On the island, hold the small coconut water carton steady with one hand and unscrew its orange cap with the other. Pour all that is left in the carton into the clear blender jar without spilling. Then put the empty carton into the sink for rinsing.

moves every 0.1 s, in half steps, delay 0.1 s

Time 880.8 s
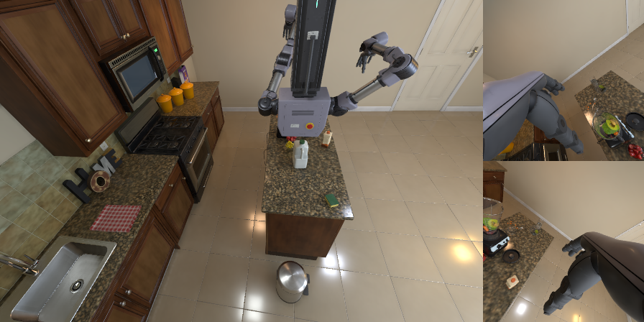C544 R689645613500600500516500599096t515488623i526605624m505606625r484606622l460602603e683606507 L579610688500600500485500401096t515512623i526395624m505394625r484394622l460398603e556622614

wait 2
Lr501511501l500502501
Lr504542494l505524507
Lr505563467l511553495
Lr503551447l512560467
Lr501522457l507538454
Lr500504479l502510466
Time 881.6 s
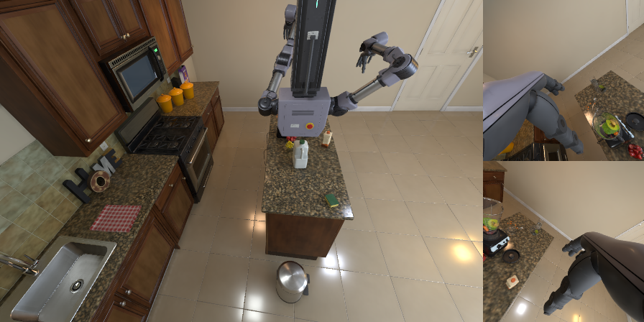C544 R689645613500600500516500599096t515488623i526605624m505606625r484606622l460602603e683606507 L579610688500600500485500401096t515512623i526395624m505394625r489457591l471452598e556622614

Lr500501493l499499485
Lr500500495l500499494
Ll500500496 B500499501
B499495502
B497491504
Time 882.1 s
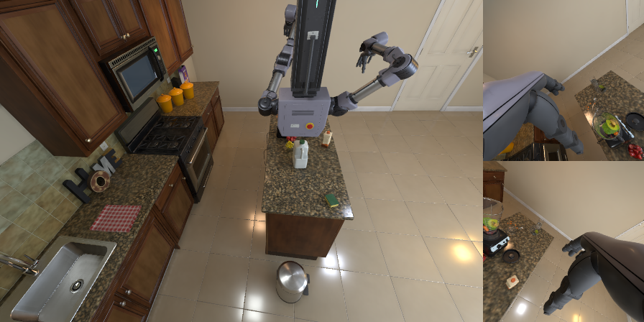C544 R689645613500600500515500599096t515488623i526605624m505606625r484606622l460602603e683606507 L579610688500600500485500401096t515512623i526395624m505394625r489460567l473462561e556622614

B496486507
B495481510
B494477512
B493473514
B492469516
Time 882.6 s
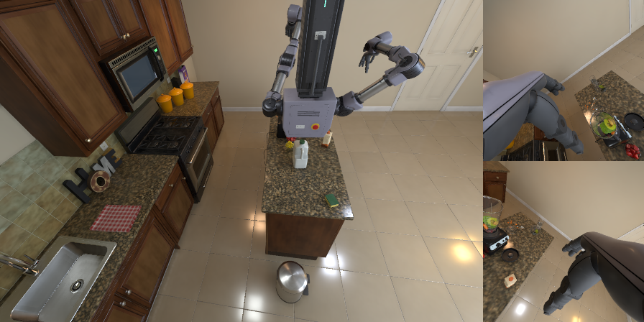C544 R695645613500600500512500599096t515488623i526605624m505606625r484606622l460602603e692606507 L583610685500600500488500401096t515512623i526395624m505394625r489460566l473462560e562622610

B491464518
B490461520
B489457522
B488453524
B487450525
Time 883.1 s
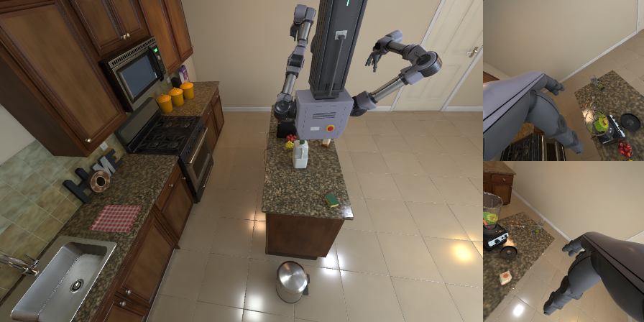C544 R708645614500600500505500600096t515488623i526605624m505606625r484606622l460602603e713606508 L591610677500600500495500400096t515512623i526395624m505394625r489460566l473462560e576622601

B487447527
B487444528
B486441530
B485439531
B484437532
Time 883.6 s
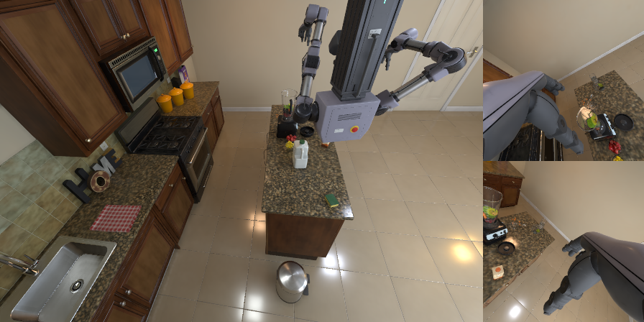C544 R728645617500600500494500600096t515488623i526605624m505606625r484606622l460602603e744606512 L605610667500600500506500400096t515512623i526395624m505394625r489460566l473462560e598622590

B484435533
B484433534
B484431535
B483430536
B483428537
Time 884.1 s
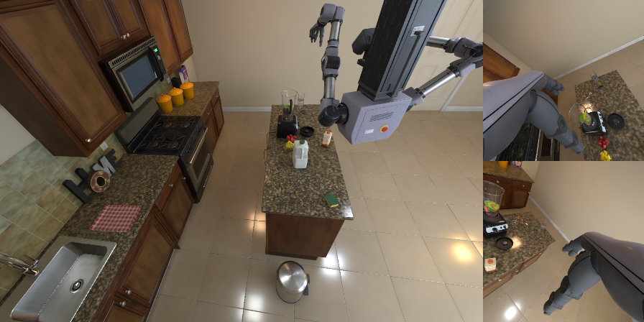C544 R751645623500600500482500598096t515488623i526605624m505606625r484606622l460602603e781606521 L622610657500600500518500402096t515512623i526395624m505394625r489460566l473462560e626622579

B483428536
B483427537
B482428537
B482428537
B483429536
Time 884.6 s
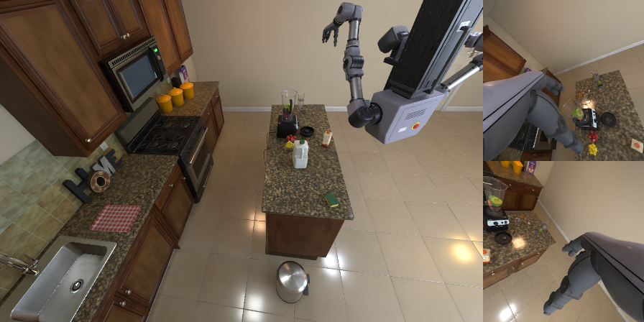C544 R775645633500600500468500595096t515488623i526605624m505606625r484606622l460602603e819606536 L643610648500600500532500405096t515512623i526395624m505394625r489460566l473462560e657622572

B484430535
B484433534
B484435533
B484435533
B485438531
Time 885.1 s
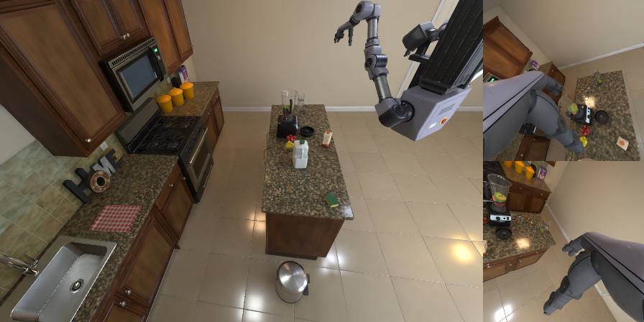C544 R797645645500600500455500589096t515488623i526605624m505606625r484606622l460602603e853606556 L663610643500600500545500411096t515512623i526395624m505394625r489460566l473462560e688622569

B485440531
B486442530
B487445528
B487448526
B488453524
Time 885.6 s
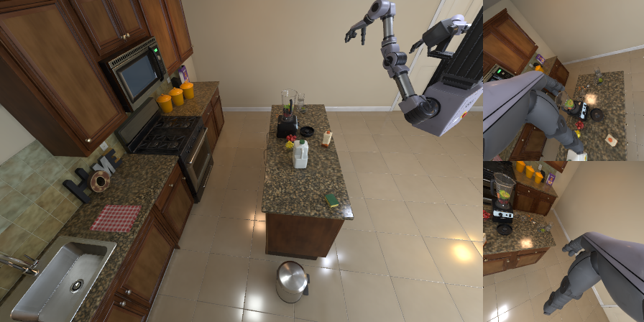C544 R814645659500600500445500584096t515488623i526605624m505606625r484606622l460602603e880606576 L682610641500600500555500416096t515512623i526395624m505394625r489460566l473462560e715622570

B489456523
B490460520
B490463519
B491468517
B493472514
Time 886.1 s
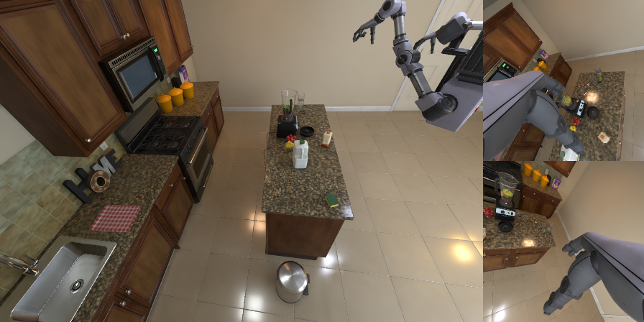C544 R825645669500600500438500579096t515488623i526605624m505606625r484606622l460602603e898606593 L695610640500600500562500421096t515512623i526395624m505394625r489460566l473462560e734622573

B494476512
B495480510
B496485508
B497490505
B498494503
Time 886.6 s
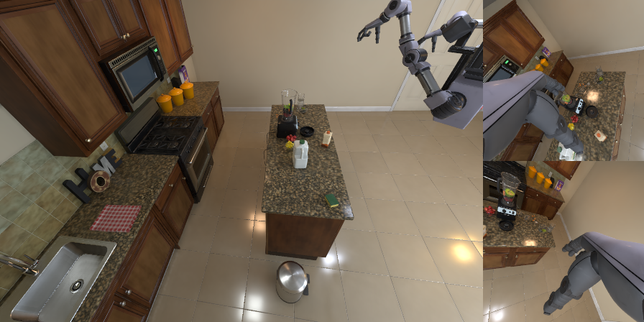C544 R831645675500600500435500576096t515488623i526605624m505606625r484606622l460602603e907606602 L702610641500600500565500424096t515512623i526395624m505394625r489460566l473462560e744622575

hold
hold
hold
hold
R496510503497498505500 L494512503498506498500t500499500i500501500m500501500
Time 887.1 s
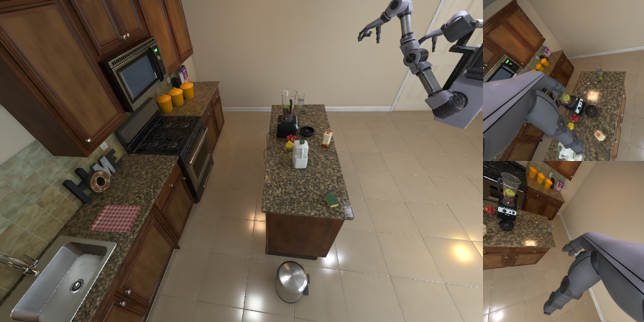C544 R831645676500600500435500576096t515488623i526605624m505606625r484606622l460602603e908606603 L703610641500600500566500424096t515512623i526395624m505394625r489460566l473462560e745622575

R493524505493496509500 L485528508496512499500t500496501i500504501m500504500
R483546509490494516500 L473554512493522497500t500493501i499507501m500508500
R471564510485490522500 L462576516491530495500t500491501i499509501m500510500
R457574508482486527500 L454596515489538494500t500489500i499510500m500511500
R444576506480486529500 L452604515491542493500t500489500i499510500m500511500
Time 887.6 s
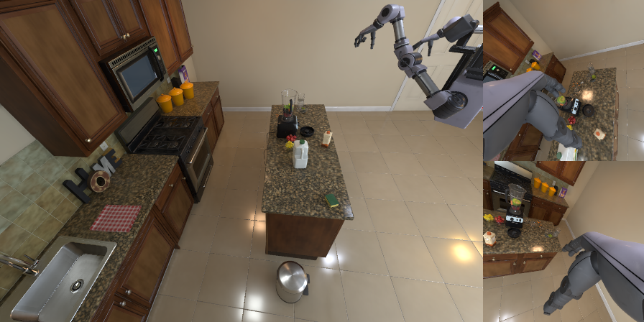C544 R827655678488599492431498572096t515488623i526605624m505606625r484606622l460602603e916621616 L697622643502600495553495415088t515505624i525402626m505401625r489460566l473462560e739629577

R437576501480486529500 L451612511493542493500t500489500i499510500m500511500
R437568497484486527500e492660584 L457606508495540495500t500488500i500505500m500506499r500500499l500500499
R445554496487490522500e467684582 L466590505497532496500t500498500i500499500m500501500r500499500l500501500
R451542497488492518500e455658563 L474572502497526496500t500499500i500501500m500501500r500499500
R455536498490494516500 L478564499499524496500t500491500i500505500m500505500r500500499l500500499
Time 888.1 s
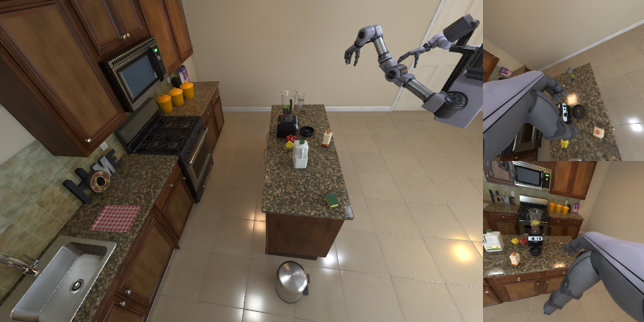C544 R811673677466590473424491564096t515488623i526605624m505606625r484606622l460602603e915663641 L686649646504599487518487403060t515489624i524414626m505414625r489460566l473462559e728646579

R453538499490494514500 L478568499502524498500t499500500i500499500m500500501r500501500l500499500
R439550499486492516500 L473592496502530498500t500502500i500500499m500500501
R421560497485492520500 L469608492502536498500m500499500r500500501l500500501
R413566497483492521500 L470616488506538497500i500502500
R409568497483494519500 L474614486508538497500
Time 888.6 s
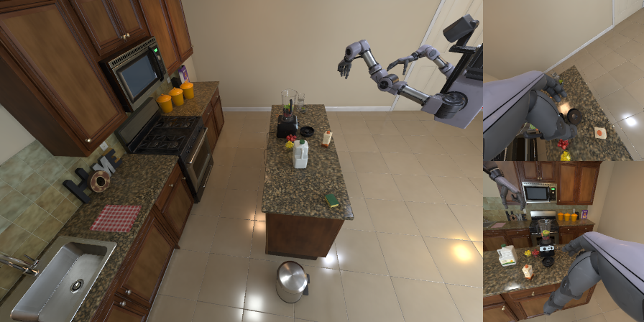C544 R794685676454579459421485560096t515488623i526605624m505606625r484606622l460602603e895699649 L678673645502599487489487401060t515490624i524415625m505415626r489460566l473462559e721661578

R402570494482496515500 L475620481508538497500
R400568492482496513500 L479616479510538499500
R402566490484496512500 L484608476512534500500
R399566488483498511500 L488598475512530500500
R395566487483498509500 L491576479508522499500
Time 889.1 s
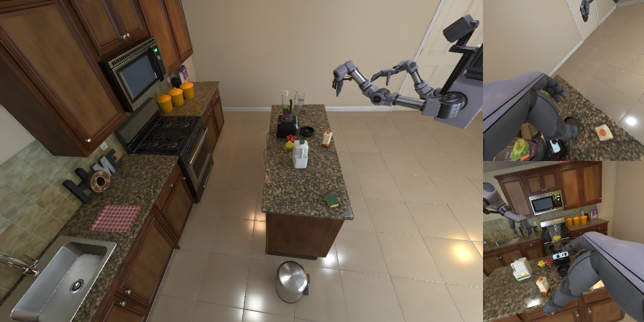C544 R767703674446563444421484559096t515488623i526605624m505606625r484606622l460602603e858729642 L672704640500600495455496411059t515491624i524416626m505416625r489460566l473462560e715683572

R393562485485498508500 L494550487506514499500
R395558485487500506500 L499524494504508499500
R394558483487500506500 L499508496
R390554484487502506500
R394552483486502504500 L500500500
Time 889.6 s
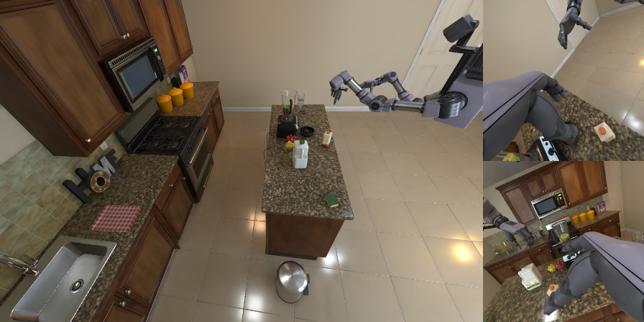C544 R737720669444549434420488559096t515488623i526605624m505606625r484606622l460602603e827736627 L671717637500600500444500417059t515491624i524416626m505416625r489460566l473462560e713691569

R394552481488504504500
R394550479488506504500
R393550475488506502500
R399550472490506501500
R402550466490508499500
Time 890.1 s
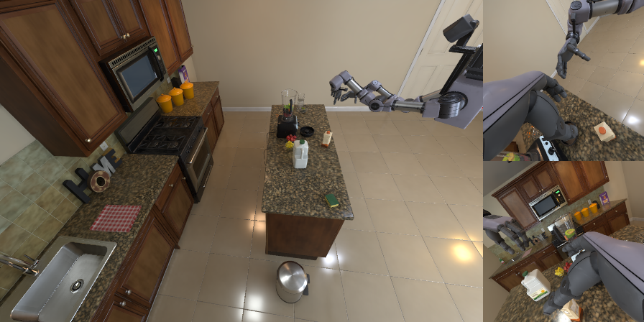C544 R707734662441538429422493562096t515488623i526605624m505606625r484606622l460602603e807730619 L671717636500600500444500417059t515491624i524416626m505416625r489460566l473462560e713691569

R412548462492508497500
R433538467495508497500
R454528476495506497500
R476516489
R492506499
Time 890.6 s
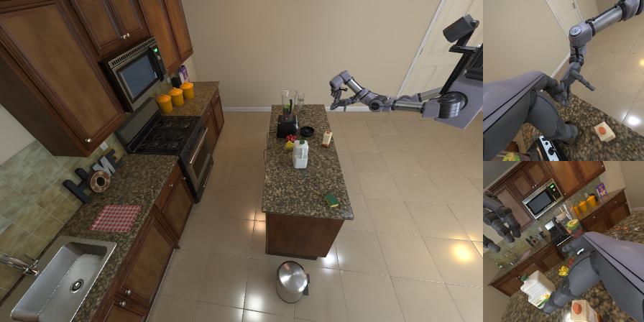C544 R686745652439534429424500565096t515488623i526605624m505606625r484606622l460602603e794720616 L671717636500600500444500417059t515491624i524416626m505416625r489460566l473462560e713691569

R498502502
hold
hold
hold
R500502500
R500506500 L500506500
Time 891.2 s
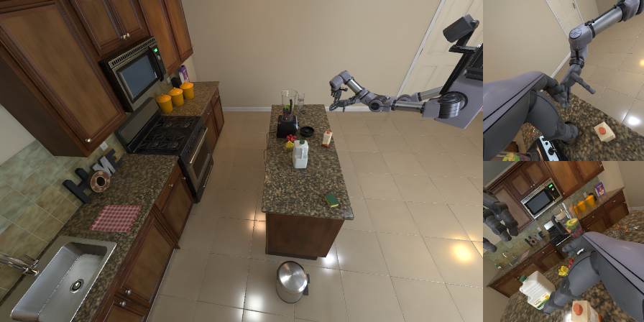C544 R685746652438534429425500566096t515488623i526605624m505606625r484606622l460602603e793719616 L671717637500600500444500417059t515491624i524416626m505416625r489460566l473462560e713691569

R500514500e500516498 L500516500e500514500
R500524502e499530496 L500524500e500526502
R500534500e500538498 L500532500e500534502
R500538500e500540498 L500538500e500538500
R500546500e500542500 L500548500e502544500
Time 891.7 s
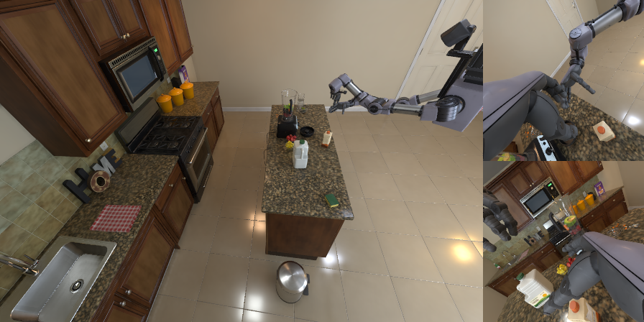C544 R685753652438534429425500566096t515488623i526605624m505606625r484606622l460602603e793724616 L671723637500600500444500417059t515491624i524416626m505416625r489460566l473462560e713696569

R500554500e500542502 L500554500e502548500
R500552500e500542502 L500552500e502548500
R500546500e500542500 L500546500e502544500
R500544500e500542498 L500542500e500542500
R500540500e500542498 L500540500e500540500
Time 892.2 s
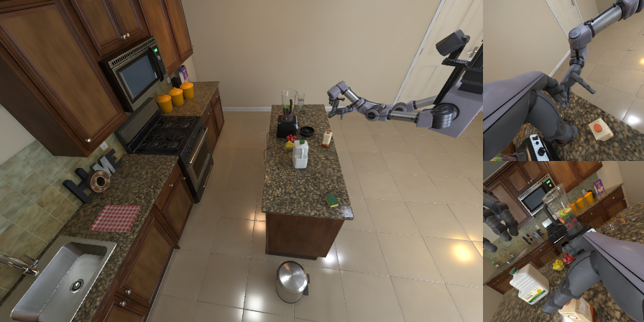C544 R685766652438534429425500566096t515488623i526605624m505606625r484606622l460602603e793736617 L671737637500600500444500417059t515491624i524416626m505416625r489460566l473462560e713709569

R500538500e500542498 L500538500e500540500
R500540500e500540498 L500540500e500542500
R500540500e500540498 L500540500e500540500
R500538502e500540498 L500540500e500540500
R500540500e500542498 L500540500e500540500
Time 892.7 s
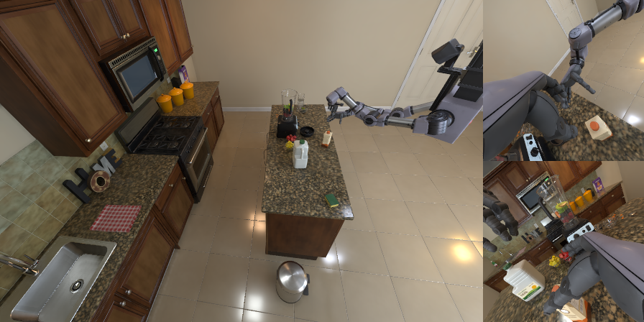C544 R685777652438534429425500566096t515488623i526605624m505606625r484606622l460602603e793747617 L671748637500600500444500417059t515491624i524416626m505416625r489460566l473462560e713720569

R500542500e500540500 L500542500e500542500
R500542500e500540498 L500540500e500540500
R500540502e500540500 L500540500e500540500
R498542500e500542498 L500542500e500542500
R500540500e500542498 L500542500e500542500
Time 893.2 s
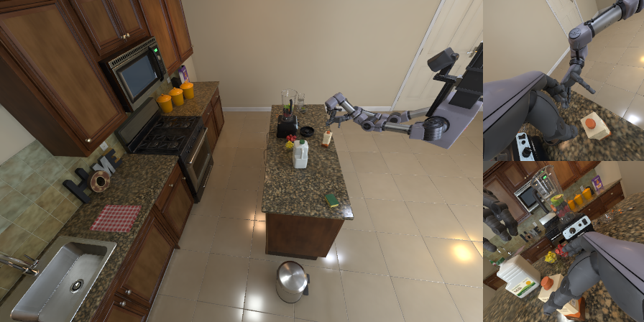C544 R685789652438534429425500566096t515488623i526605624m505606625r484606622l460602603e793759617 L671760637500600500444500417059t515491624i524416626m505416625r489460566l473462560e713731569

R500544500e500544498 L500542500e500542500
R500544500e500544498 L500542500e500542500
R500542500e500544498 L500542500e500542500
R500540500e500542498 L500540500e500540500
R500544500e500542498 L500544500e500542500
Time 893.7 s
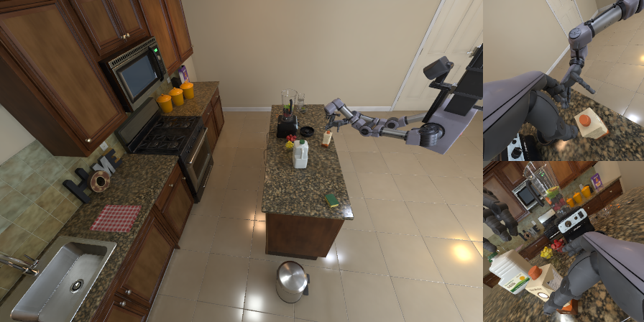C544 R685801652438534429425500566096t515488623i526605624m505606625r484606622l460602603e793771617 L671771637500600500444500417059t515491624i524416626m505416625r489460566l473462560e713743569

R500542500e500542498 L500542500e500542500
R500536500e499544496 L500536500e500540500
R500526500e499542494 L500526500e500532502
R500516500e499528496 L500516500e500520502
R498508500 L500508500
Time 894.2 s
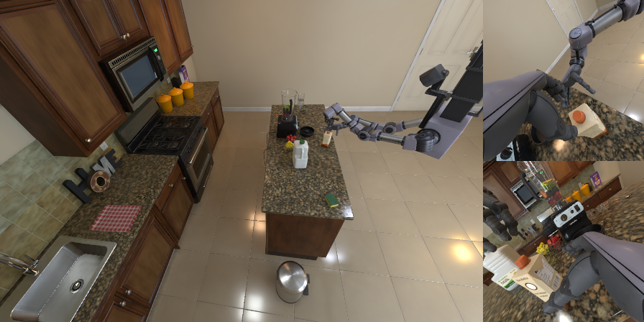C544 R685810652438534429425500566096t515488623i526605624m505606625r484606622l460602603e793782616 L671781637500600500444500417059t515491624i524416626m505416625r489460566l473462560e713754569

hold
hold
R502502500
hold
Rt500501500i500499500m500499500r500499500l500499500 Lt500499500m500501500
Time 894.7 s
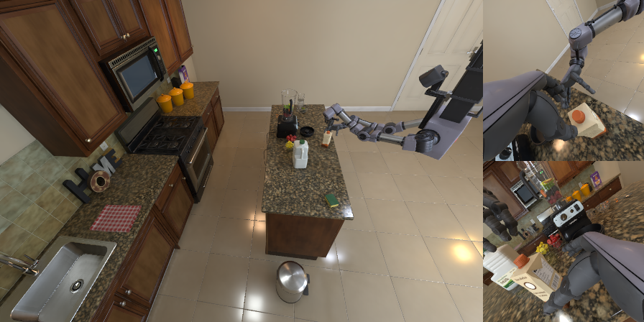C544 R685811652438534429425500566096t515488623i526605624m505606625r484606622l460602603e793783616 L671781637500600500444500417059t515491624i524416626m505416625r489460566l473462560e713755569

R493504491504498497500t500504501i500496501m500495500r500496500l501497502 L500504500t500495500i500504500m500504500
R483510480505496493500t500507501i499493501m500492500r501492500l501495503 L500508500m500505500
R469514466507494493500t500508501i499493501m500490500r501490500l502493504 L502516500t500495500i500505500m500505500
R459518453509494493500t500507500i499495500m500495500r500495500l501497502 L502522502t500499500i500501500m500501500
R459516451507496495500i500496500m500496500r500496500l501498501 L502524502t500488499i500506499m500506499r500500498l500500498
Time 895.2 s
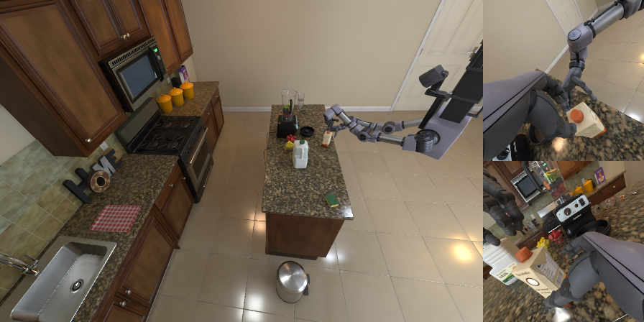C544 R680813647442540429422500563086t515496624i525597626m505597625r485597622l462595607e790780616 L671784637500600500444500417050t515485624i523421626m505421625r489460566l473462560e713756569

R465512457504498497500t500507501l500498501 L502526500t500499500i500502500m500502500r500500499l500500499
R473506466t500501500 L504522499t500495500i500504500m500503500
R480504475 L502516500t500504500i500499500m500499500r500500501l500500501
R488500486 L500508500m500499500
R495500495 Li500499500
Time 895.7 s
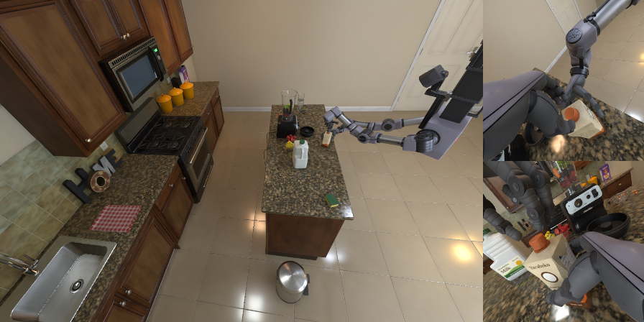C544 R672815637444542429421500562080t515500624i525594626m505595625r485594622l462593608e784771614 L672789637500600500444500417042t515481624i523424625m505424625r489460566l473462559e714760568

R498500498
hold
hold
hold
Rt500504500i500498500m500497500r500497500l501498501 L500502500t500497500i500502500m500502500
Rt500506500i500496500m500495500r500495500l501496502 L500506500t500494500i500503500
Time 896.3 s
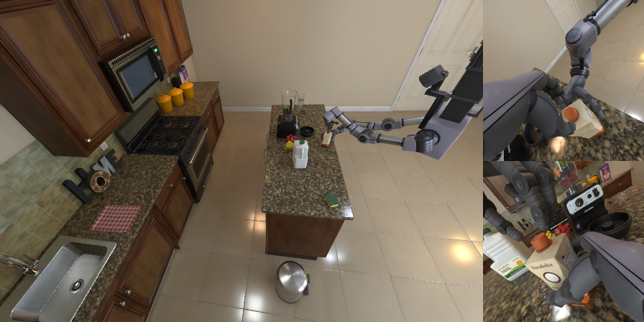C544 R672815636444542429422500562080t515500624i525594626m505595625r485594622l462593608e783770614 L672789637500600500444500417045t515483624i523423625m505423625r489460566l473462559e714760568

Rt500506500m500495500 L500510500t500499500i500501500m500501500
Rt500506500i500496500m500495500r500495500l501496501 L500512500t500497500i500502500m500502500
Rt500506500i500496500m500495500r500495500l501495501 L500512500t500501500i500501500m500501500
Rt500505500i500496500m500495500r500495500l501494500 L500512500i500501500
Rt500505500i500496500m500495500r500495500 L500512500i500499500
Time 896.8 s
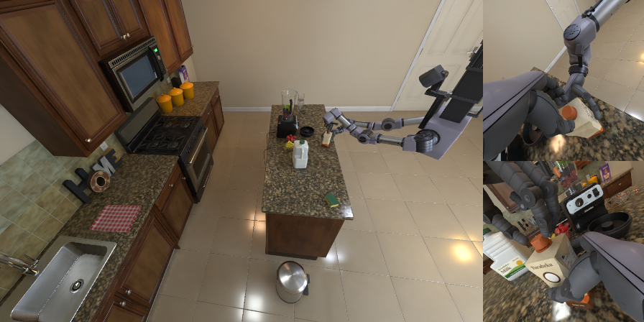C544 R672815636444542429422500562063t515509624i524588626m505587625r486586622l464586610e783770614 L672792637500600500444500417039t515480624i523426625m505426625r489460566l473462559e715761568

Rt500505500i500496500m500495500r500495500l501496500 L502512500
Rt500499500i500496500m500500499r500501500l501495500 L502510500
Ri500496500m500501500r500501500l501495500 L500508500
Ri500496500l500501500
Ri500495500
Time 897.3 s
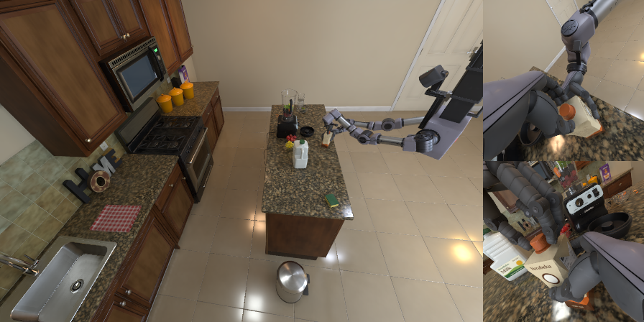C544 R672815636444542429422500562060t515508624i524583626m505585625r486585622l465579609e783770614 L672795637500600500444500417040t515481624i523425625m505426625r489460566l473462559e715762568

Rt500508500i500497500m500498500r500499500l500499500
Rt501525497i499490499m500493499r500497500l500499500
Rt502539491i499482497m500490498r500495500l500498500 Lt500499500i500502500m500501500
R500502500t503542489i498478496m500490498r500494500l500497500 L502500500t500495500i500505500m500504500
R500504502t503542488i498475495m500487498l500497500
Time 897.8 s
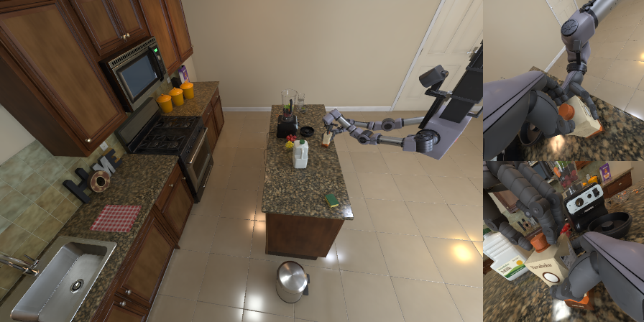C544 R672815636444542429422500562055t515513624i524582626m505583625r486583622l465580609e783770614 L672795637500600500444500417039t515480624i523426625m505427625r489460566l473462559e715762567

Rr500494499l500497500 L502500500i500505500m500504500
Rl500497500 Lt500497500i500505500m500504500
Rl500496500 Lt500497500i500505500m500504500
Lt500496500i500505500m500504500
Lt500496500i500505500m500504500
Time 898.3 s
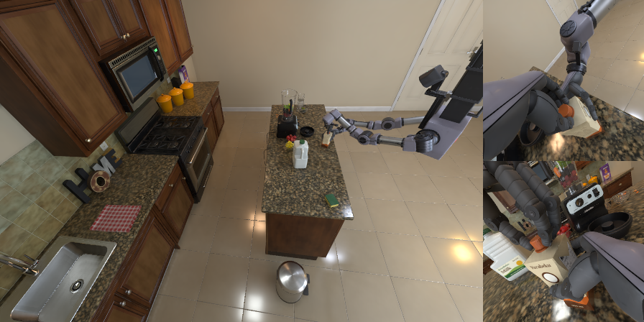C544 R671815636444542429421500562054t516512624i524581625m505581625r486582621l465578609e783769615 L672795636500600500444500417025t515474624i522434625m505433625r489460566l473462559e715763567

Lt500496500i500505500m500504500
Lt500501500i500501500m500504500
Lt500494499i500504499m500502499
Lt502478493i499511496m500509496r500500498l500500498
Lt504465485i499518493m500514492r500500497
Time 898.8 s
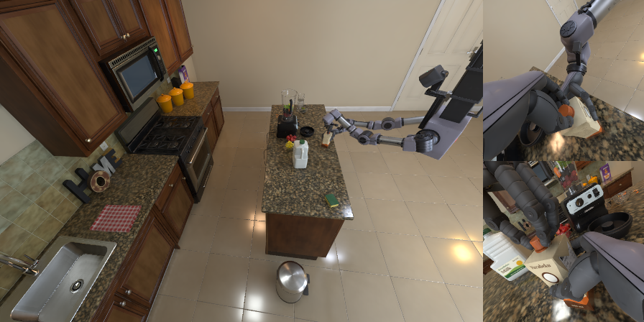C544 R671815636444542429421500562054t516512625i524581625m505581625r486582621l465578609e783769615 L672795637500600500444500417020t515472624i522438626m505437625r489460566l473462559e715763567

Lt503472490i499514495m500512495l500500497
Lt503473490i499515495m500513495r500500497
Lr500500497l500500498
L500500500l500500498
L500500500500492500500m500513494r500500497l500500498
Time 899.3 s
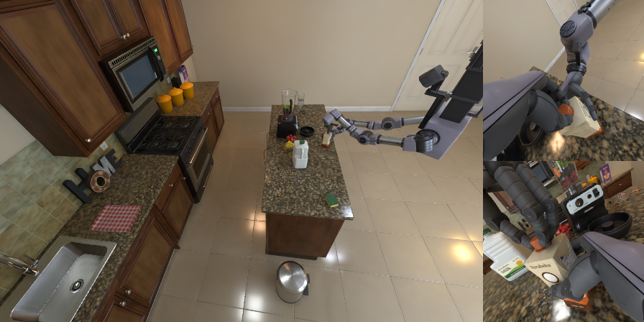C544 R671815636444542429422500562054t516512625i524581625m505581625r486582621l465578609e783769615 L672795636500600500444500417017t515470624i522439625m505437625r489460561l473462556e715763567

L500500500500482500500
Rm500489498l500496500 L502500500500472500500r500499497l500499498
Rt502542487l500496500 L500500500500464500500
Rl500496500 L500500502500460500500
Rl500496500 L500500502498460500500t507469487i499516494m500515493r500499499l500499498
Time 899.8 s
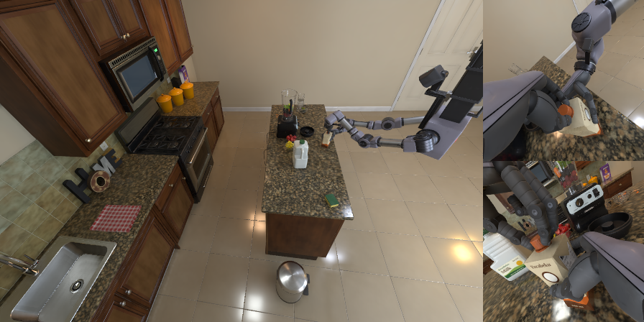C544 R671815636444542429421500562054t516513624i524581625m505582625r486582621l465578609e783768615 L672795637500600500466500406017t512470624i522439625m505437625r488459557l473462553e718771566

R502504500l500496500 L500500500498460500500t509466485i499518493m500518492r500499499
Rl500496501 L498500500500456502500t511462482i498519492m500520490r500499499
Rl500496501 L500500502500450502500t513462482r500499499l500499499
Rt501541488m500487497l500495500 L500502502500440500500t513462481i499516493
Rl499497500 L498502502500432500500t513462481i499514494
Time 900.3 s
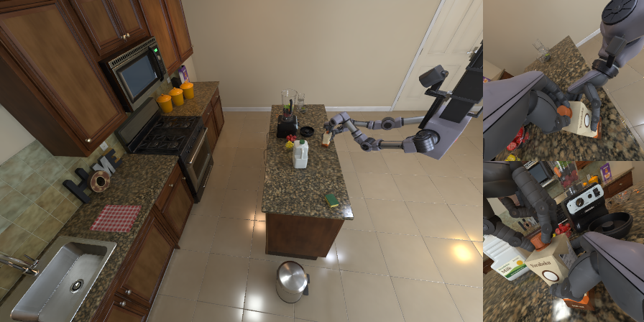C544 R671815636444542429421500562054t516514624i524582626m505582625r486583621l465579609e783768615 L673795637500600500508500400015t510470624i521443624m505436625r488457556l472460551e726780565

Rl499497500 L498500500498426500500
Rl499496500 L498500500498424500500
Rl499496500 L498502502498422502500
Rl499496500 L498500502498422502500t505465483i498518492
Rm500488498l499496500 L500500500498422500500
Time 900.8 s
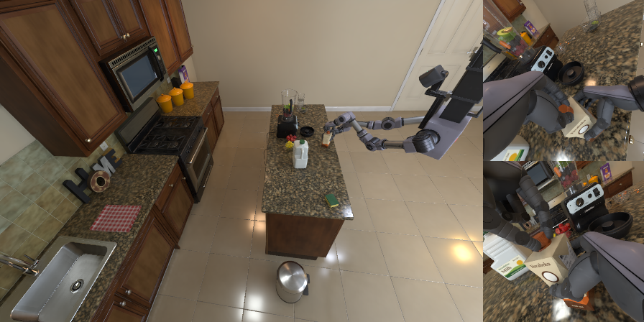C544 R672815636444542429421500562054t516513624i524581626m505582625r486582621l465578609e783768615 L672795637501600500571500430014t519468623i522440625m505437625r488457556l472460550e739784570

Rl499496501 L498500500498424500500
Rl499496501 L498500500498424500500
Rl499496500 L500500500498424500500
Rl499498500 L498500500498426502500t502465483
Rt501543487l499498500 L498500500500424502500
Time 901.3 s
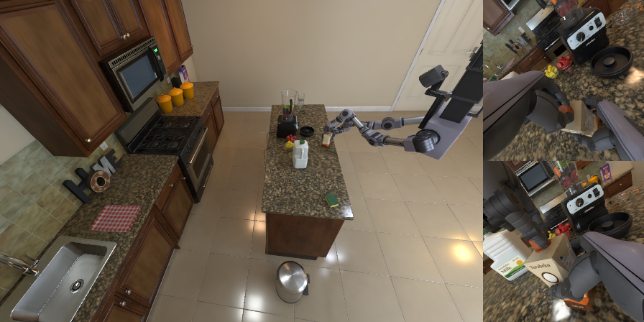C544 R672815636444542429421500562054t516512624i524580625m505581625r486581621l465578609e783768615 L672795638501600500600499495014t519468623i522440625m505437625r488457556l472460550e744777577

Rl499497500 L498500498500426500500
Rl499497500 L498500498500442500500
Rl499497500 L498498498500460500500t501465483
Ri499477495l499496500 L500498500500478498500
Rl499496500 L500500500
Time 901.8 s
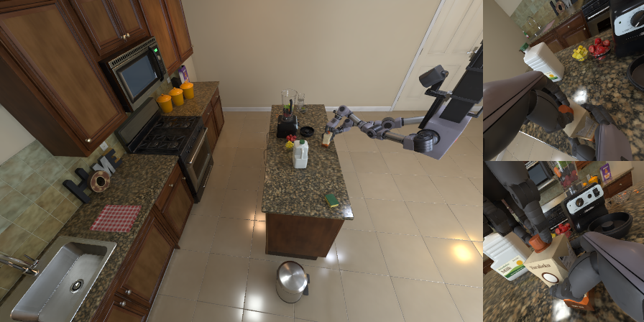C544 R671815636444542429421500562054t515512624i523580625m505581625r486581621l465578609e783768615 L671794638500600500588500547014t518468623i522441625m505437625r488457556l472460550e739762583

Rl499496500
Rm500490498l499496500
Rl499496500 Lt501473489i499513495m500515493
Ri499478496l499496500 Lt500490497i500505498m500505498
Rl499496501 Lt500501500i500499500m500499500
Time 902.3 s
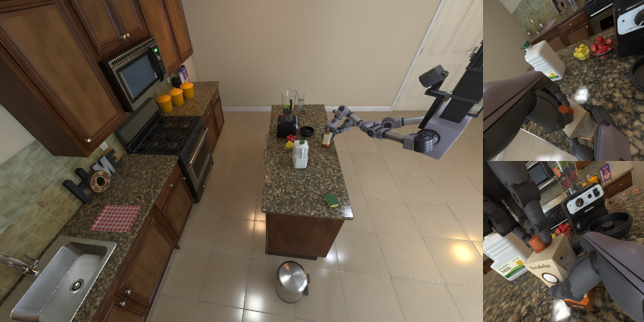C544 R671815636444542429421500562054t515512624i523580625m505581625r486581621l466578609e783768615 L671794638500600500588500548015t517469624i522441625m505437625r488457556l472460550e739760583

Rl499496501
Rl498496500 Lm500499500
Rl498498500 Lt500499500i500500499m500499500
Rl498498500 Lt500501499i500498500m500497500
Rl498497500 Lt500505499i501492500m500493500r500501503l500501502
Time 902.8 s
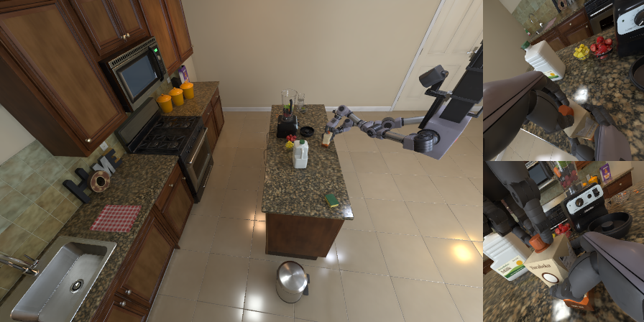C544 R671815636444542429421500562054t515512624i523580625m505581625r486581621l465578609e783768615 L671794638501600500588500548020t517472624i522438625m505435625r488457556l472460550e739760583

Rl498496500 Lt499508500i501488500m500492500r500501505l500501504
Rl498496500 Li501492500m500495500r500501505l500501504
Rl498496500 Lt499503501m500499500r500501506l500501505
Rl498496500 Lr500501505l500501504
Rl498496500 L500500500500504500500t499499500r500501504l500501504
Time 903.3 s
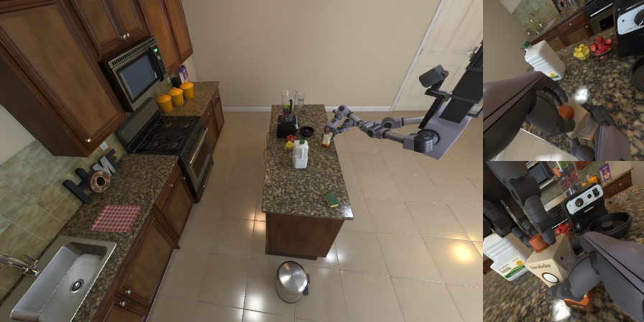C544 R671815636444542429421500562054t515512624i523580625m505581625r486581621l465578609e783768615 L671794638501600500588500548037t516479624i523428625m505428625r489459563l473462556e739760583

Rl498496500 L500500500500518500500
Rl498496500 L502500500500538500500
Rl498496500 L502500498500562500500
Rl498496501 L502500498500582500500
Rl498496501 L502502498500592500500
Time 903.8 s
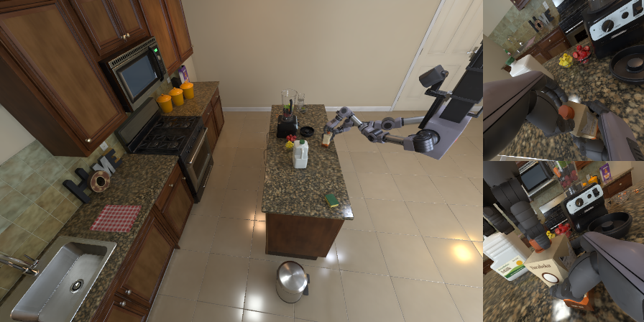C544 R672815636444542429421500562054t515512624i523580625m505581625r486581621l465578609e783768615 L672794637501600500599499513036t515479624i523428625m505428625r489460566l473462559e742770580

Rl498496500 L499502496500594500500
Ri499477495l497497500 L500500498502592500500
Ri499477496l497497500 L500498498502594500500
Ri499478496l497496500 L502500498500596500500
Ri499478496l497496500 L500500500500596500500
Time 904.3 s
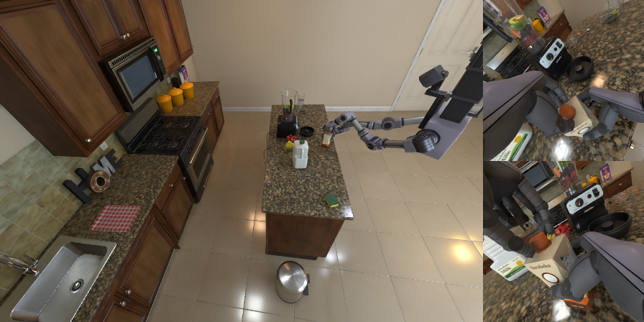C544 R672815636444542429422500562054t515512624i523580625m505581625r486581621l465578609e783768615 L672794637500600500572500431036t515478624i523428625m505428625r489460566l473462559e741783572

Ri499477495l497496500 L500498500500594498500
Ri499477495l497496500 L500498500500592498500
Ri499477496r500496500l497496500 L500500500502594498500
Ri499478496l497496500 L498500498502594498500
Ri499478496l497496500 L498498498500586498500
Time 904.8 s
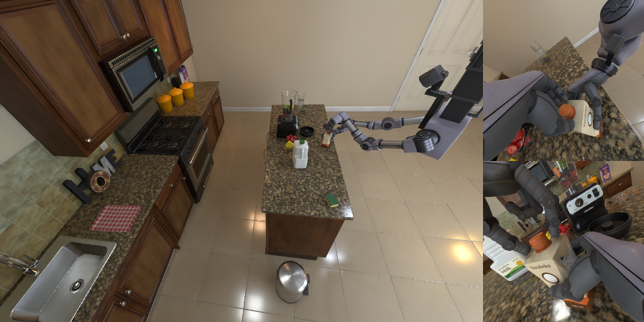C544 R671815636444542429422500562054t515512624i523580625m505581625r486581621l465578609e783768615 L672795637499600500490500401036t515478624i523428625m505428625r489460566l473462559e725779565

Ri499477495l497496500 L500498498499576496500
Ri499477496l497496501 L500498498499550496500
Ri499477496l497496501 L502500498500522498500
Ri499477496l497496500 L502502500500508500500
Ri499477495l496497500 L500500500
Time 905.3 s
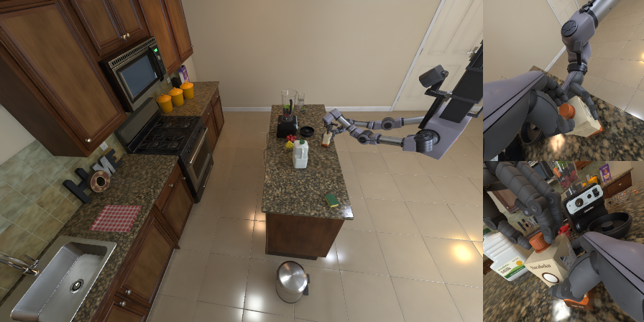C544 R671815636444542429422500562054t515512624i524580626m505581625r486582622l465578609e783768615 L672794637500600500444500417036t515478624i523428625m505428625r489460566l473462559e715762568

Ri499477495l496497500
Ri499477495l497496500
Ri499478496l497496500 Lt500499500m500501500
Ri499478496l497496500 Lt500496500i500503500m500504500
Ri499478496l497496500 Lm500504500
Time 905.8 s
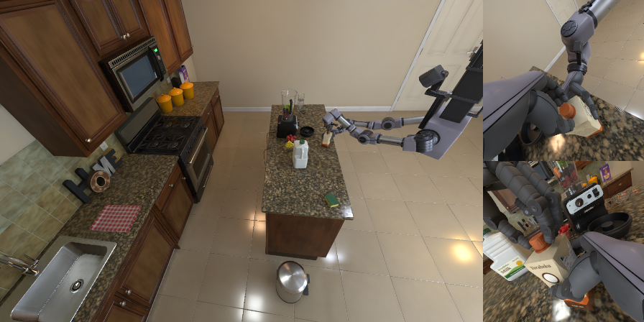C544 R671815636444542429422500562054t515512624i523580625m505581625r486582622l465578609e783768615 L672794637500600500444500417035t515478624i523428625m505429625r489460566l473462559e715762568

Ri499478496l496496500 Lt500496500i500503500m500504500
Ri499478496l496495500 Lt500496500i500503500m500504500
Ri499478496l496496501 Li500503500m500504500
Ri499478496l496496501 Lt500497500i500503500m500504500
Ri499478496l496495500 Lt500497500i500503500m500504500
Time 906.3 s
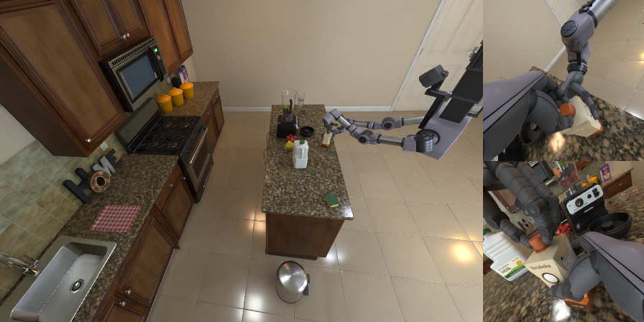C544 R671815636444542429422500562054t515512624i523580625m505581625r486582622l465578609e783768615 L672794637500600500444500417023t515472624i522433625m505435625r489460566l473462559e715762568

Ri499478495l496497500 Lt500496500i500503500m500504500
Ri499478496l496497500 Lt500501500i500503500m500499500
Ri499478496l496496500 Lt500496499i500501500m500502499
Ri499478496l496496500 Lt501487496i500504498m500506497r500500498l500500498
Ri499478496l496496500 Lt501483495i500506498m500508497r500500497
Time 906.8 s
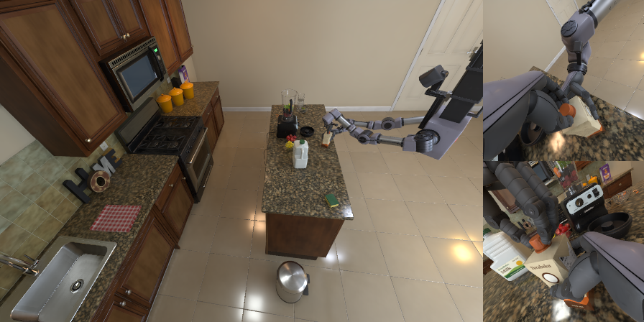C544 R671815636444542429422500562054t515512624i524580625m505581625r486582622l465578609e783768615 L672794637500600500444500417020t515471624i522435625m505437625r489460566l473462559e715762568

Ri499478496l496495500 Ll500500497
Ri499478496l496495500 L500500500500498500500i499507499r500500497
Ri499478496l496496500 L500500500500486500500r500500497l500500498
Ri499478496l496496501 L500500500500468500500t502485496m500508497l500500498
Ri499477496l496496501 L502500500500448500500i499507498r500499497l500500498
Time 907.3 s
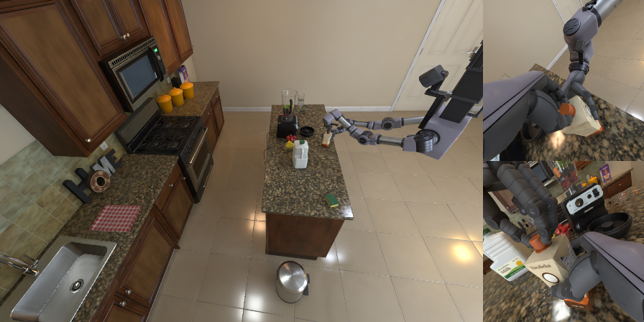C544 R671815636444542429422500562054t515512624i524580625m505581625r486582622l465578609e783768615 L672794637500600500451500413018t514469624i522435625m505438625r489460561l473462555e715764567

Ri499477495l496495500 L502500500500434500500t503484495i499508497l500499498
Rt503543487i499477495l495496500 L500500502500426500500t503482494i499509497m500509496r500499497l500499498
Ri499477495l495496500 L500500502500422500500t503479493i499510497m500510496l500499498
Ri499477495r500495500l495495500 L500500502500424500500r500499498l500499498
Ri499477495r500495500l495495500 L500500500500426500500
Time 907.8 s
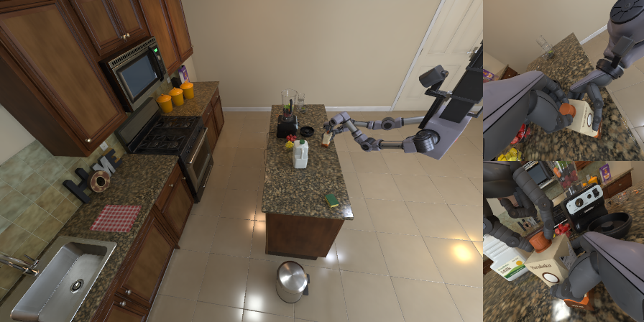C544 R671815636444542429422500562054t515512624i524580625m505581625r486582622l465578609e783768615 L672794637501600500515500401017t515469624i522436625m505439625r488458557l473461552e726780565

Ri499477495m500489497r500495500l495495500 L500500500498424502500r500499499l500499499
Ri499477495l495495500 L502500502498424502500
Ri499477495l495495500 L502500502498424500500
Ri499477496l495496501 L500500502498426500500
Ri499477496l495496501 L500500502498424502500
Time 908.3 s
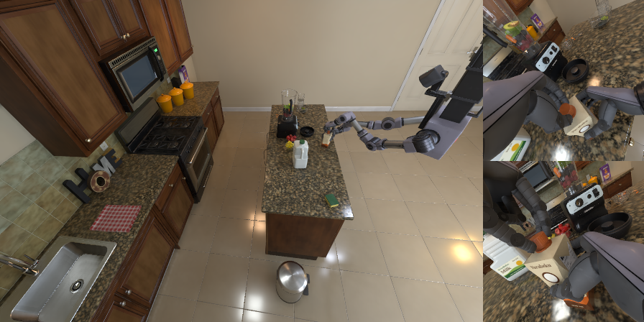C544 R671815636444542429422500562054t515512624i524581625m505581625r486582622l465578608e783768615 L672794637501600501577500436017t515469624i522436625m505439625r488457556l472460551e740784570

Ri499477496l495495500 L500500502498424502500
Ri499477495l495496500 L500500502498422500500
Ri499476495l495496500 L498500500498424500500
Rt502542487i499476495l495495500 L500500500498424500500
Ri499476495l495495500 L500500500498424500500
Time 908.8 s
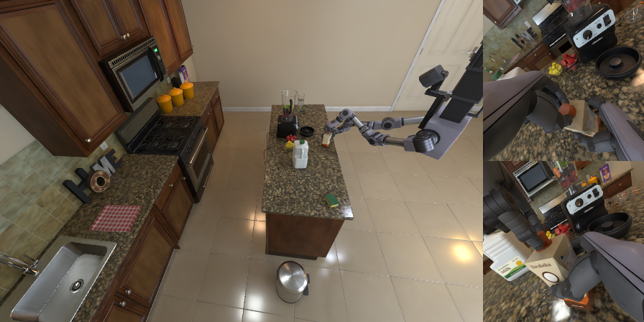C544 R671815636444542429422500562054t516513624i524581625m505582625r486582622l465579609e783768615 L672794637500600501600500503017t514470624i522436625m505439625r488457556l472460551e744777577

Ri499476495l495495500 L498498500498436500500
Ri499477495l495495501 L498496500498450500500
Ri499476495l495496501 L500490500498470498500
Ri499476495l495495500 L500484498498488498500
Ri499476496l494496500 L500478498
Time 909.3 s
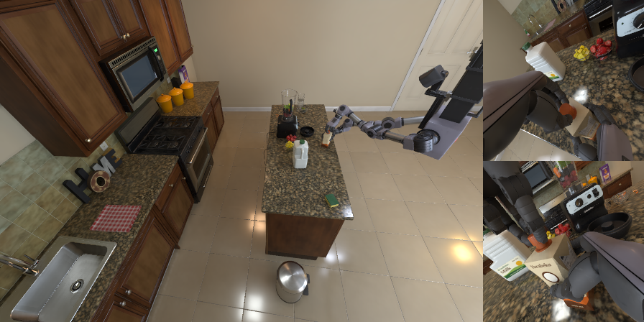C544 R671815636444542429422500562054t516513624i524581625m505582625r486582622l465578609e783768615 L672792637500600501588500547017t515469624i522436625m505439625r488457556l472460551e740762583

Ri499477496l494496500 L500474498
Ri499477496l495495500 L500476500
Ri499477495l495495500 L500482500
Ri499477495r500495499l495495500 L500490500
Ri499477496l494496500
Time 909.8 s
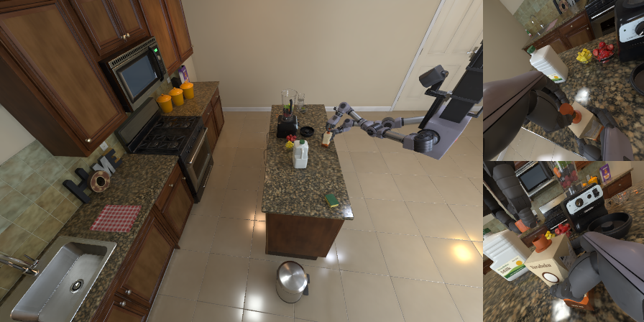C544 R671815636444542429422500562054t515512624i524581625m505581625r486582622l465578609e783768615 L672787637500600500588500548017t515469624i522436625m505439625r488457556l472460551e739758584

Ri499477496l494496501
Ri499477496r500495500l494496501
Ri499477496r500495500l494495500 L500502500500502500500
R504502501i499477496r500495500l494496500 L500502498500508500500
R507498505500500498500i499477496r500495500l494496500 L497504496500518500500
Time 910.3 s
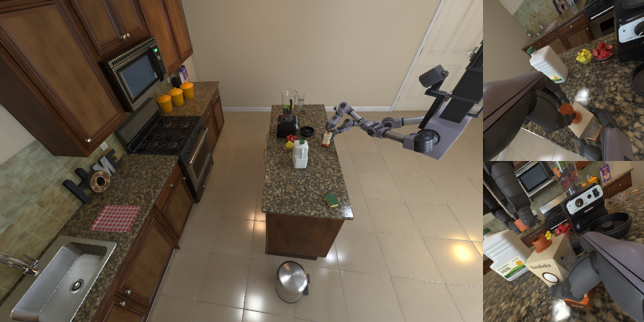C544 R671815636444542429422500562054t515512624i524581625m505581625r486582622l465578609e783768615 L671786637500600500588500547017t515469624i522436625m505439625r488457556l472460551e739758584

R512494514i499477495l494495500 L495508495500534500500
R520488525i499477495l494495500 L493514491500546500500
R530486540i499477495r500495499l494495500 L493524491500550502500
R537484549i499477496r500495499l494495501 L493538491500550502500
R545482556i499477496l494495501 L495564493500548500500
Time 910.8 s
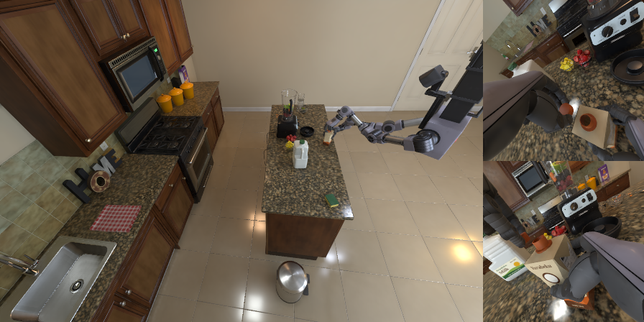C544 R677813643444543429422501562054t515512624i524581625m505581625r486582622l465579608e786776614 L670791635500600500599500511017t515469624i522436625m505439625r488457556l472460551e741771579

R545478560t504542487i499477496m501489498r500495500l494494500 L495586493500546500500
R542468554i499477496r500495500l494495500 L495600493500544500500
R538452551i499477496r500495500l494495500 L495602495502540500500
R535442545i499477496r500495500l494495500 L495596497502532500500
R535434543i499477495r500495500l494495500 L495590497500526500500
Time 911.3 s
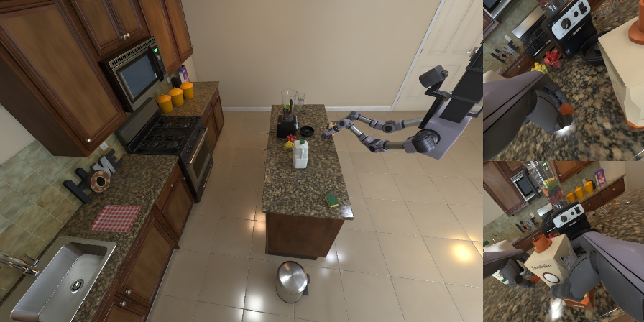C544 R689804658444543429422500562054t515513624i524581625m505582625r486582622l465579609e793780620 L668816633500600500595500469017t515469624i522436625m505439625r488457556l472460551e745788569

R532432542i499477495r500495499l494495500 L500572500500514500500
R530432542i499477495r500495499l494495501 L500560500
R525446535i499477496r500495499l494496501 L500542502502500500500
R518460526i499477496r500495500l494495501 L500528500
R510478513i499477496r500495500l493495500 L500516498
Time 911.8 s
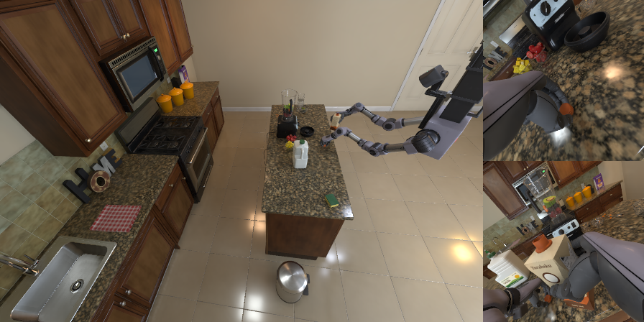C544 R697788669444543429422501562054t515512624i524581625m505582625r486582621l465579609e797779626 L668832633500600500592500461017t515469624i522436625m505439625r488457556l472460551e745794564

Ri499477496r500495500l493495500 L500510500t504479493m500508497
Ri499477496r500495500l493495500
Ri499477496r500495500l493495500
Ri499477495r500495499l493495500
Rt504542487i499477495r500495499l493495500 L500502500
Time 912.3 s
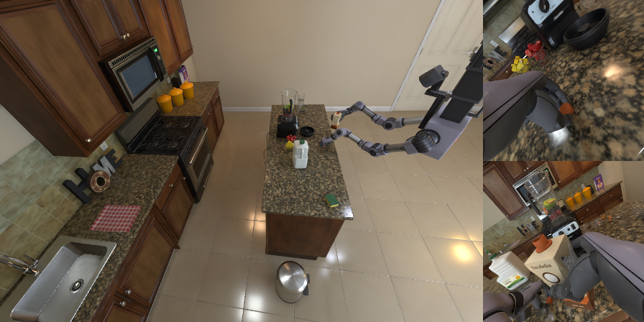C544 R698786670444543429422500562054t515513624i524581625m505582625r486582622l465579609e797778628 L668834633500600500592500461017t516469624i522435625m505438625r488457556l472460551e745794563

R500498502i499477496r500495499l493495500 Lt502484495i499508498m500507498
R509494507500502500500i499477496r500495500l493495500 Lt500495498i500503499m500502499
R520486515500504500500i499477496r500495500l493496501 Lt500501500i500499500m500499500
R537476529500508500500i499477496r500495500l493496501
R552466541500512500500i499477496r500495500l493495500 Li500499500m500499500
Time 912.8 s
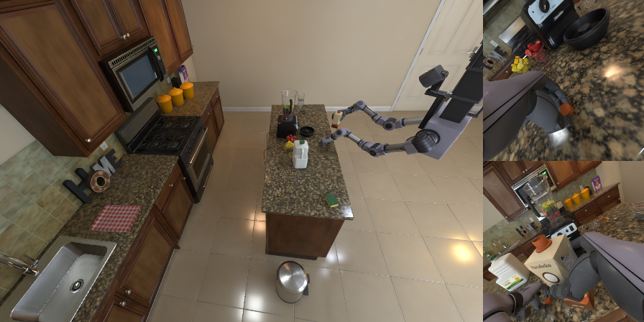C544 R701784672442542430423500564054t515513624i524581625m505582625r486582622l465579609e798779628 L668834633500600500592500461020t516471624i522434625m505437625r488457556l472460551e745794563

R566458551500516500500i499477495r500495499l493495500 Lt500501500i500499500m500499500
R573454556500518500500i499477495r500495499l493495500 L500500500t500503500i500497500m500497500
R575452558500518500500i499477496r500495499l493495500 L500488502t500508500i501492500m500491500r500501503l500501502
R575450558500516500500i499477496r500495500l493495500 L500474502t499513500i501488500m500487500r500501505l501502505
R573452558500516500500i499477496r500495500l493495500 L500452502t499510500r500501505l501502506
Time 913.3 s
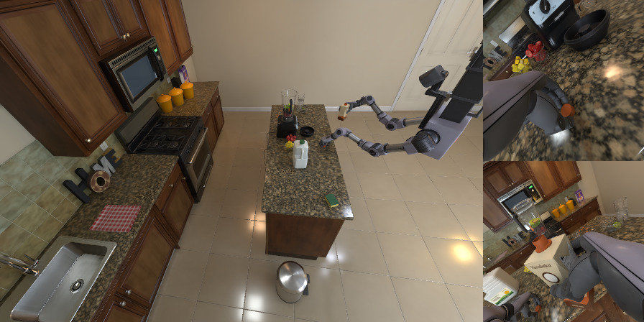C544 R720772687432543441434500575054t515513624i524581625m505582625r486582621l465578608e809785634 L668832633500600500592500461031t516476624i523428625m505431625r488458557l472461552e745794563

R573450558500518500500i499477496r500495500l493496501 L498434500i500496500r500501506l500501505
R573450558500518500500i499477496r500495500l493496501 L498434500t500501500i500501500r500501505l500500504
R573452556500516502500i499477496r500495500l493495500 L498444498500502500500r500501504
R573452556500516502500i499477495r500495499l492495500 L491452493502504500500
R573452558500518500500i499477495r500495499l492495500 L480456487504508497500
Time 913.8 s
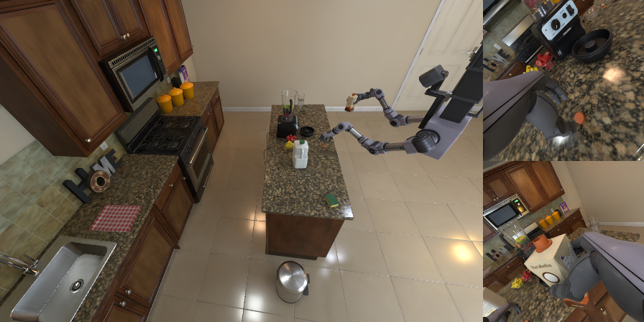C544 R740758704423542453448500585054t515513624i524581625m505582625r486582622l465579609e823783644 L668816633500600501591500460045t515483624i523423625m505423625r489460565l473462559e744791566

R573452556500518500500i499477496r500495499l493495500 L468438476508516497500
R575450558500518500500i499477496r500495500l492495500 L461410465512524496500
R571452556500518500500i499477496r500495500l492496500 L466396462514530500500
R573450558500518500500i499477496r500495500l492496501 L474388461515536504500
R573452556500518500500i499477496r500495500l492496501 L486388462513542508500
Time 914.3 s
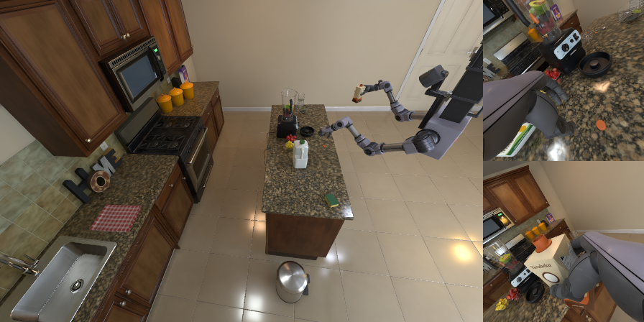C544 R760745720416542467464500593054t515513624i524581625m505582625r486582622l465579608e837777653 L660794625502599511581505442045t515483624i523423625m505423625r489460566l473462559e733789562

R573452556500518500500i499477496r500495499l492495501 L496386460510546515500
R573452558500518500500i499477496r500495499l492495500 L506384455509550521500
R573452556500518500500i499477496r500495499l492495500 L515390453505550523500
R573452556502518500500i499477496r500495500l492495500 L525400452502550528500
R573452556502518500500i499477496r500495500l492494500 L531408451501550532500
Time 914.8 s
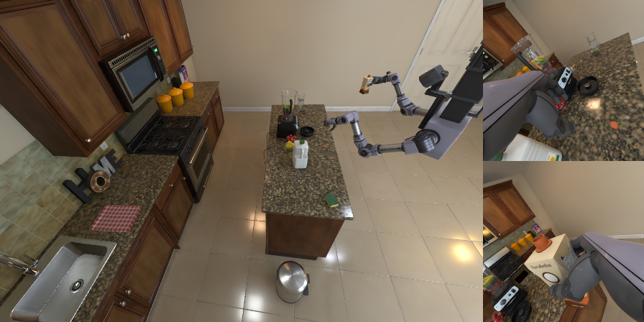C544 R780732736411542482480500598054t515513624i524581625m505582625r486582621l465579609e848766660 L661763613490598520544522413045t515483624i523423625m505423625r489460566l473462559e717784553

R571452556500518500500i499477496r500495500l492495500 L532426455498544529500
R571452556500518500500i499477496r500495500l492495500 L529444463498536525500
R573450556500520500500i499477496r500495500l492496500 L519466477498522514500
R573450556500520500500i499477496r500495499l492496500 L509486491499510506500
R564456551500516500500i499477496r499495499l492496501 L502496498
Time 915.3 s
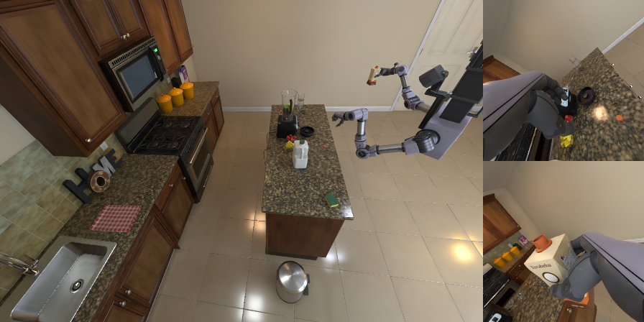C544 R800718753409542497497500600054t515513624i524581625m505582625r486582622l465579608e852752664 L667747603475594524509527404045t515483624i523423625m505423625r489460566l473462559e708780546

R555462545500514500500i499477496r499495499l492495501
R539472531502512498500i499477495r499495500l492495501
R525482519502508498500i499477496r499495500l492495500
R510492511500504500500i499477496r499495500l492495500
Ri499477496r499495500l492495500
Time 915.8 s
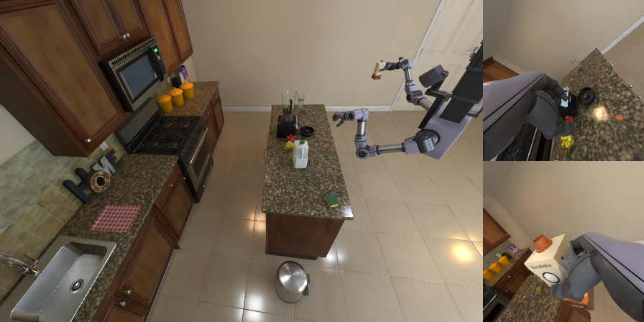C544 R812711762410543506507500600054t515513624i524581625m505582625r486582622l465579609e852738666 L667747603474594524508527404045t515483624i523423625m505423625r489460566l473462559e707780546

Ri499477496r499495499l492495500
Ri499477496r499495499l492495500
R500498500i499477496r499495499l492495500
Ri499477496r499495500l492496500 B502503500
Ri499477496r499495500l492496500 B506507501
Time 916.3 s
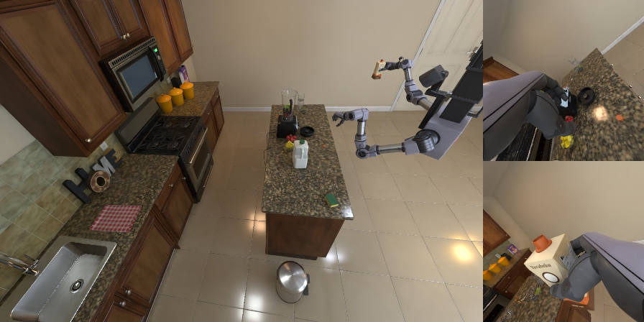C544 R812711762410542506507500600054t515513624i524581625m505582625r486582621l465578608e852738666 L667747603475594524508527404045t515483624i523423625m505423625r489460566l473462559e707780546

Ri499477496m501489498r499495500l492496501 B511512503
Ri499477496r499495500l492495501 B515518504
Ri499477496r499495500l492495501 B519523504
Ri499477496r499495499l491494500 B523527505
Ri499477496r499495499l491495500 B526531506
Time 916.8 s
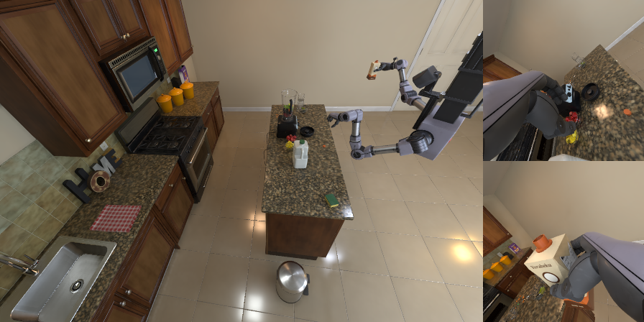C544 R797711762410542505506500600054t515513624i524581625m505582625r486582622l465579609e840738666 L655747601474594524509527404045t515483624i523423625m505423625r489460566l473462559e697780544

Ri499477496r499495499l491495500 B530535507
Ri499477496r499495500l491495500 B533539508
Ri499477496r499495500l491495500 B536543509
Ri499477496r499495500l491495500 B538546509
Ri499477496r499495500l491495500 B541548509
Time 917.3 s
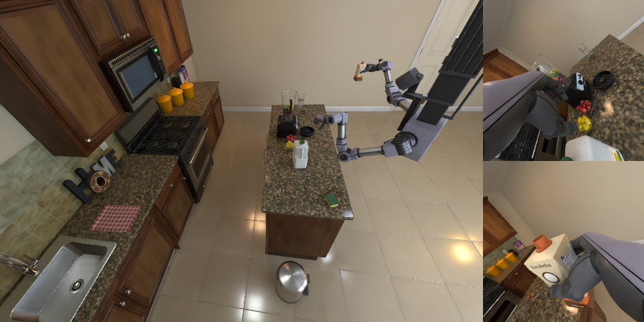C544 R763711761409542503503500600054t515513624i524581625m505582625r486582622l465579608e810738667 L625747596474594523512527405045t515483624i523423625m505423625r489460566l473462559e671780540

Ri499477496r499495500l491495501 B542550510
Ri499477496r499495499l491495501 B544553510
Ri499477496r499495499l492495501 B545554510
Ri499477496r499495499l491494500 B545554511
Ri499477496r499495500l491495500 B546555511
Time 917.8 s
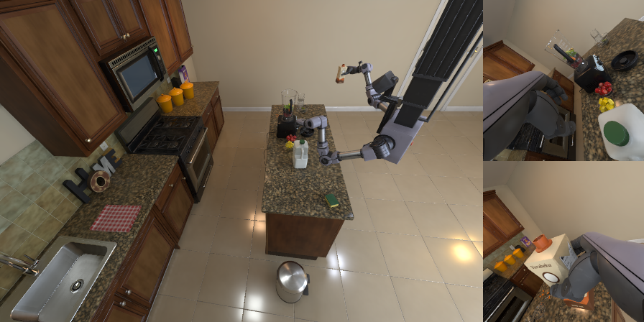C544 R717711757409542499499500600054t515513624i524581625m505582625r486582621l465579609e768738665 L585747587473594522516527405045t515483624i523423625m505423625r489460566l473462559e634780534

Ri499477496r499495500l491495500 B546554511
Ri499477496r499495500l491495500 B546555511
Ri499477496r499495500l492495500 B544553510
R502500500i499477496r499495499l492495500 B543552510
Ri500477496r499495499l492495501 B542550510
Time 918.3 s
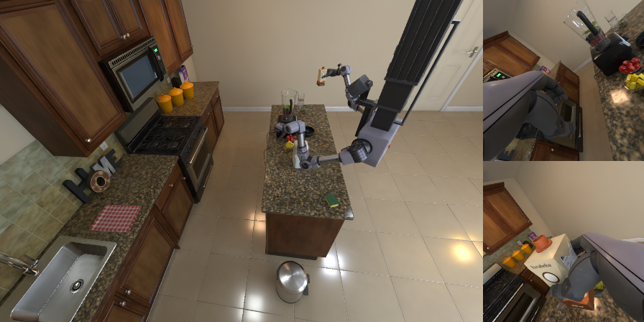C544 R669711752410542495495500600054t515513624i524581625m505582625r486582622l465579608e724738662 L544747576472594521520527406045t515483624i523423625m505423625r489460566l473462559e595780525

Ri500477496r499495499l492495501 B539546509
Ri500477496r499495500l492495501 B537544508
Ri500477496r499495500l492495500 B533540508
Ri500477496r499495500l491495500 B531538508
Ri500477496r499495500l491495500 B528533507
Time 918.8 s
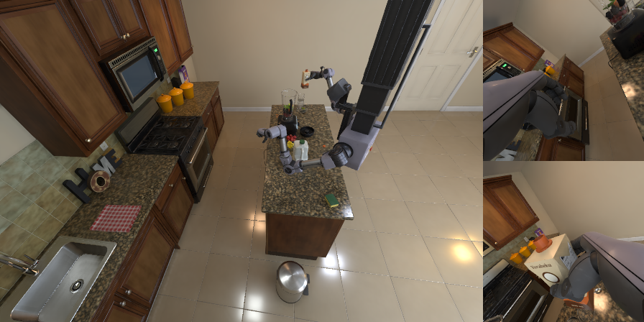C544 R629711746410542492492500600054t515513624i524581625m505582625r486582622l465579609e686738657 L511747566471594520523527407045t515483624i523423625m505423625r489460566l473462559e562780516

Ri500477496r499495499l492494500 B525529506
Ri500477496r499495499l492495500 B521524504
Ri500477496r499495499l492495500 B517520503
Ri500477496m501489498r499495500l492496500 B513516503
Ri500477496m501489498r499495500l492496501 B509510503
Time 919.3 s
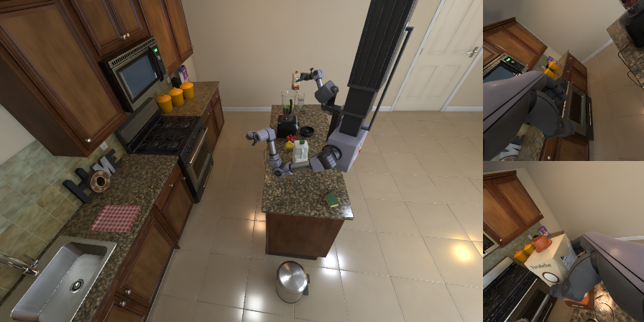C544 R607711742410542491490500599054t516513624i524581625m505582625r486582621l465578608e664738654 L492747560471594519525527407045t515483624i523423625m505423625r489460566l473462559e542780511

Ri500477496m501489498r499495500l492495501 B504505501
Ri500477496m501488498r499495500l492495501
Ri500477496m501488498r499495499l492495500
Ri500477496m501488498r499495499l492495500
Ri500477496m501489498r499495499l492495500
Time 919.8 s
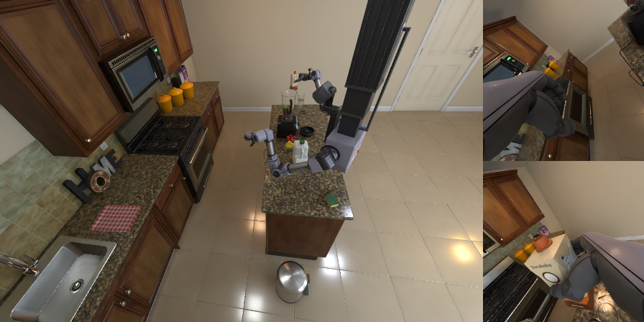C544 R604711741410542490489500599054t516513624i524581625m505582625r486582621l465579609e660738654 L489747559471594519525527407045t515483624i523423625m505423625r489460566l473462559e539780509

Ri500477496m501489498r499495500l492495500
Ri500477496m501489498r499495500l492495500
Ri500477496m501489498r499495500l492495500
Ri500477496m501489498r499495500l492495500
Ri500477496m501489498r499495499l492496501
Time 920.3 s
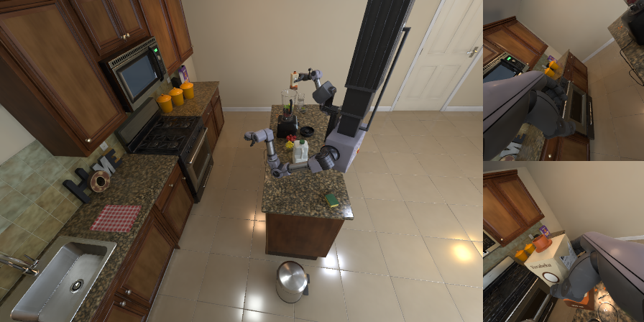C544 R604711741410542490489500599054t516513624i524581625m505582625r486582622l465578608e660738654 L489747559471594519525527407045t515483624i523423625m505423625r489460566l473462559e539780509

Ri500477496m501489498r499495499l492496501
R500498498504500499500i500477496m501488498r499495499l492495501
R499498496508500497500i500477496m501488498r499495500l492495500
R499498494513500494500i500477496m501488498r499495500l492495500
R496494488523500491500i500477496m501489498r499495500l492495500
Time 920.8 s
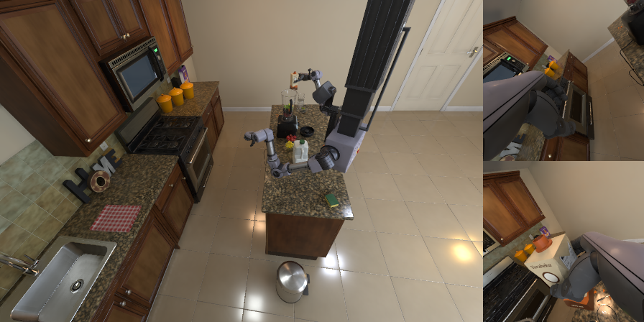C544 R604711740411544492489496599054t516513624i524581625m505582625r486582621l465579609e660739654 L489747559471594519525527407045t515483624i523423625m505423625r489460566l473462559e539780509

R494492485531500487500i500477496m501489498r499495499l492494500
R493492481532500485500i500477496m501488498r499495499l492494500
R491490479534500485500i500477496m501488498r499495499l492495500
R491490477534498485500i500477496m501489498r499495500l492496500
R491490477532498485500i500477496m501489498r499495500l492496501
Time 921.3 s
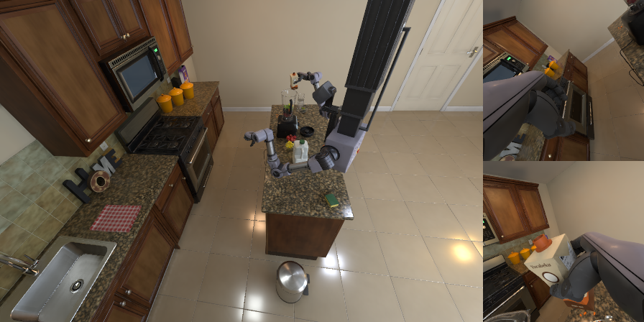C544 R602709736417556507487469594054t516513624i524581625m505581625r486582621l465578608e661747653 L489747559471594519525527407045t515483624i523423625m505423625r489460566l473462559e539780509

R489488479532500485500i500477496m501489498r499495500l492496501
R489486477532500485500i500477496m501489498r499495500l492496501
R491488479532500487500i500477496m501489498r499495499l492495500
R491490481532500487500i500477496m501489498r499495499l492495500
R491492481534498485500i500477496m501489498r499495499l492495500
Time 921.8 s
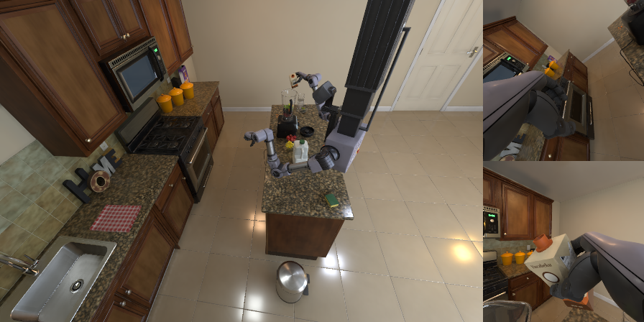C544 R600706731425561526481443580054t516513624i524581625m505582625r486582622l465578609e660754651 L489747559471594519525527407045t515483624i523423625m505423625r489460566l473462559e539780509

R491492483534498485500i500477496m501489498r499495500l492495500
R494494485532500485500i500477496m501489498r499495500l492495500
R494496485530500485500i500477496m501489498r499495500l492496500
R494494485532500485500i500477496m501489498r499495499l492497500
R494496489530500485500i500477496m501489498r499495499l492496500
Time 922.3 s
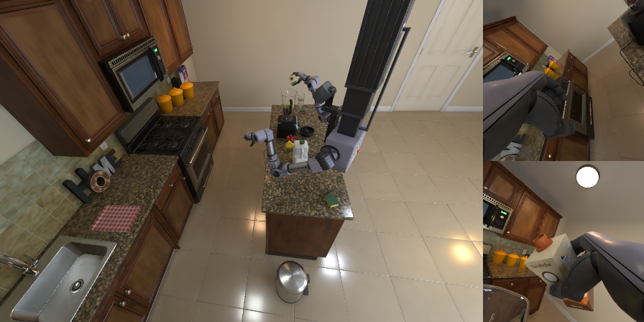C544 R598705727434560545471425559054t516513624i524581625m505581625r486582622l465578608e660760649 L489747559471594519525527407045t515483624i523423625m505423625r489460566l473462559e539780509

R495496493529500488500i500477496m501489498r499495499l492496500
R497496496527498490500t502542487i500477496m501489498r499495500l492496501
R500498498523498491500i500477496m501489498r499495500l492496501
R500498498519500491500i500477496m501489498r499495500l492496501
R498498498517500491500i500477496m501489498r499495499l492495500
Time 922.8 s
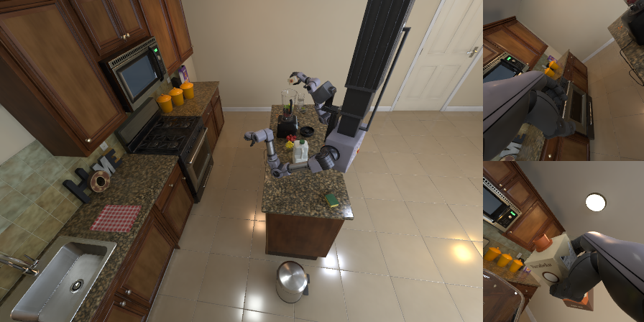C544 R597704726440554559462416539054t516513624i524581625m505581625r486582622l465578609e661764648 L489747559471594519525527407045t515483624i523423625m505423625r489460566l473462559e539780509

R497498496519500491500i500477496m501489498r499495499l492496500
R499498496517500493500i500477496m501489498r499495499l492496500
R500498498515500494500t503545486i498473495m500485497r500495500l501496501
R499498496517500491500
R497498496517500491500
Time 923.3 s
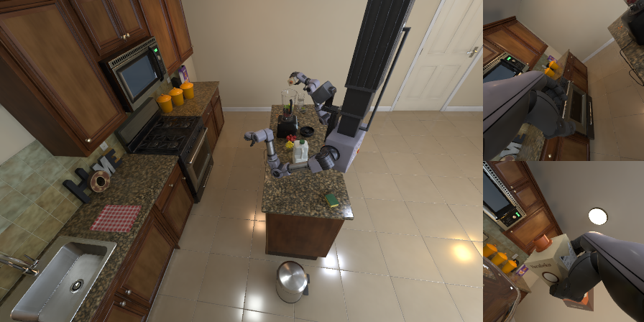C544 R597703725444548568456414525054t516512624i524581626m505581625r486581622l466578609e662766648 L489747559471594519525527407045t515483624i523423625m505423625r489460566l473462559e539780509

R497496496517500493500t503546485i498473494m500485497r500494499l500498500
R497496496515500494500
R499496496517500493500
R497496496517500491500
R497496494515500492500
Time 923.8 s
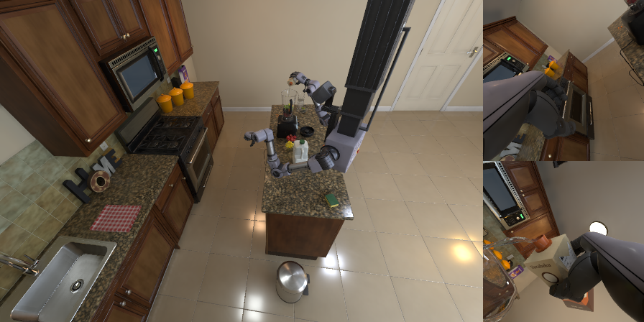C544 R597702724448540575450414511053t516512624i523580626m505580625r486581622l466577609e663768647 L489747559471594519525527407045t515483624i523423625m505423625r489460566l473462559e539780509

R497496494515498494500
R499496494517498493500
R499496494517500491500
R497498494517500491500
R495498493517500493500
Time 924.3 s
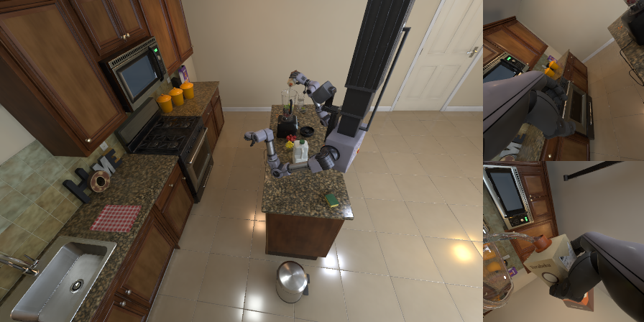C544 R596701723450531581444417497053t516512624i523580626m505580625r486581622l466577609e664769647 L489747559471594519525527407045t515483624i523423625m505423625r489460566l473462559e539780509

R497496492517500493500
R497496492519500491500
R495496493519500491500
R495498491517500491500
R497496490517500491500
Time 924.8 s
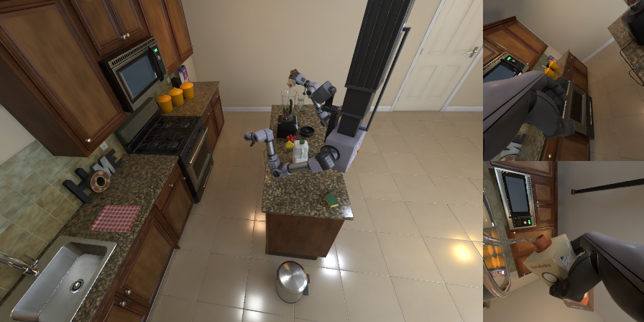C544 R595700721452520585438424483053t516512624i523580626m505580625r486581622l466577609e665771646 L489747559471594519525527407045t515483624i523423625m505423625r489460566l473462559e539780509

R496494488519500491500
R494494489521500491500
R494494487523500491500
R492494485525498490500
R491496483525498488500
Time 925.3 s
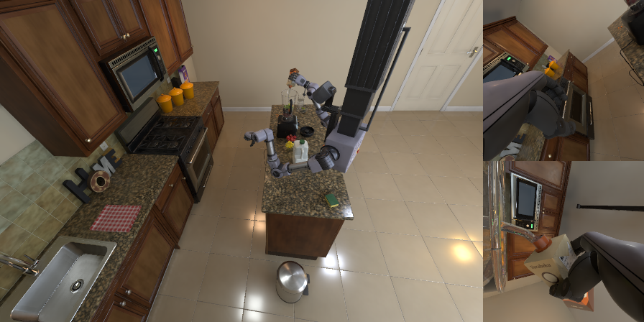C544 R594698718453507588431434469053t516512624i523580626m505580625r486581622l466577609e666772646 L489747559471594519525527407045t515483624i523423625m505423625r489460566l473462559e539780509

R493496483527500488500
R493494481527500488500
R491496481527500488500
R491496481529500488500
R491496481527500488500
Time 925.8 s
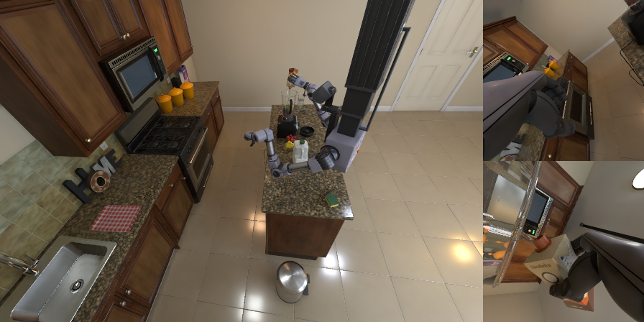C544 R591696712453489588425453454053t516512624i523580626m505580625r486581622l466577609e668773645 L489747559471594519525527407045t515483624i523423625m505423625r489460566l473462559e539780509

R491494479527500488500
R489494477527498488500
R489496479526498486500
R491496481526500486500
R491494481525500490500
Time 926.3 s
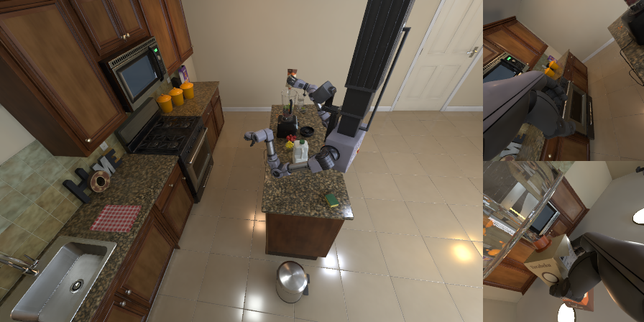C544 R589694706451473583420476444053t516512624i523580626m505581625r486581622l466578609e669774645 L489747559471594519525527407045t515483624i523423625m505423625r489460566l473462559e539780509

R491496483523500491500
R494498487517500491500
R497500492509498495500
R500500498504498497500
hold
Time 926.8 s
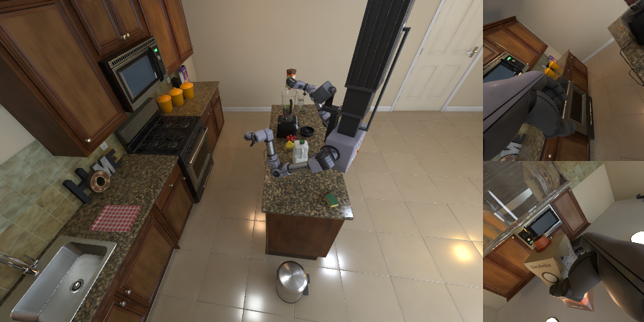C544 R587693703448463577419491441053t516512624i523580626m505581625r486581622l466578609e670773645 L489747559471594519525527407045t515483624i523423625m505423625r489460566l473462559e539780509

hold
R500500500
hold
hold
hold
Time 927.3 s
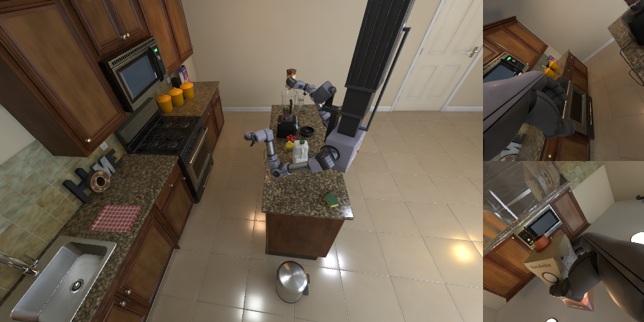C544 R587693703448463577419491441053t516512624i523580626m505581625r486581622l466578609e671773645 L489747559471594519525527407045t515483624i523423625m505423625r489460566l473462559e539780509

hold
hold
hold
hold
hold
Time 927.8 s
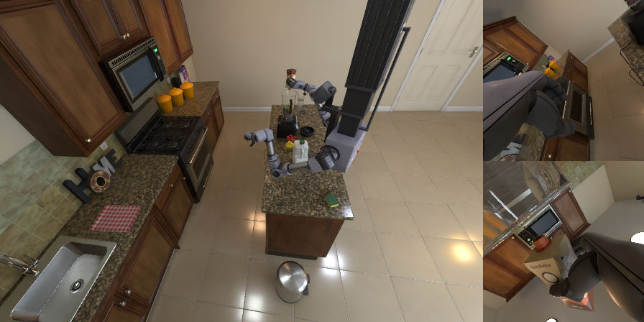C544 R587693703448463577419491441053t516512624i523580626m505581625r486581622l466578609e671773645 L489747559471594519525527407045t515483624i523423625m505423625r489460566l473462559e539780509

hold
hold
hold
hold
hold
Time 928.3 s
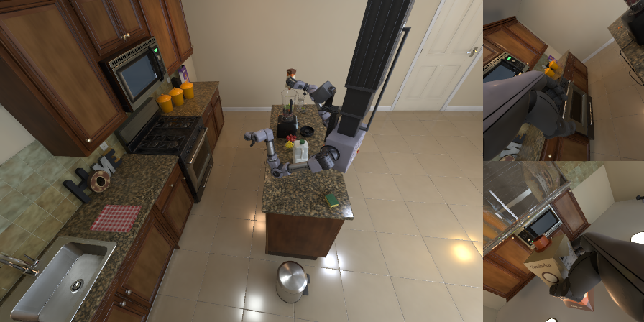C544 R587693703448463577419491441053t516512624i523580626m505581625r486581622l466578609e671773645 L489747559471594519525527407045t515483624i523423625m505423625r489460566l473462559e539780509

hold
hold
hold
hold
hold
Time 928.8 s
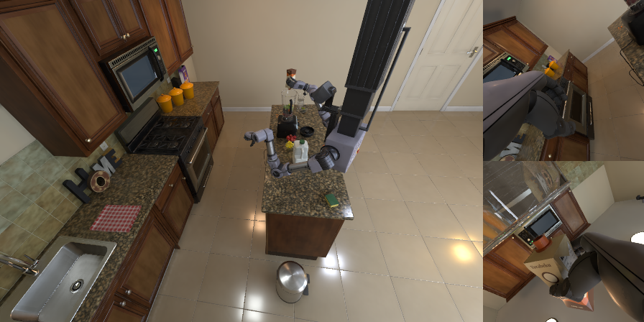C544 R587693703448463577419491441053t516512624i523580626m505581625r486581622l466578609e671773645 L489747559471594519525527407045t515483624i523423625m505423625r489460566l473462559e539780509

hold
hold
hold
hold
hold
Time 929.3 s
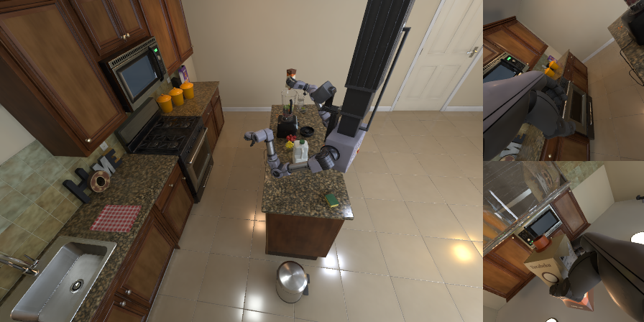C544 R587693703448463577419491441053t516512624i523580626m505581625r486581622l466578609e671773645 L489747559471594519525527407045t515483624i523423625m505423625r489460566l473462559e539780509

hold
hold
hold
hold
hold
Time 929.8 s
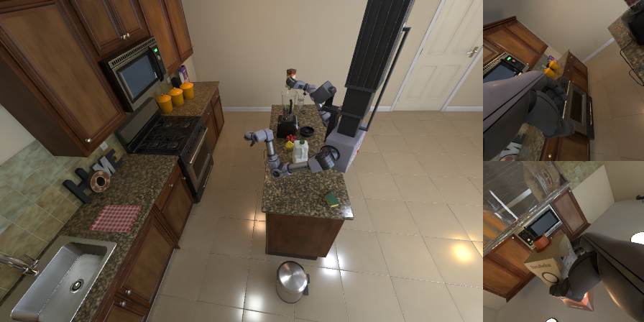C544 R587693703448463577419491441053t516512624i523580626m505581625r486581622l466578609e671773645 L489747559471594519525527407045t515483624i523423625m505423625r489460566l473462559e539780509

hold
R503498504494500503500
R503496510487500506500
R507496519475500510500
R512498529466502515500
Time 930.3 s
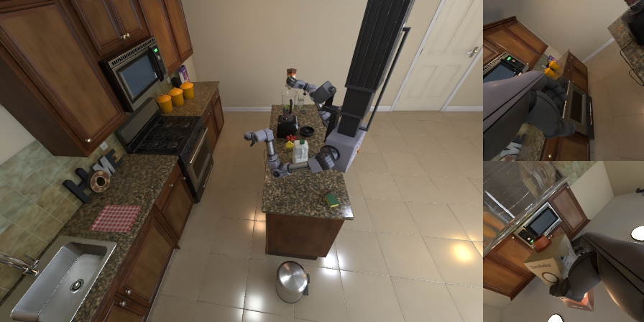C544 R588693704449467579420485442053t516512624i523580626m505581625r486581622l466578609e670773645 L489747559471594519525527407045t515483624i523423625m505423625r489460566l473462559e539780509

R515500534456502518500
R515504536451500521500
R518506538449500524500
R517510536449502524500
R515510534449502524500
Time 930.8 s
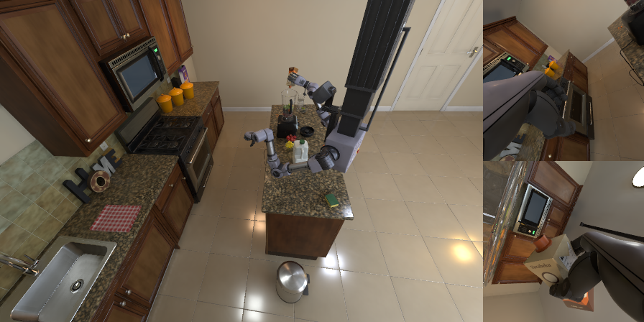C544 R592695714453496588426447458053t516512624i523580626m505581625r486581622l466578609e667772646 L489747559471594519525527407045t515483624i523423625m505423625r489460566l473462559e539780509

R513510532447500524500
R512508529445500524500
R512512529441500527500
R512510525439502527500
R509510521439502527500
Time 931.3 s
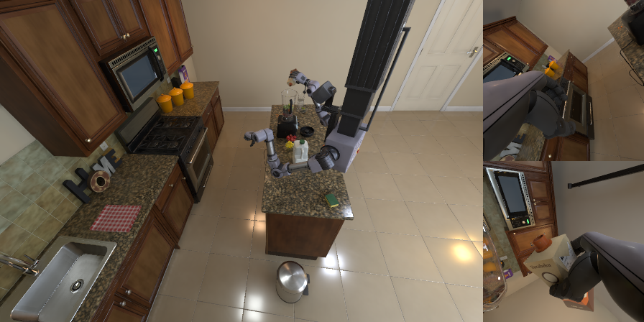C544 R596699723450530581443418495053t516512624i523580626m505580625r486581622l466578609e664769647 L489747559471594519525527407045t515483624i523423625m505423625r489460566l473462559e539780509

R509508519439500527500
R508506515439500527500
R508504515439502527500
R507506517437502527500
R509506523437500527500
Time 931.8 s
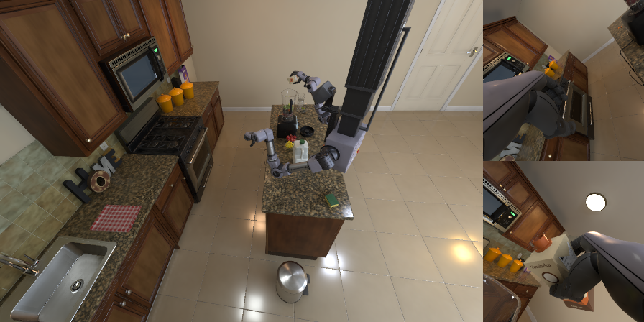C544 R597702727438557554465418546053t516512624i523580626m505580625r486581622l466578609e660762649 L489747559471594519525527407045t515483624i523423625m505423625r489460566l473462559e539780509

R512508527439500527500
R515512532439502527500
R515514534439502527500
R518514538439500527500
R518512540441500525500
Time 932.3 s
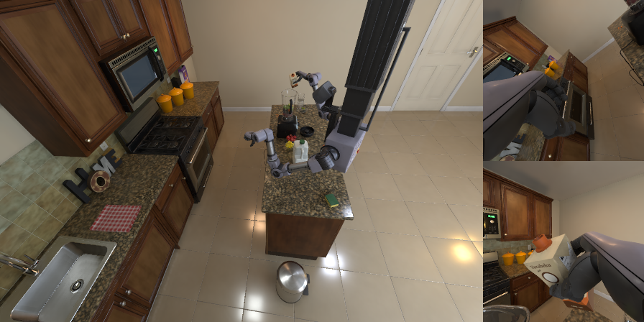C544 R600706734422560518483452586053t516512624i523580626m505580625r486581622l466578609e659752652 L489747559471594519525527407045t515483624i523423625m505423625r489460566l473462559e539780509

R515508534445502524500
R510502525449500524500
R495482505462496520500
R477460483480492515500
R464440459497488508500
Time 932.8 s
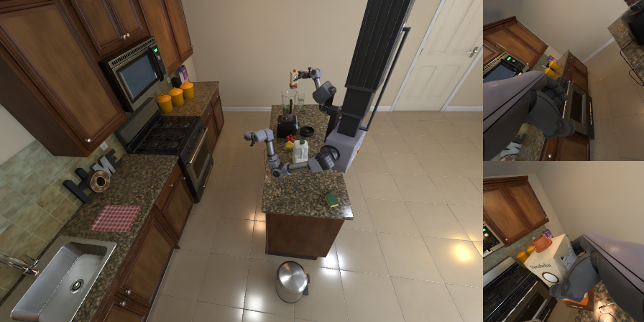C544 R601704738410544492487492599053t516512624i523580626m505581625r486581622l466578609e658737653 L489747559471594519525527407045t515483624i523423625m505423625r489460566l473462559e539780509

R455424440511486504500
R453416430517486506500
R455416426519486505500
R460418421519486505500
R464418416521484505500
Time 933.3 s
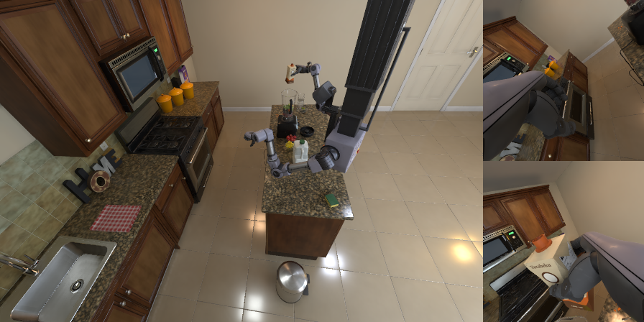C544 R589682720410540485475480595053t516512624i523580626m505581625r486581622l466578609e650732651 L489747559471594519525527407045t515483624i523423625m505423625r489460566l473462559e539780509

R470422416521484505500
R471424411519486505500
R471436409517484504500
R467456412512484502500
R455484416504482499500
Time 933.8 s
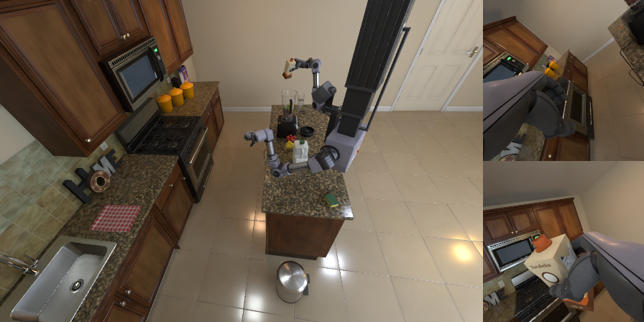C544 R581663696411540479464463585053t516512624i523580626m505581625r486581622l466578609e641727648 L489747559471594519525527407045t515483624i523423625m505423625r489460566l473462559e539780509

R445512417495480497500
R435534416491478493500
R434548421486478490500
R438554418484478488500
R441556414484478488500
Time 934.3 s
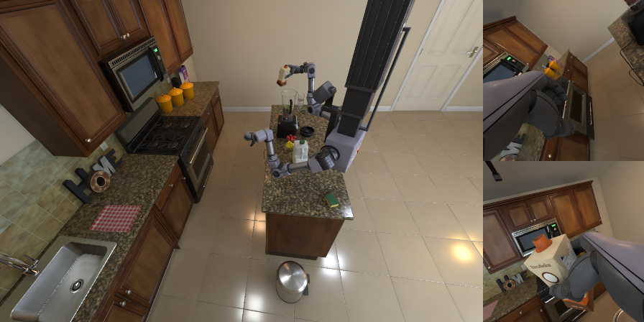C544 R565670671419542460446471579053t516512624i523580626m505581625r486581622l466578609e630732642 L489747559471594519525527407045t515483624i523423625m505423625r489460566l473462559e539779509

R447558411484478488500
R450560408482476486500
R456558407482478486500
R465554410484480486500
R475546425488482488500
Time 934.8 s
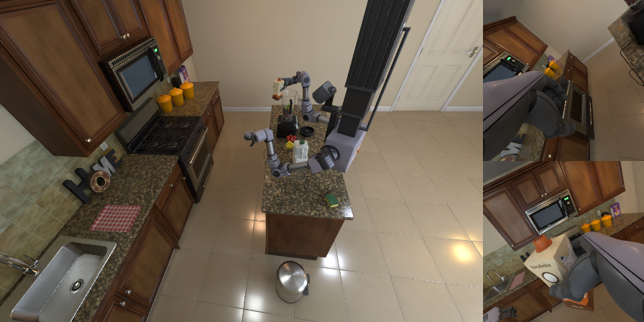C544 R552686645434543438429490570053t516512624i523580626m505581625r486581622l466578609e619744633 L489747559471594519525527407045t515483624i523423625m505423625r489460566l473462559e539779509

R483536440490486489500
R491522463493490493500
R496508484
hold
hold
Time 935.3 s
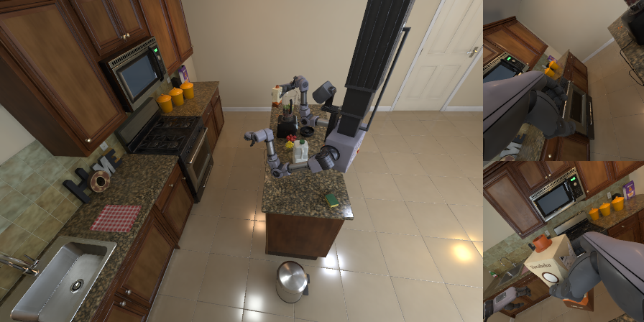C544 R549693633443542430422499563053t516512624i523580626m505581625r486581622l466578609e614750626 L489747559471594519525527407045t515483624i523423625m505423625r489460566l473462559e539779509

R500500500
hold
hold
hold
hold
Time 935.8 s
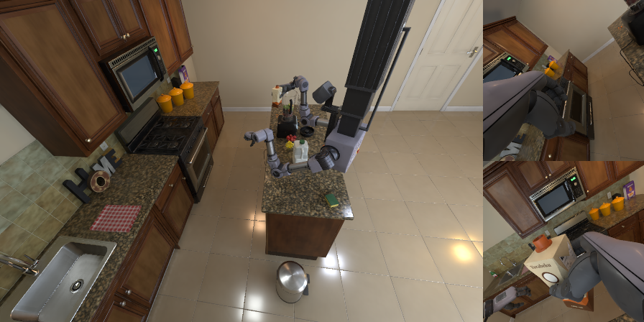C544 R549693633443542430422499563053t516512624i523580626m505581625r486581622l466578609e614750626 L489747559471594519525527407045t515483624i523423625m505423625r489460566l473462559e539780509

B502501502
B507505506
B513509511
B519513517
B524516522
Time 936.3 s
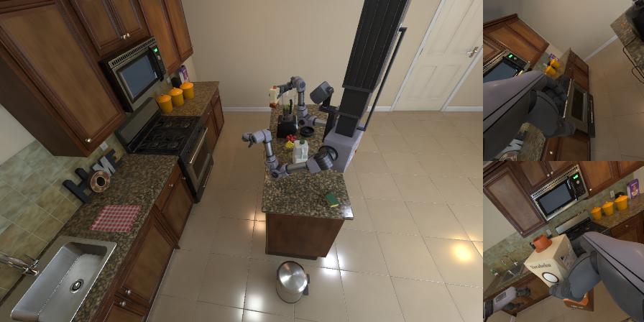C544 R541693631445542428421499561053t516512624i523580626m505581625r486581622l466578609e608750626 L484747556470594519527527408045t515483624i523423625m505423625r489460566l473462559e535780508

B529520527
B533523531
B538527535
B542530538
B547533543
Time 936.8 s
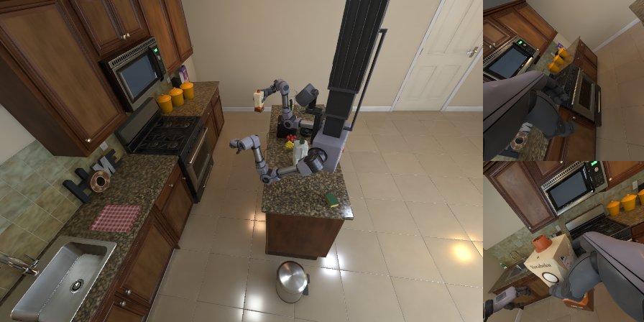C544 R507693619453542422414500551053t516512624i523580626m505581625r486581622l466578609e577750622 L459747537468594515538527412045t515483624i523423625m505423625r489460566l473462559e517780496

B549535545
B551537547
B553539550
B555540552
B557542553
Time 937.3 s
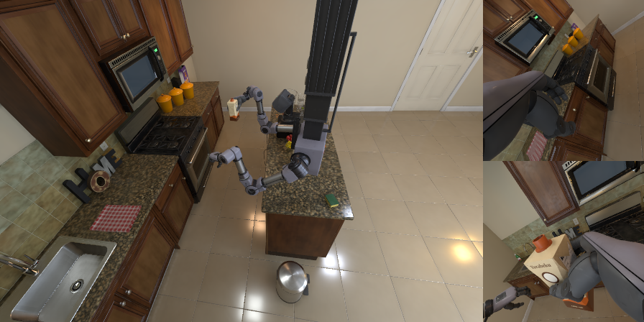C544 R456693591468543415406500535053t516512624i523580626m505581625r486581622l466578609e526750608 L424747502466594509554527420045t515483624i523423625m505423625r489460566l473462559e489780473

B557541553
B558542554
B556541552
B556542553
B555540552
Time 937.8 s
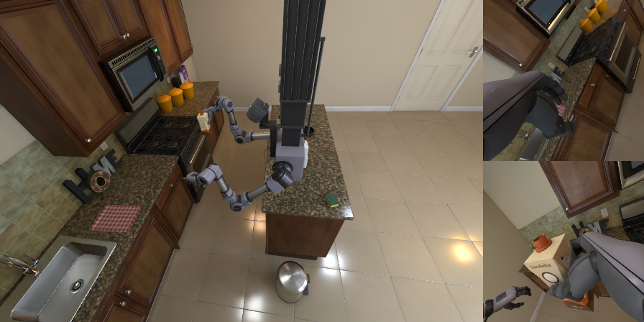C544 R406693550486542411401499515053t516512624i523580626m505581625r486581622l466578609e471750580 L393747456465594502569527433045t515483624i523423625m505423625r489460566l473462559e463780442

B553538549
B550536546
B547534544
B544531541
B539528536
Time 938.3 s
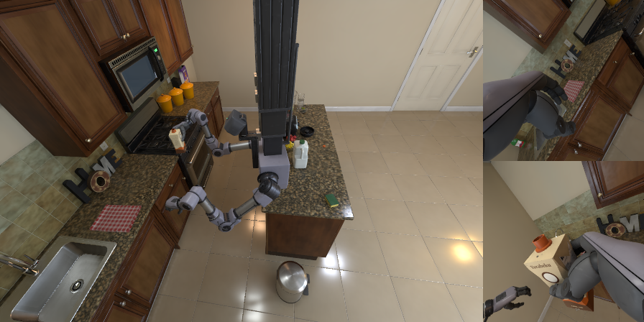C544 R370693506503542409400499497053t516512624i523580626m505581625r486581622l466578609e428750546 L374747410465594495580527446045t515483624i523423625m505423625r489460566l473462559e445780408

B536525533
B530521527
B526518524
B521514519
B515510514
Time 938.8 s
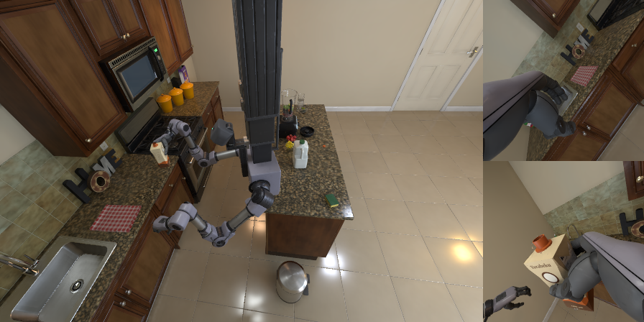C544 R352693475513542410401499486053t516512624i523580626m505581625r486581622l466578609e403750520 L366747381466594492585527455045t515483624i523423625m505423625r489460566l473462559e437780386

B509506508
hold
B504499503
B509497507
B516496513
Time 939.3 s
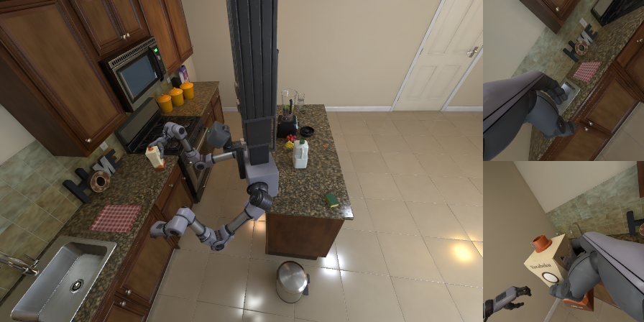C544 R349693469515542411401500483053t516512624i523580626m505581625r486581622l466578609e397750514 L365748376466594491586527458045t515483624i523423625m505423625r489460566l473462559e435780380

B523495518
B530493523
B536491527
B541490532
B546490536
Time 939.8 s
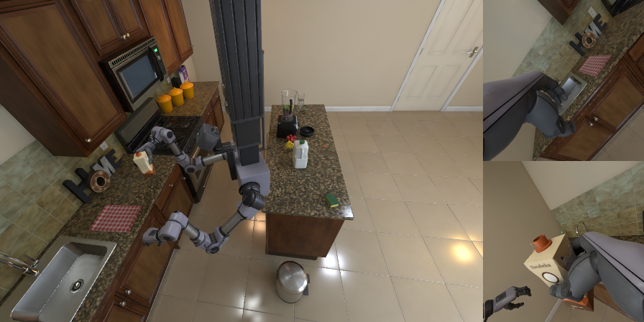C544 R333693457523542412403499475053t516512624i523580626m505581625r486581622l466578609e380750507 L357747365467594488590527465045t515483624i523423625m505423625r489460566l473462559e428780376

B551489539
B556488543
B559487546
B562486548
B565486550
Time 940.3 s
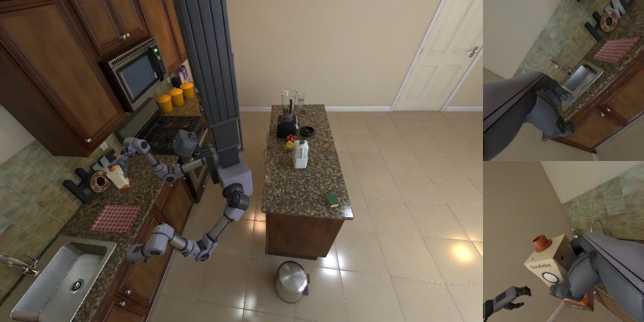C544 R306693430537542417409499459053t516512624i523580626m505581625r486581622l466578609e346750487 L345747343469594483594527480045t515483624i523423625m505423625r489460566l473462559e414780366

B568486552
B568486553
B568486553
B568485553
B570485554
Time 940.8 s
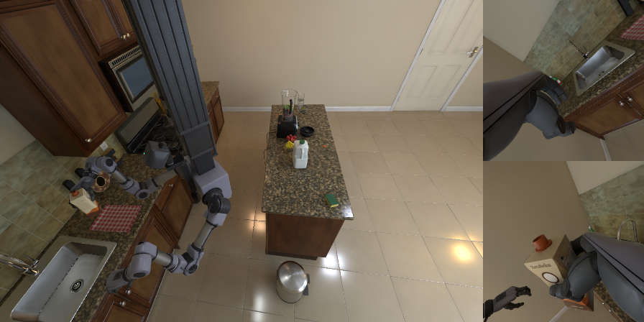C544 R280693391553542426419500442053t516512624i523580626m505581625r486581622l466578609e308750456 L336747314474594477596527499045t515483624i523423625m505423625r489460566l473462559e398780350

B568485553
B565486550
B561487548
B559488546
B555488542
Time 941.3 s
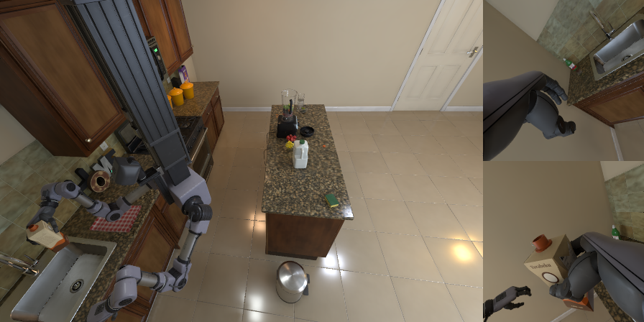C544 R262693349566542438432499427053t516512624i523580626m505581625r486581622l466578609e276750417 L332747284478594472594527518045t515483624i523423625m505423625r489460566l473462559e386780332

B552488540
B546489536
B541490532
B535492527
B530493523
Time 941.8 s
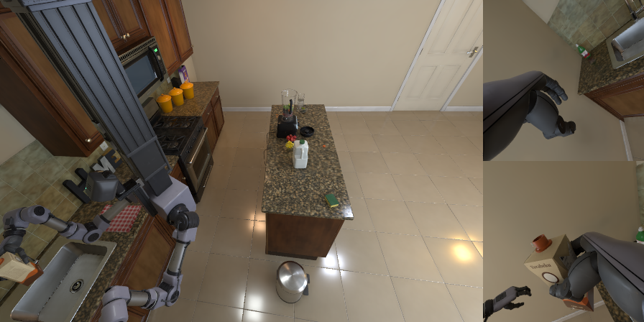C544 R255693317574542448443499418053t516512624i523580626m505581625r486581622l466578609e258750385 L333747263483594469591527531045t515483624i523423625m505423625r489460566l473462559e380780317

B522495517
B515496512
B509497508
hold
hold
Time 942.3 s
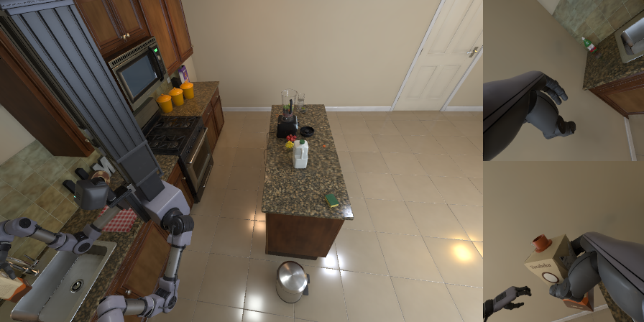C544 R253693305577542452447499415053t516512624i523580626m505581625r486581622l466578609e252750371 L334747255484594469589527536045t515483624i523423625m505423625r489460566l473462559e378780310

hold
hold
hold
R492510499500502500500
R482524501500504500500
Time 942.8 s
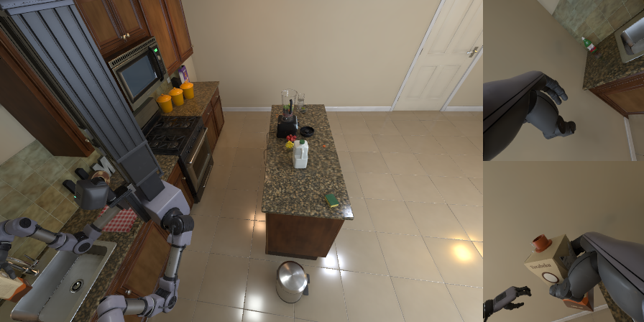C544 R253693305577542452447499415053t516512624i523580626m505581625r486581622l466578609e253750371 L334747255484594469589527536045t515483624i523423625m505423625r489460566l473462559e378780310

R468544501500508498500
R456564500500512498500
R448582502500514500500
R444590504500516500500
R442594506500516500500
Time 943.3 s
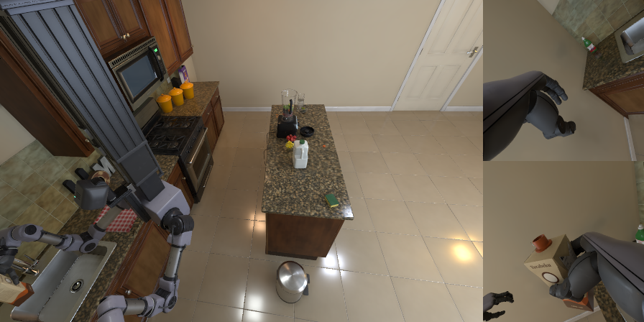C544 R242710305571542444438500421053t516512624i523580626m505581625r486581622l466578609e250762377 L334747255484594469589527536045t515483624i523423625m505423625r489460566l473462559e378780310

R442594506500516500500
R442594506500518500500
R445594508500518498500
R445594508502518498500
R443596508502518500500
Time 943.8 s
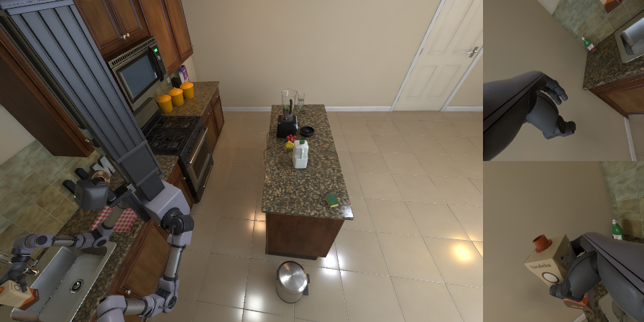C544 R225736307562541433426500432053t516512624i523580626m505581625r486581622l466578609e247781392 L334747255484594469589527536045t515483624i523423625m505423625r489460566l473462559e378780310

R445596510500518500500
R445596512500518500500
R447598514500518500500
R447596514500518500500
R447596514500518500500
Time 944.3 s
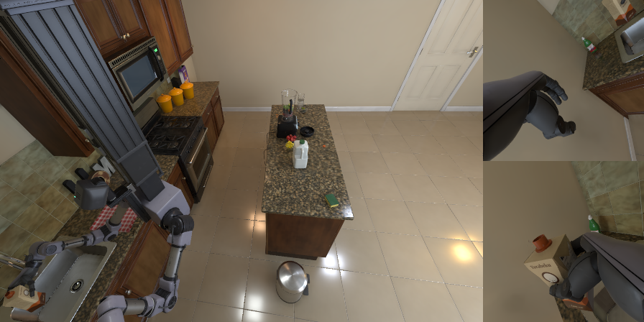C544 R209763309550542424416501446053t516512624i523580626m505581625r486581622l466578609e249793408 L334747255484594469589527536045t515483624i523423625m505423625r489460566l473462559e378780310

R448596516500518500500
R448600516500520500500
R448598518500520500500
R448600520500520502500
R452598519500520502500
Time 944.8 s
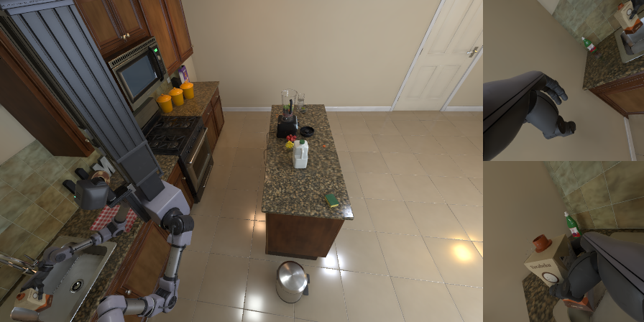C544 R194790314536542416408500461053t516512624i523580626m505581625r486581622l466578609e252801419 L334747255484594469589527536045t515483624i523423625m505423625r489460566l473462559e378780310

R460600518500516500500
R470602515500512500500
R479606509500510500500
R491612505
R498610502
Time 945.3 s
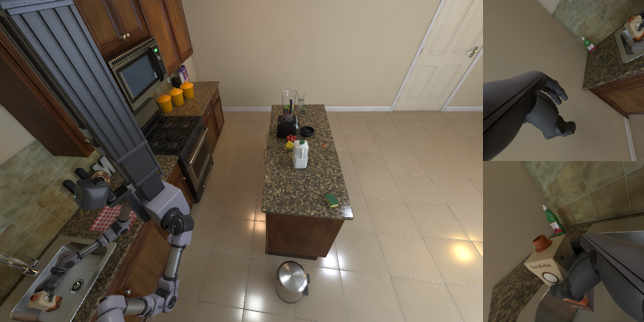C544 R185818318526542413404500472053t516512624i523580626m505581625r486581622l466578609e256805422 L334747255484594469589527536045t515483624i523423625m505423625r489460566l473462559e378780310

R500606500
R500600500
R500588500
R500574500
R498558500
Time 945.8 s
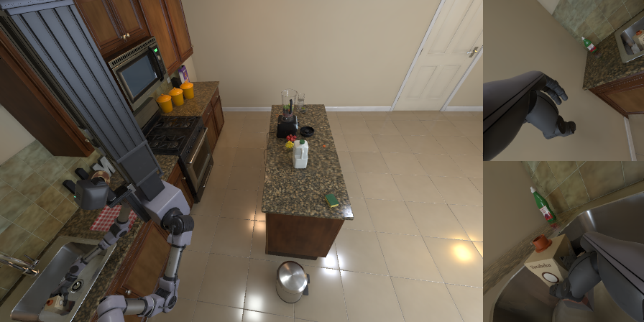C544 R185846318525541412404500472053t516512624i523580626m505581625r486581622l466578609e257804418 L334747255485594469589527536045t515483624i523423625m505423625r489460566l473462559e377780310

R498540502
R498528502502502502500
R498516502
R500506500
R500508498
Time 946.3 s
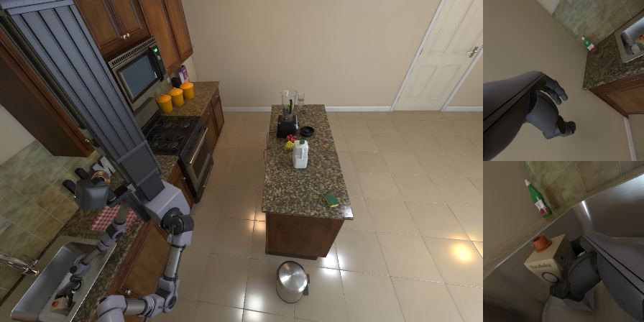C544 R185854318524542413404499473053t516512624i523580626m505581625r486581622l466578609e254801414 L334747255484594469589527536045t515483624i523423625m505423625r489460566l473462559e377780310

R500514498
R500518500
R498518502
R498510500
hold
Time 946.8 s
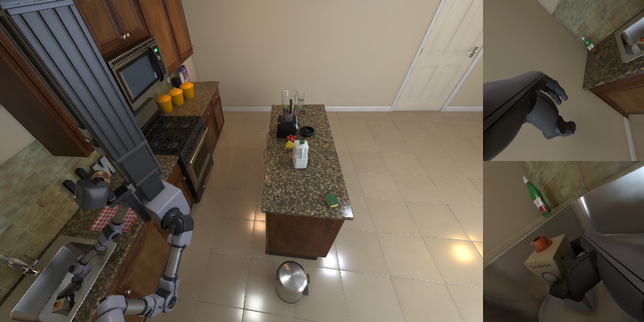C544 R185858318524542412404499473053t516512624i523580626m505580625r486581622l466577609e251797411 L334747255484594469589527536045t515483624i523423625m505423625r489460566l473462559e378780310

hold
hold
Rt501525496i499486498m500492499r500497500l500499500
Rt501500500i500499500m500499500r500499500l500499500
Rt500499500i500501500m500501500r500501500l500501500
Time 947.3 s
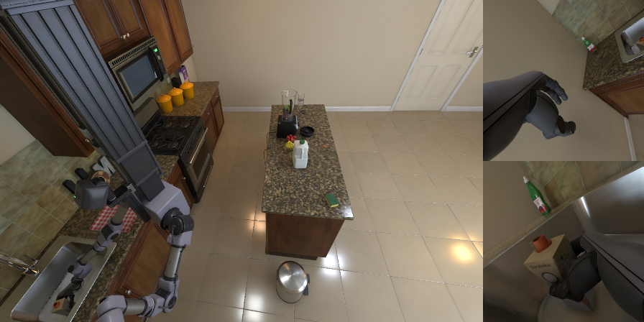C544 R185858318524542413404499473054t516511624i524580626m505581625r486581622l466578609e251796410 L334747255484594469589527536045t515483624i523423625m505423625r489460566l473462559e378780310

hold
Rt500502500i500501500m500501500r500502500l500502500
Rt500501500i500501500m500501500l500502500
Rt500498500i500505500m500505500r500505500l499505500
Rt499494500i501509500m500509500r499508500l498508500
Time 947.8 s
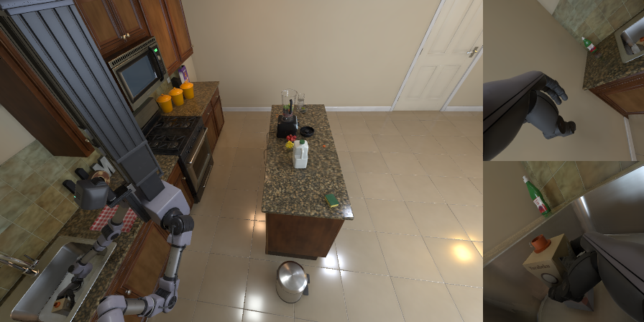C544 R185858318524542413404499473060t516508624i524583626m505583626r486583622l465580609e251796410 L334747255484594469589527536045t515483624i523423625m505423625r489460566l473462559e378780310

Rt499492500i501510500m500510500r499510500
Rt499492500i501510500m500510500r499510500l499506499
Rt499493500i501509500m500510500r499511500l499506498
Rt500492500i501509500m500510500r499511500l498508497
Rt500495500m500506500r499506500
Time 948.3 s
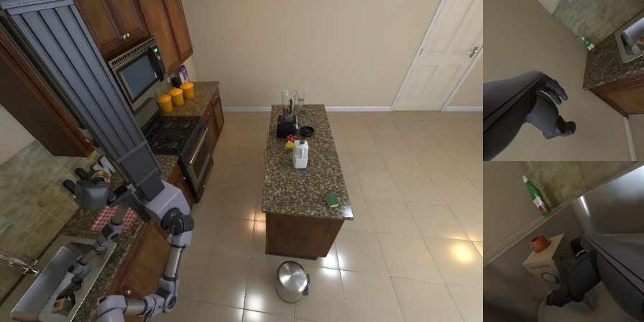C544 R185858318524542413404499473086t515497624i525599626m505598626r485599622l463591608e251796410 L334747255484594469589527536045t515483624i523423625m505423625r489460566l473462559e378780310

Ri500501500m500502500r500501500
Ri500498500m500499500r500498500l500502500
Rm500498500r500498500
Rr500498500l500502499
hold
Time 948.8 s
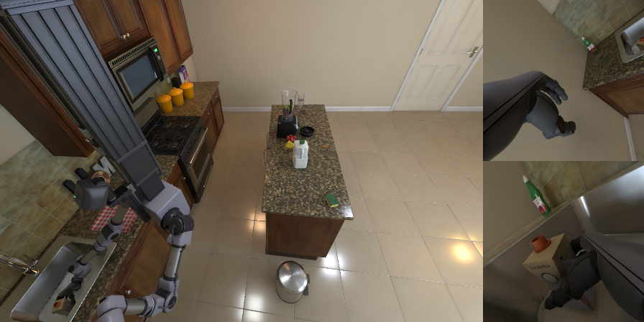C544 R185858318524542413404499473092t515493624i525600626m505601626r484601622l462596606e251796410 L334747255484594469589527536045t515483624i523423625m505423625r489460566l473462559e378780310

R500498500
R500496500
R500486502
R500466502
R500446502
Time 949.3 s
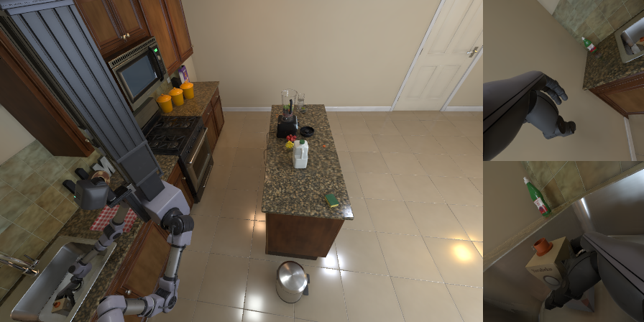C544 R185856318524542413404500473092t515493624i525600625m505601626r484600622l462596606e252798412 L334747255484594469589527536045t515483624i523423625m505423625r489460566l473462559e378780310

R500430502
R499422504
R501418506
R503412508
R508408511
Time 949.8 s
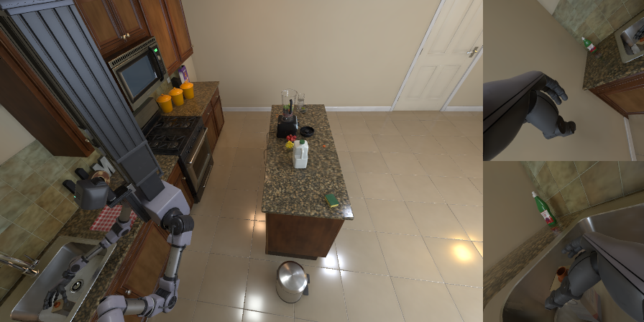C544 R185835320524543413404499473092t515493624i525600625m505601626r484600622l462596606e258806421 L334747255484594469589527536045t515483624i523423625m505423625r489460566l473462559e378780310

R510404515
R513406518
R514420516
R510440511
R505466505
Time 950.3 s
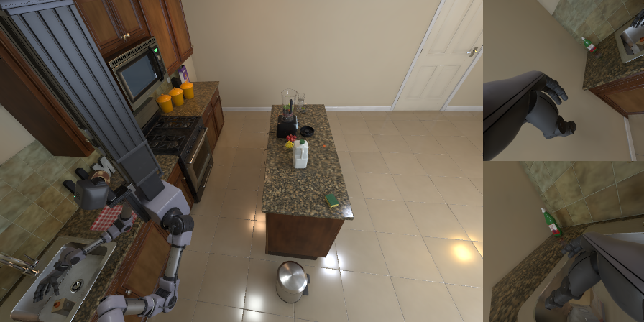C544 R188811324524543413404499474092t515493624i525600625m505601626r484600622l462596606e258807429 L334747255484594469589527536045t515483624i523423625m505423625r489460566l473462559e378780310

hold
R500498500
R500500500
hold
hold
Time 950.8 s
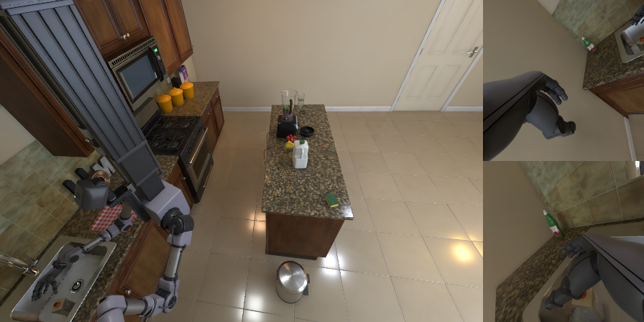C544 R188808324524542413404499473092t515493624i525600625m505601626r484600622l462596606e257807431 L334747255484594469589527536045t515483624i523423625m505423625r489460566l473462559e378780310

hold
hold
hold
hold
hold
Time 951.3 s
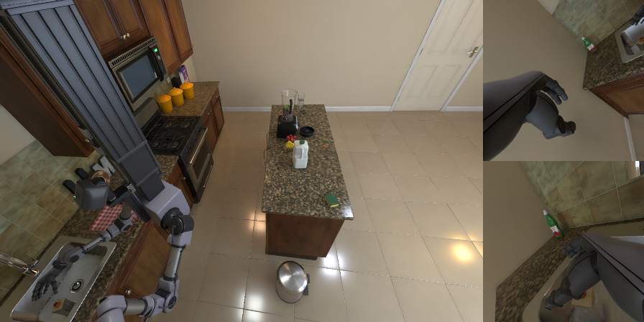C544 R188808324524542413404499473092t515493624i525600625m505601626r484600622l462596606e257807431 L334747255484594469589527536045t515483624i523423625m505423625r489460566l473462559e378780310

hold
hold
hold
hold
hold
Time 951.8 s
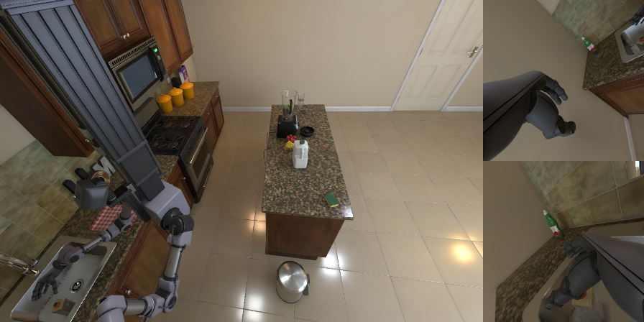C544 R188808324524542413404499473092t515493624i525600625m505601626r484600622l462596606e257807431 L334747255484594469589527536045t515483624i523423625m505423625r489460566l473462559e378780310

hold
hold
hold
hold
hold
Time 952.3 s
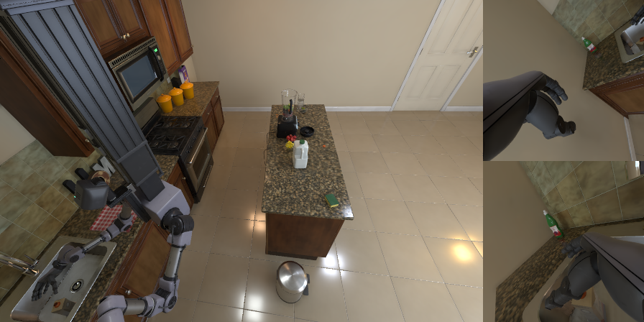C544 R188808324524542413404499473092t515493624i525600625m505601626r484600622l462596606e257807431 L334747255484594469589527536045t515483624i523423625m505423625r489460566l473462559e378780310

done
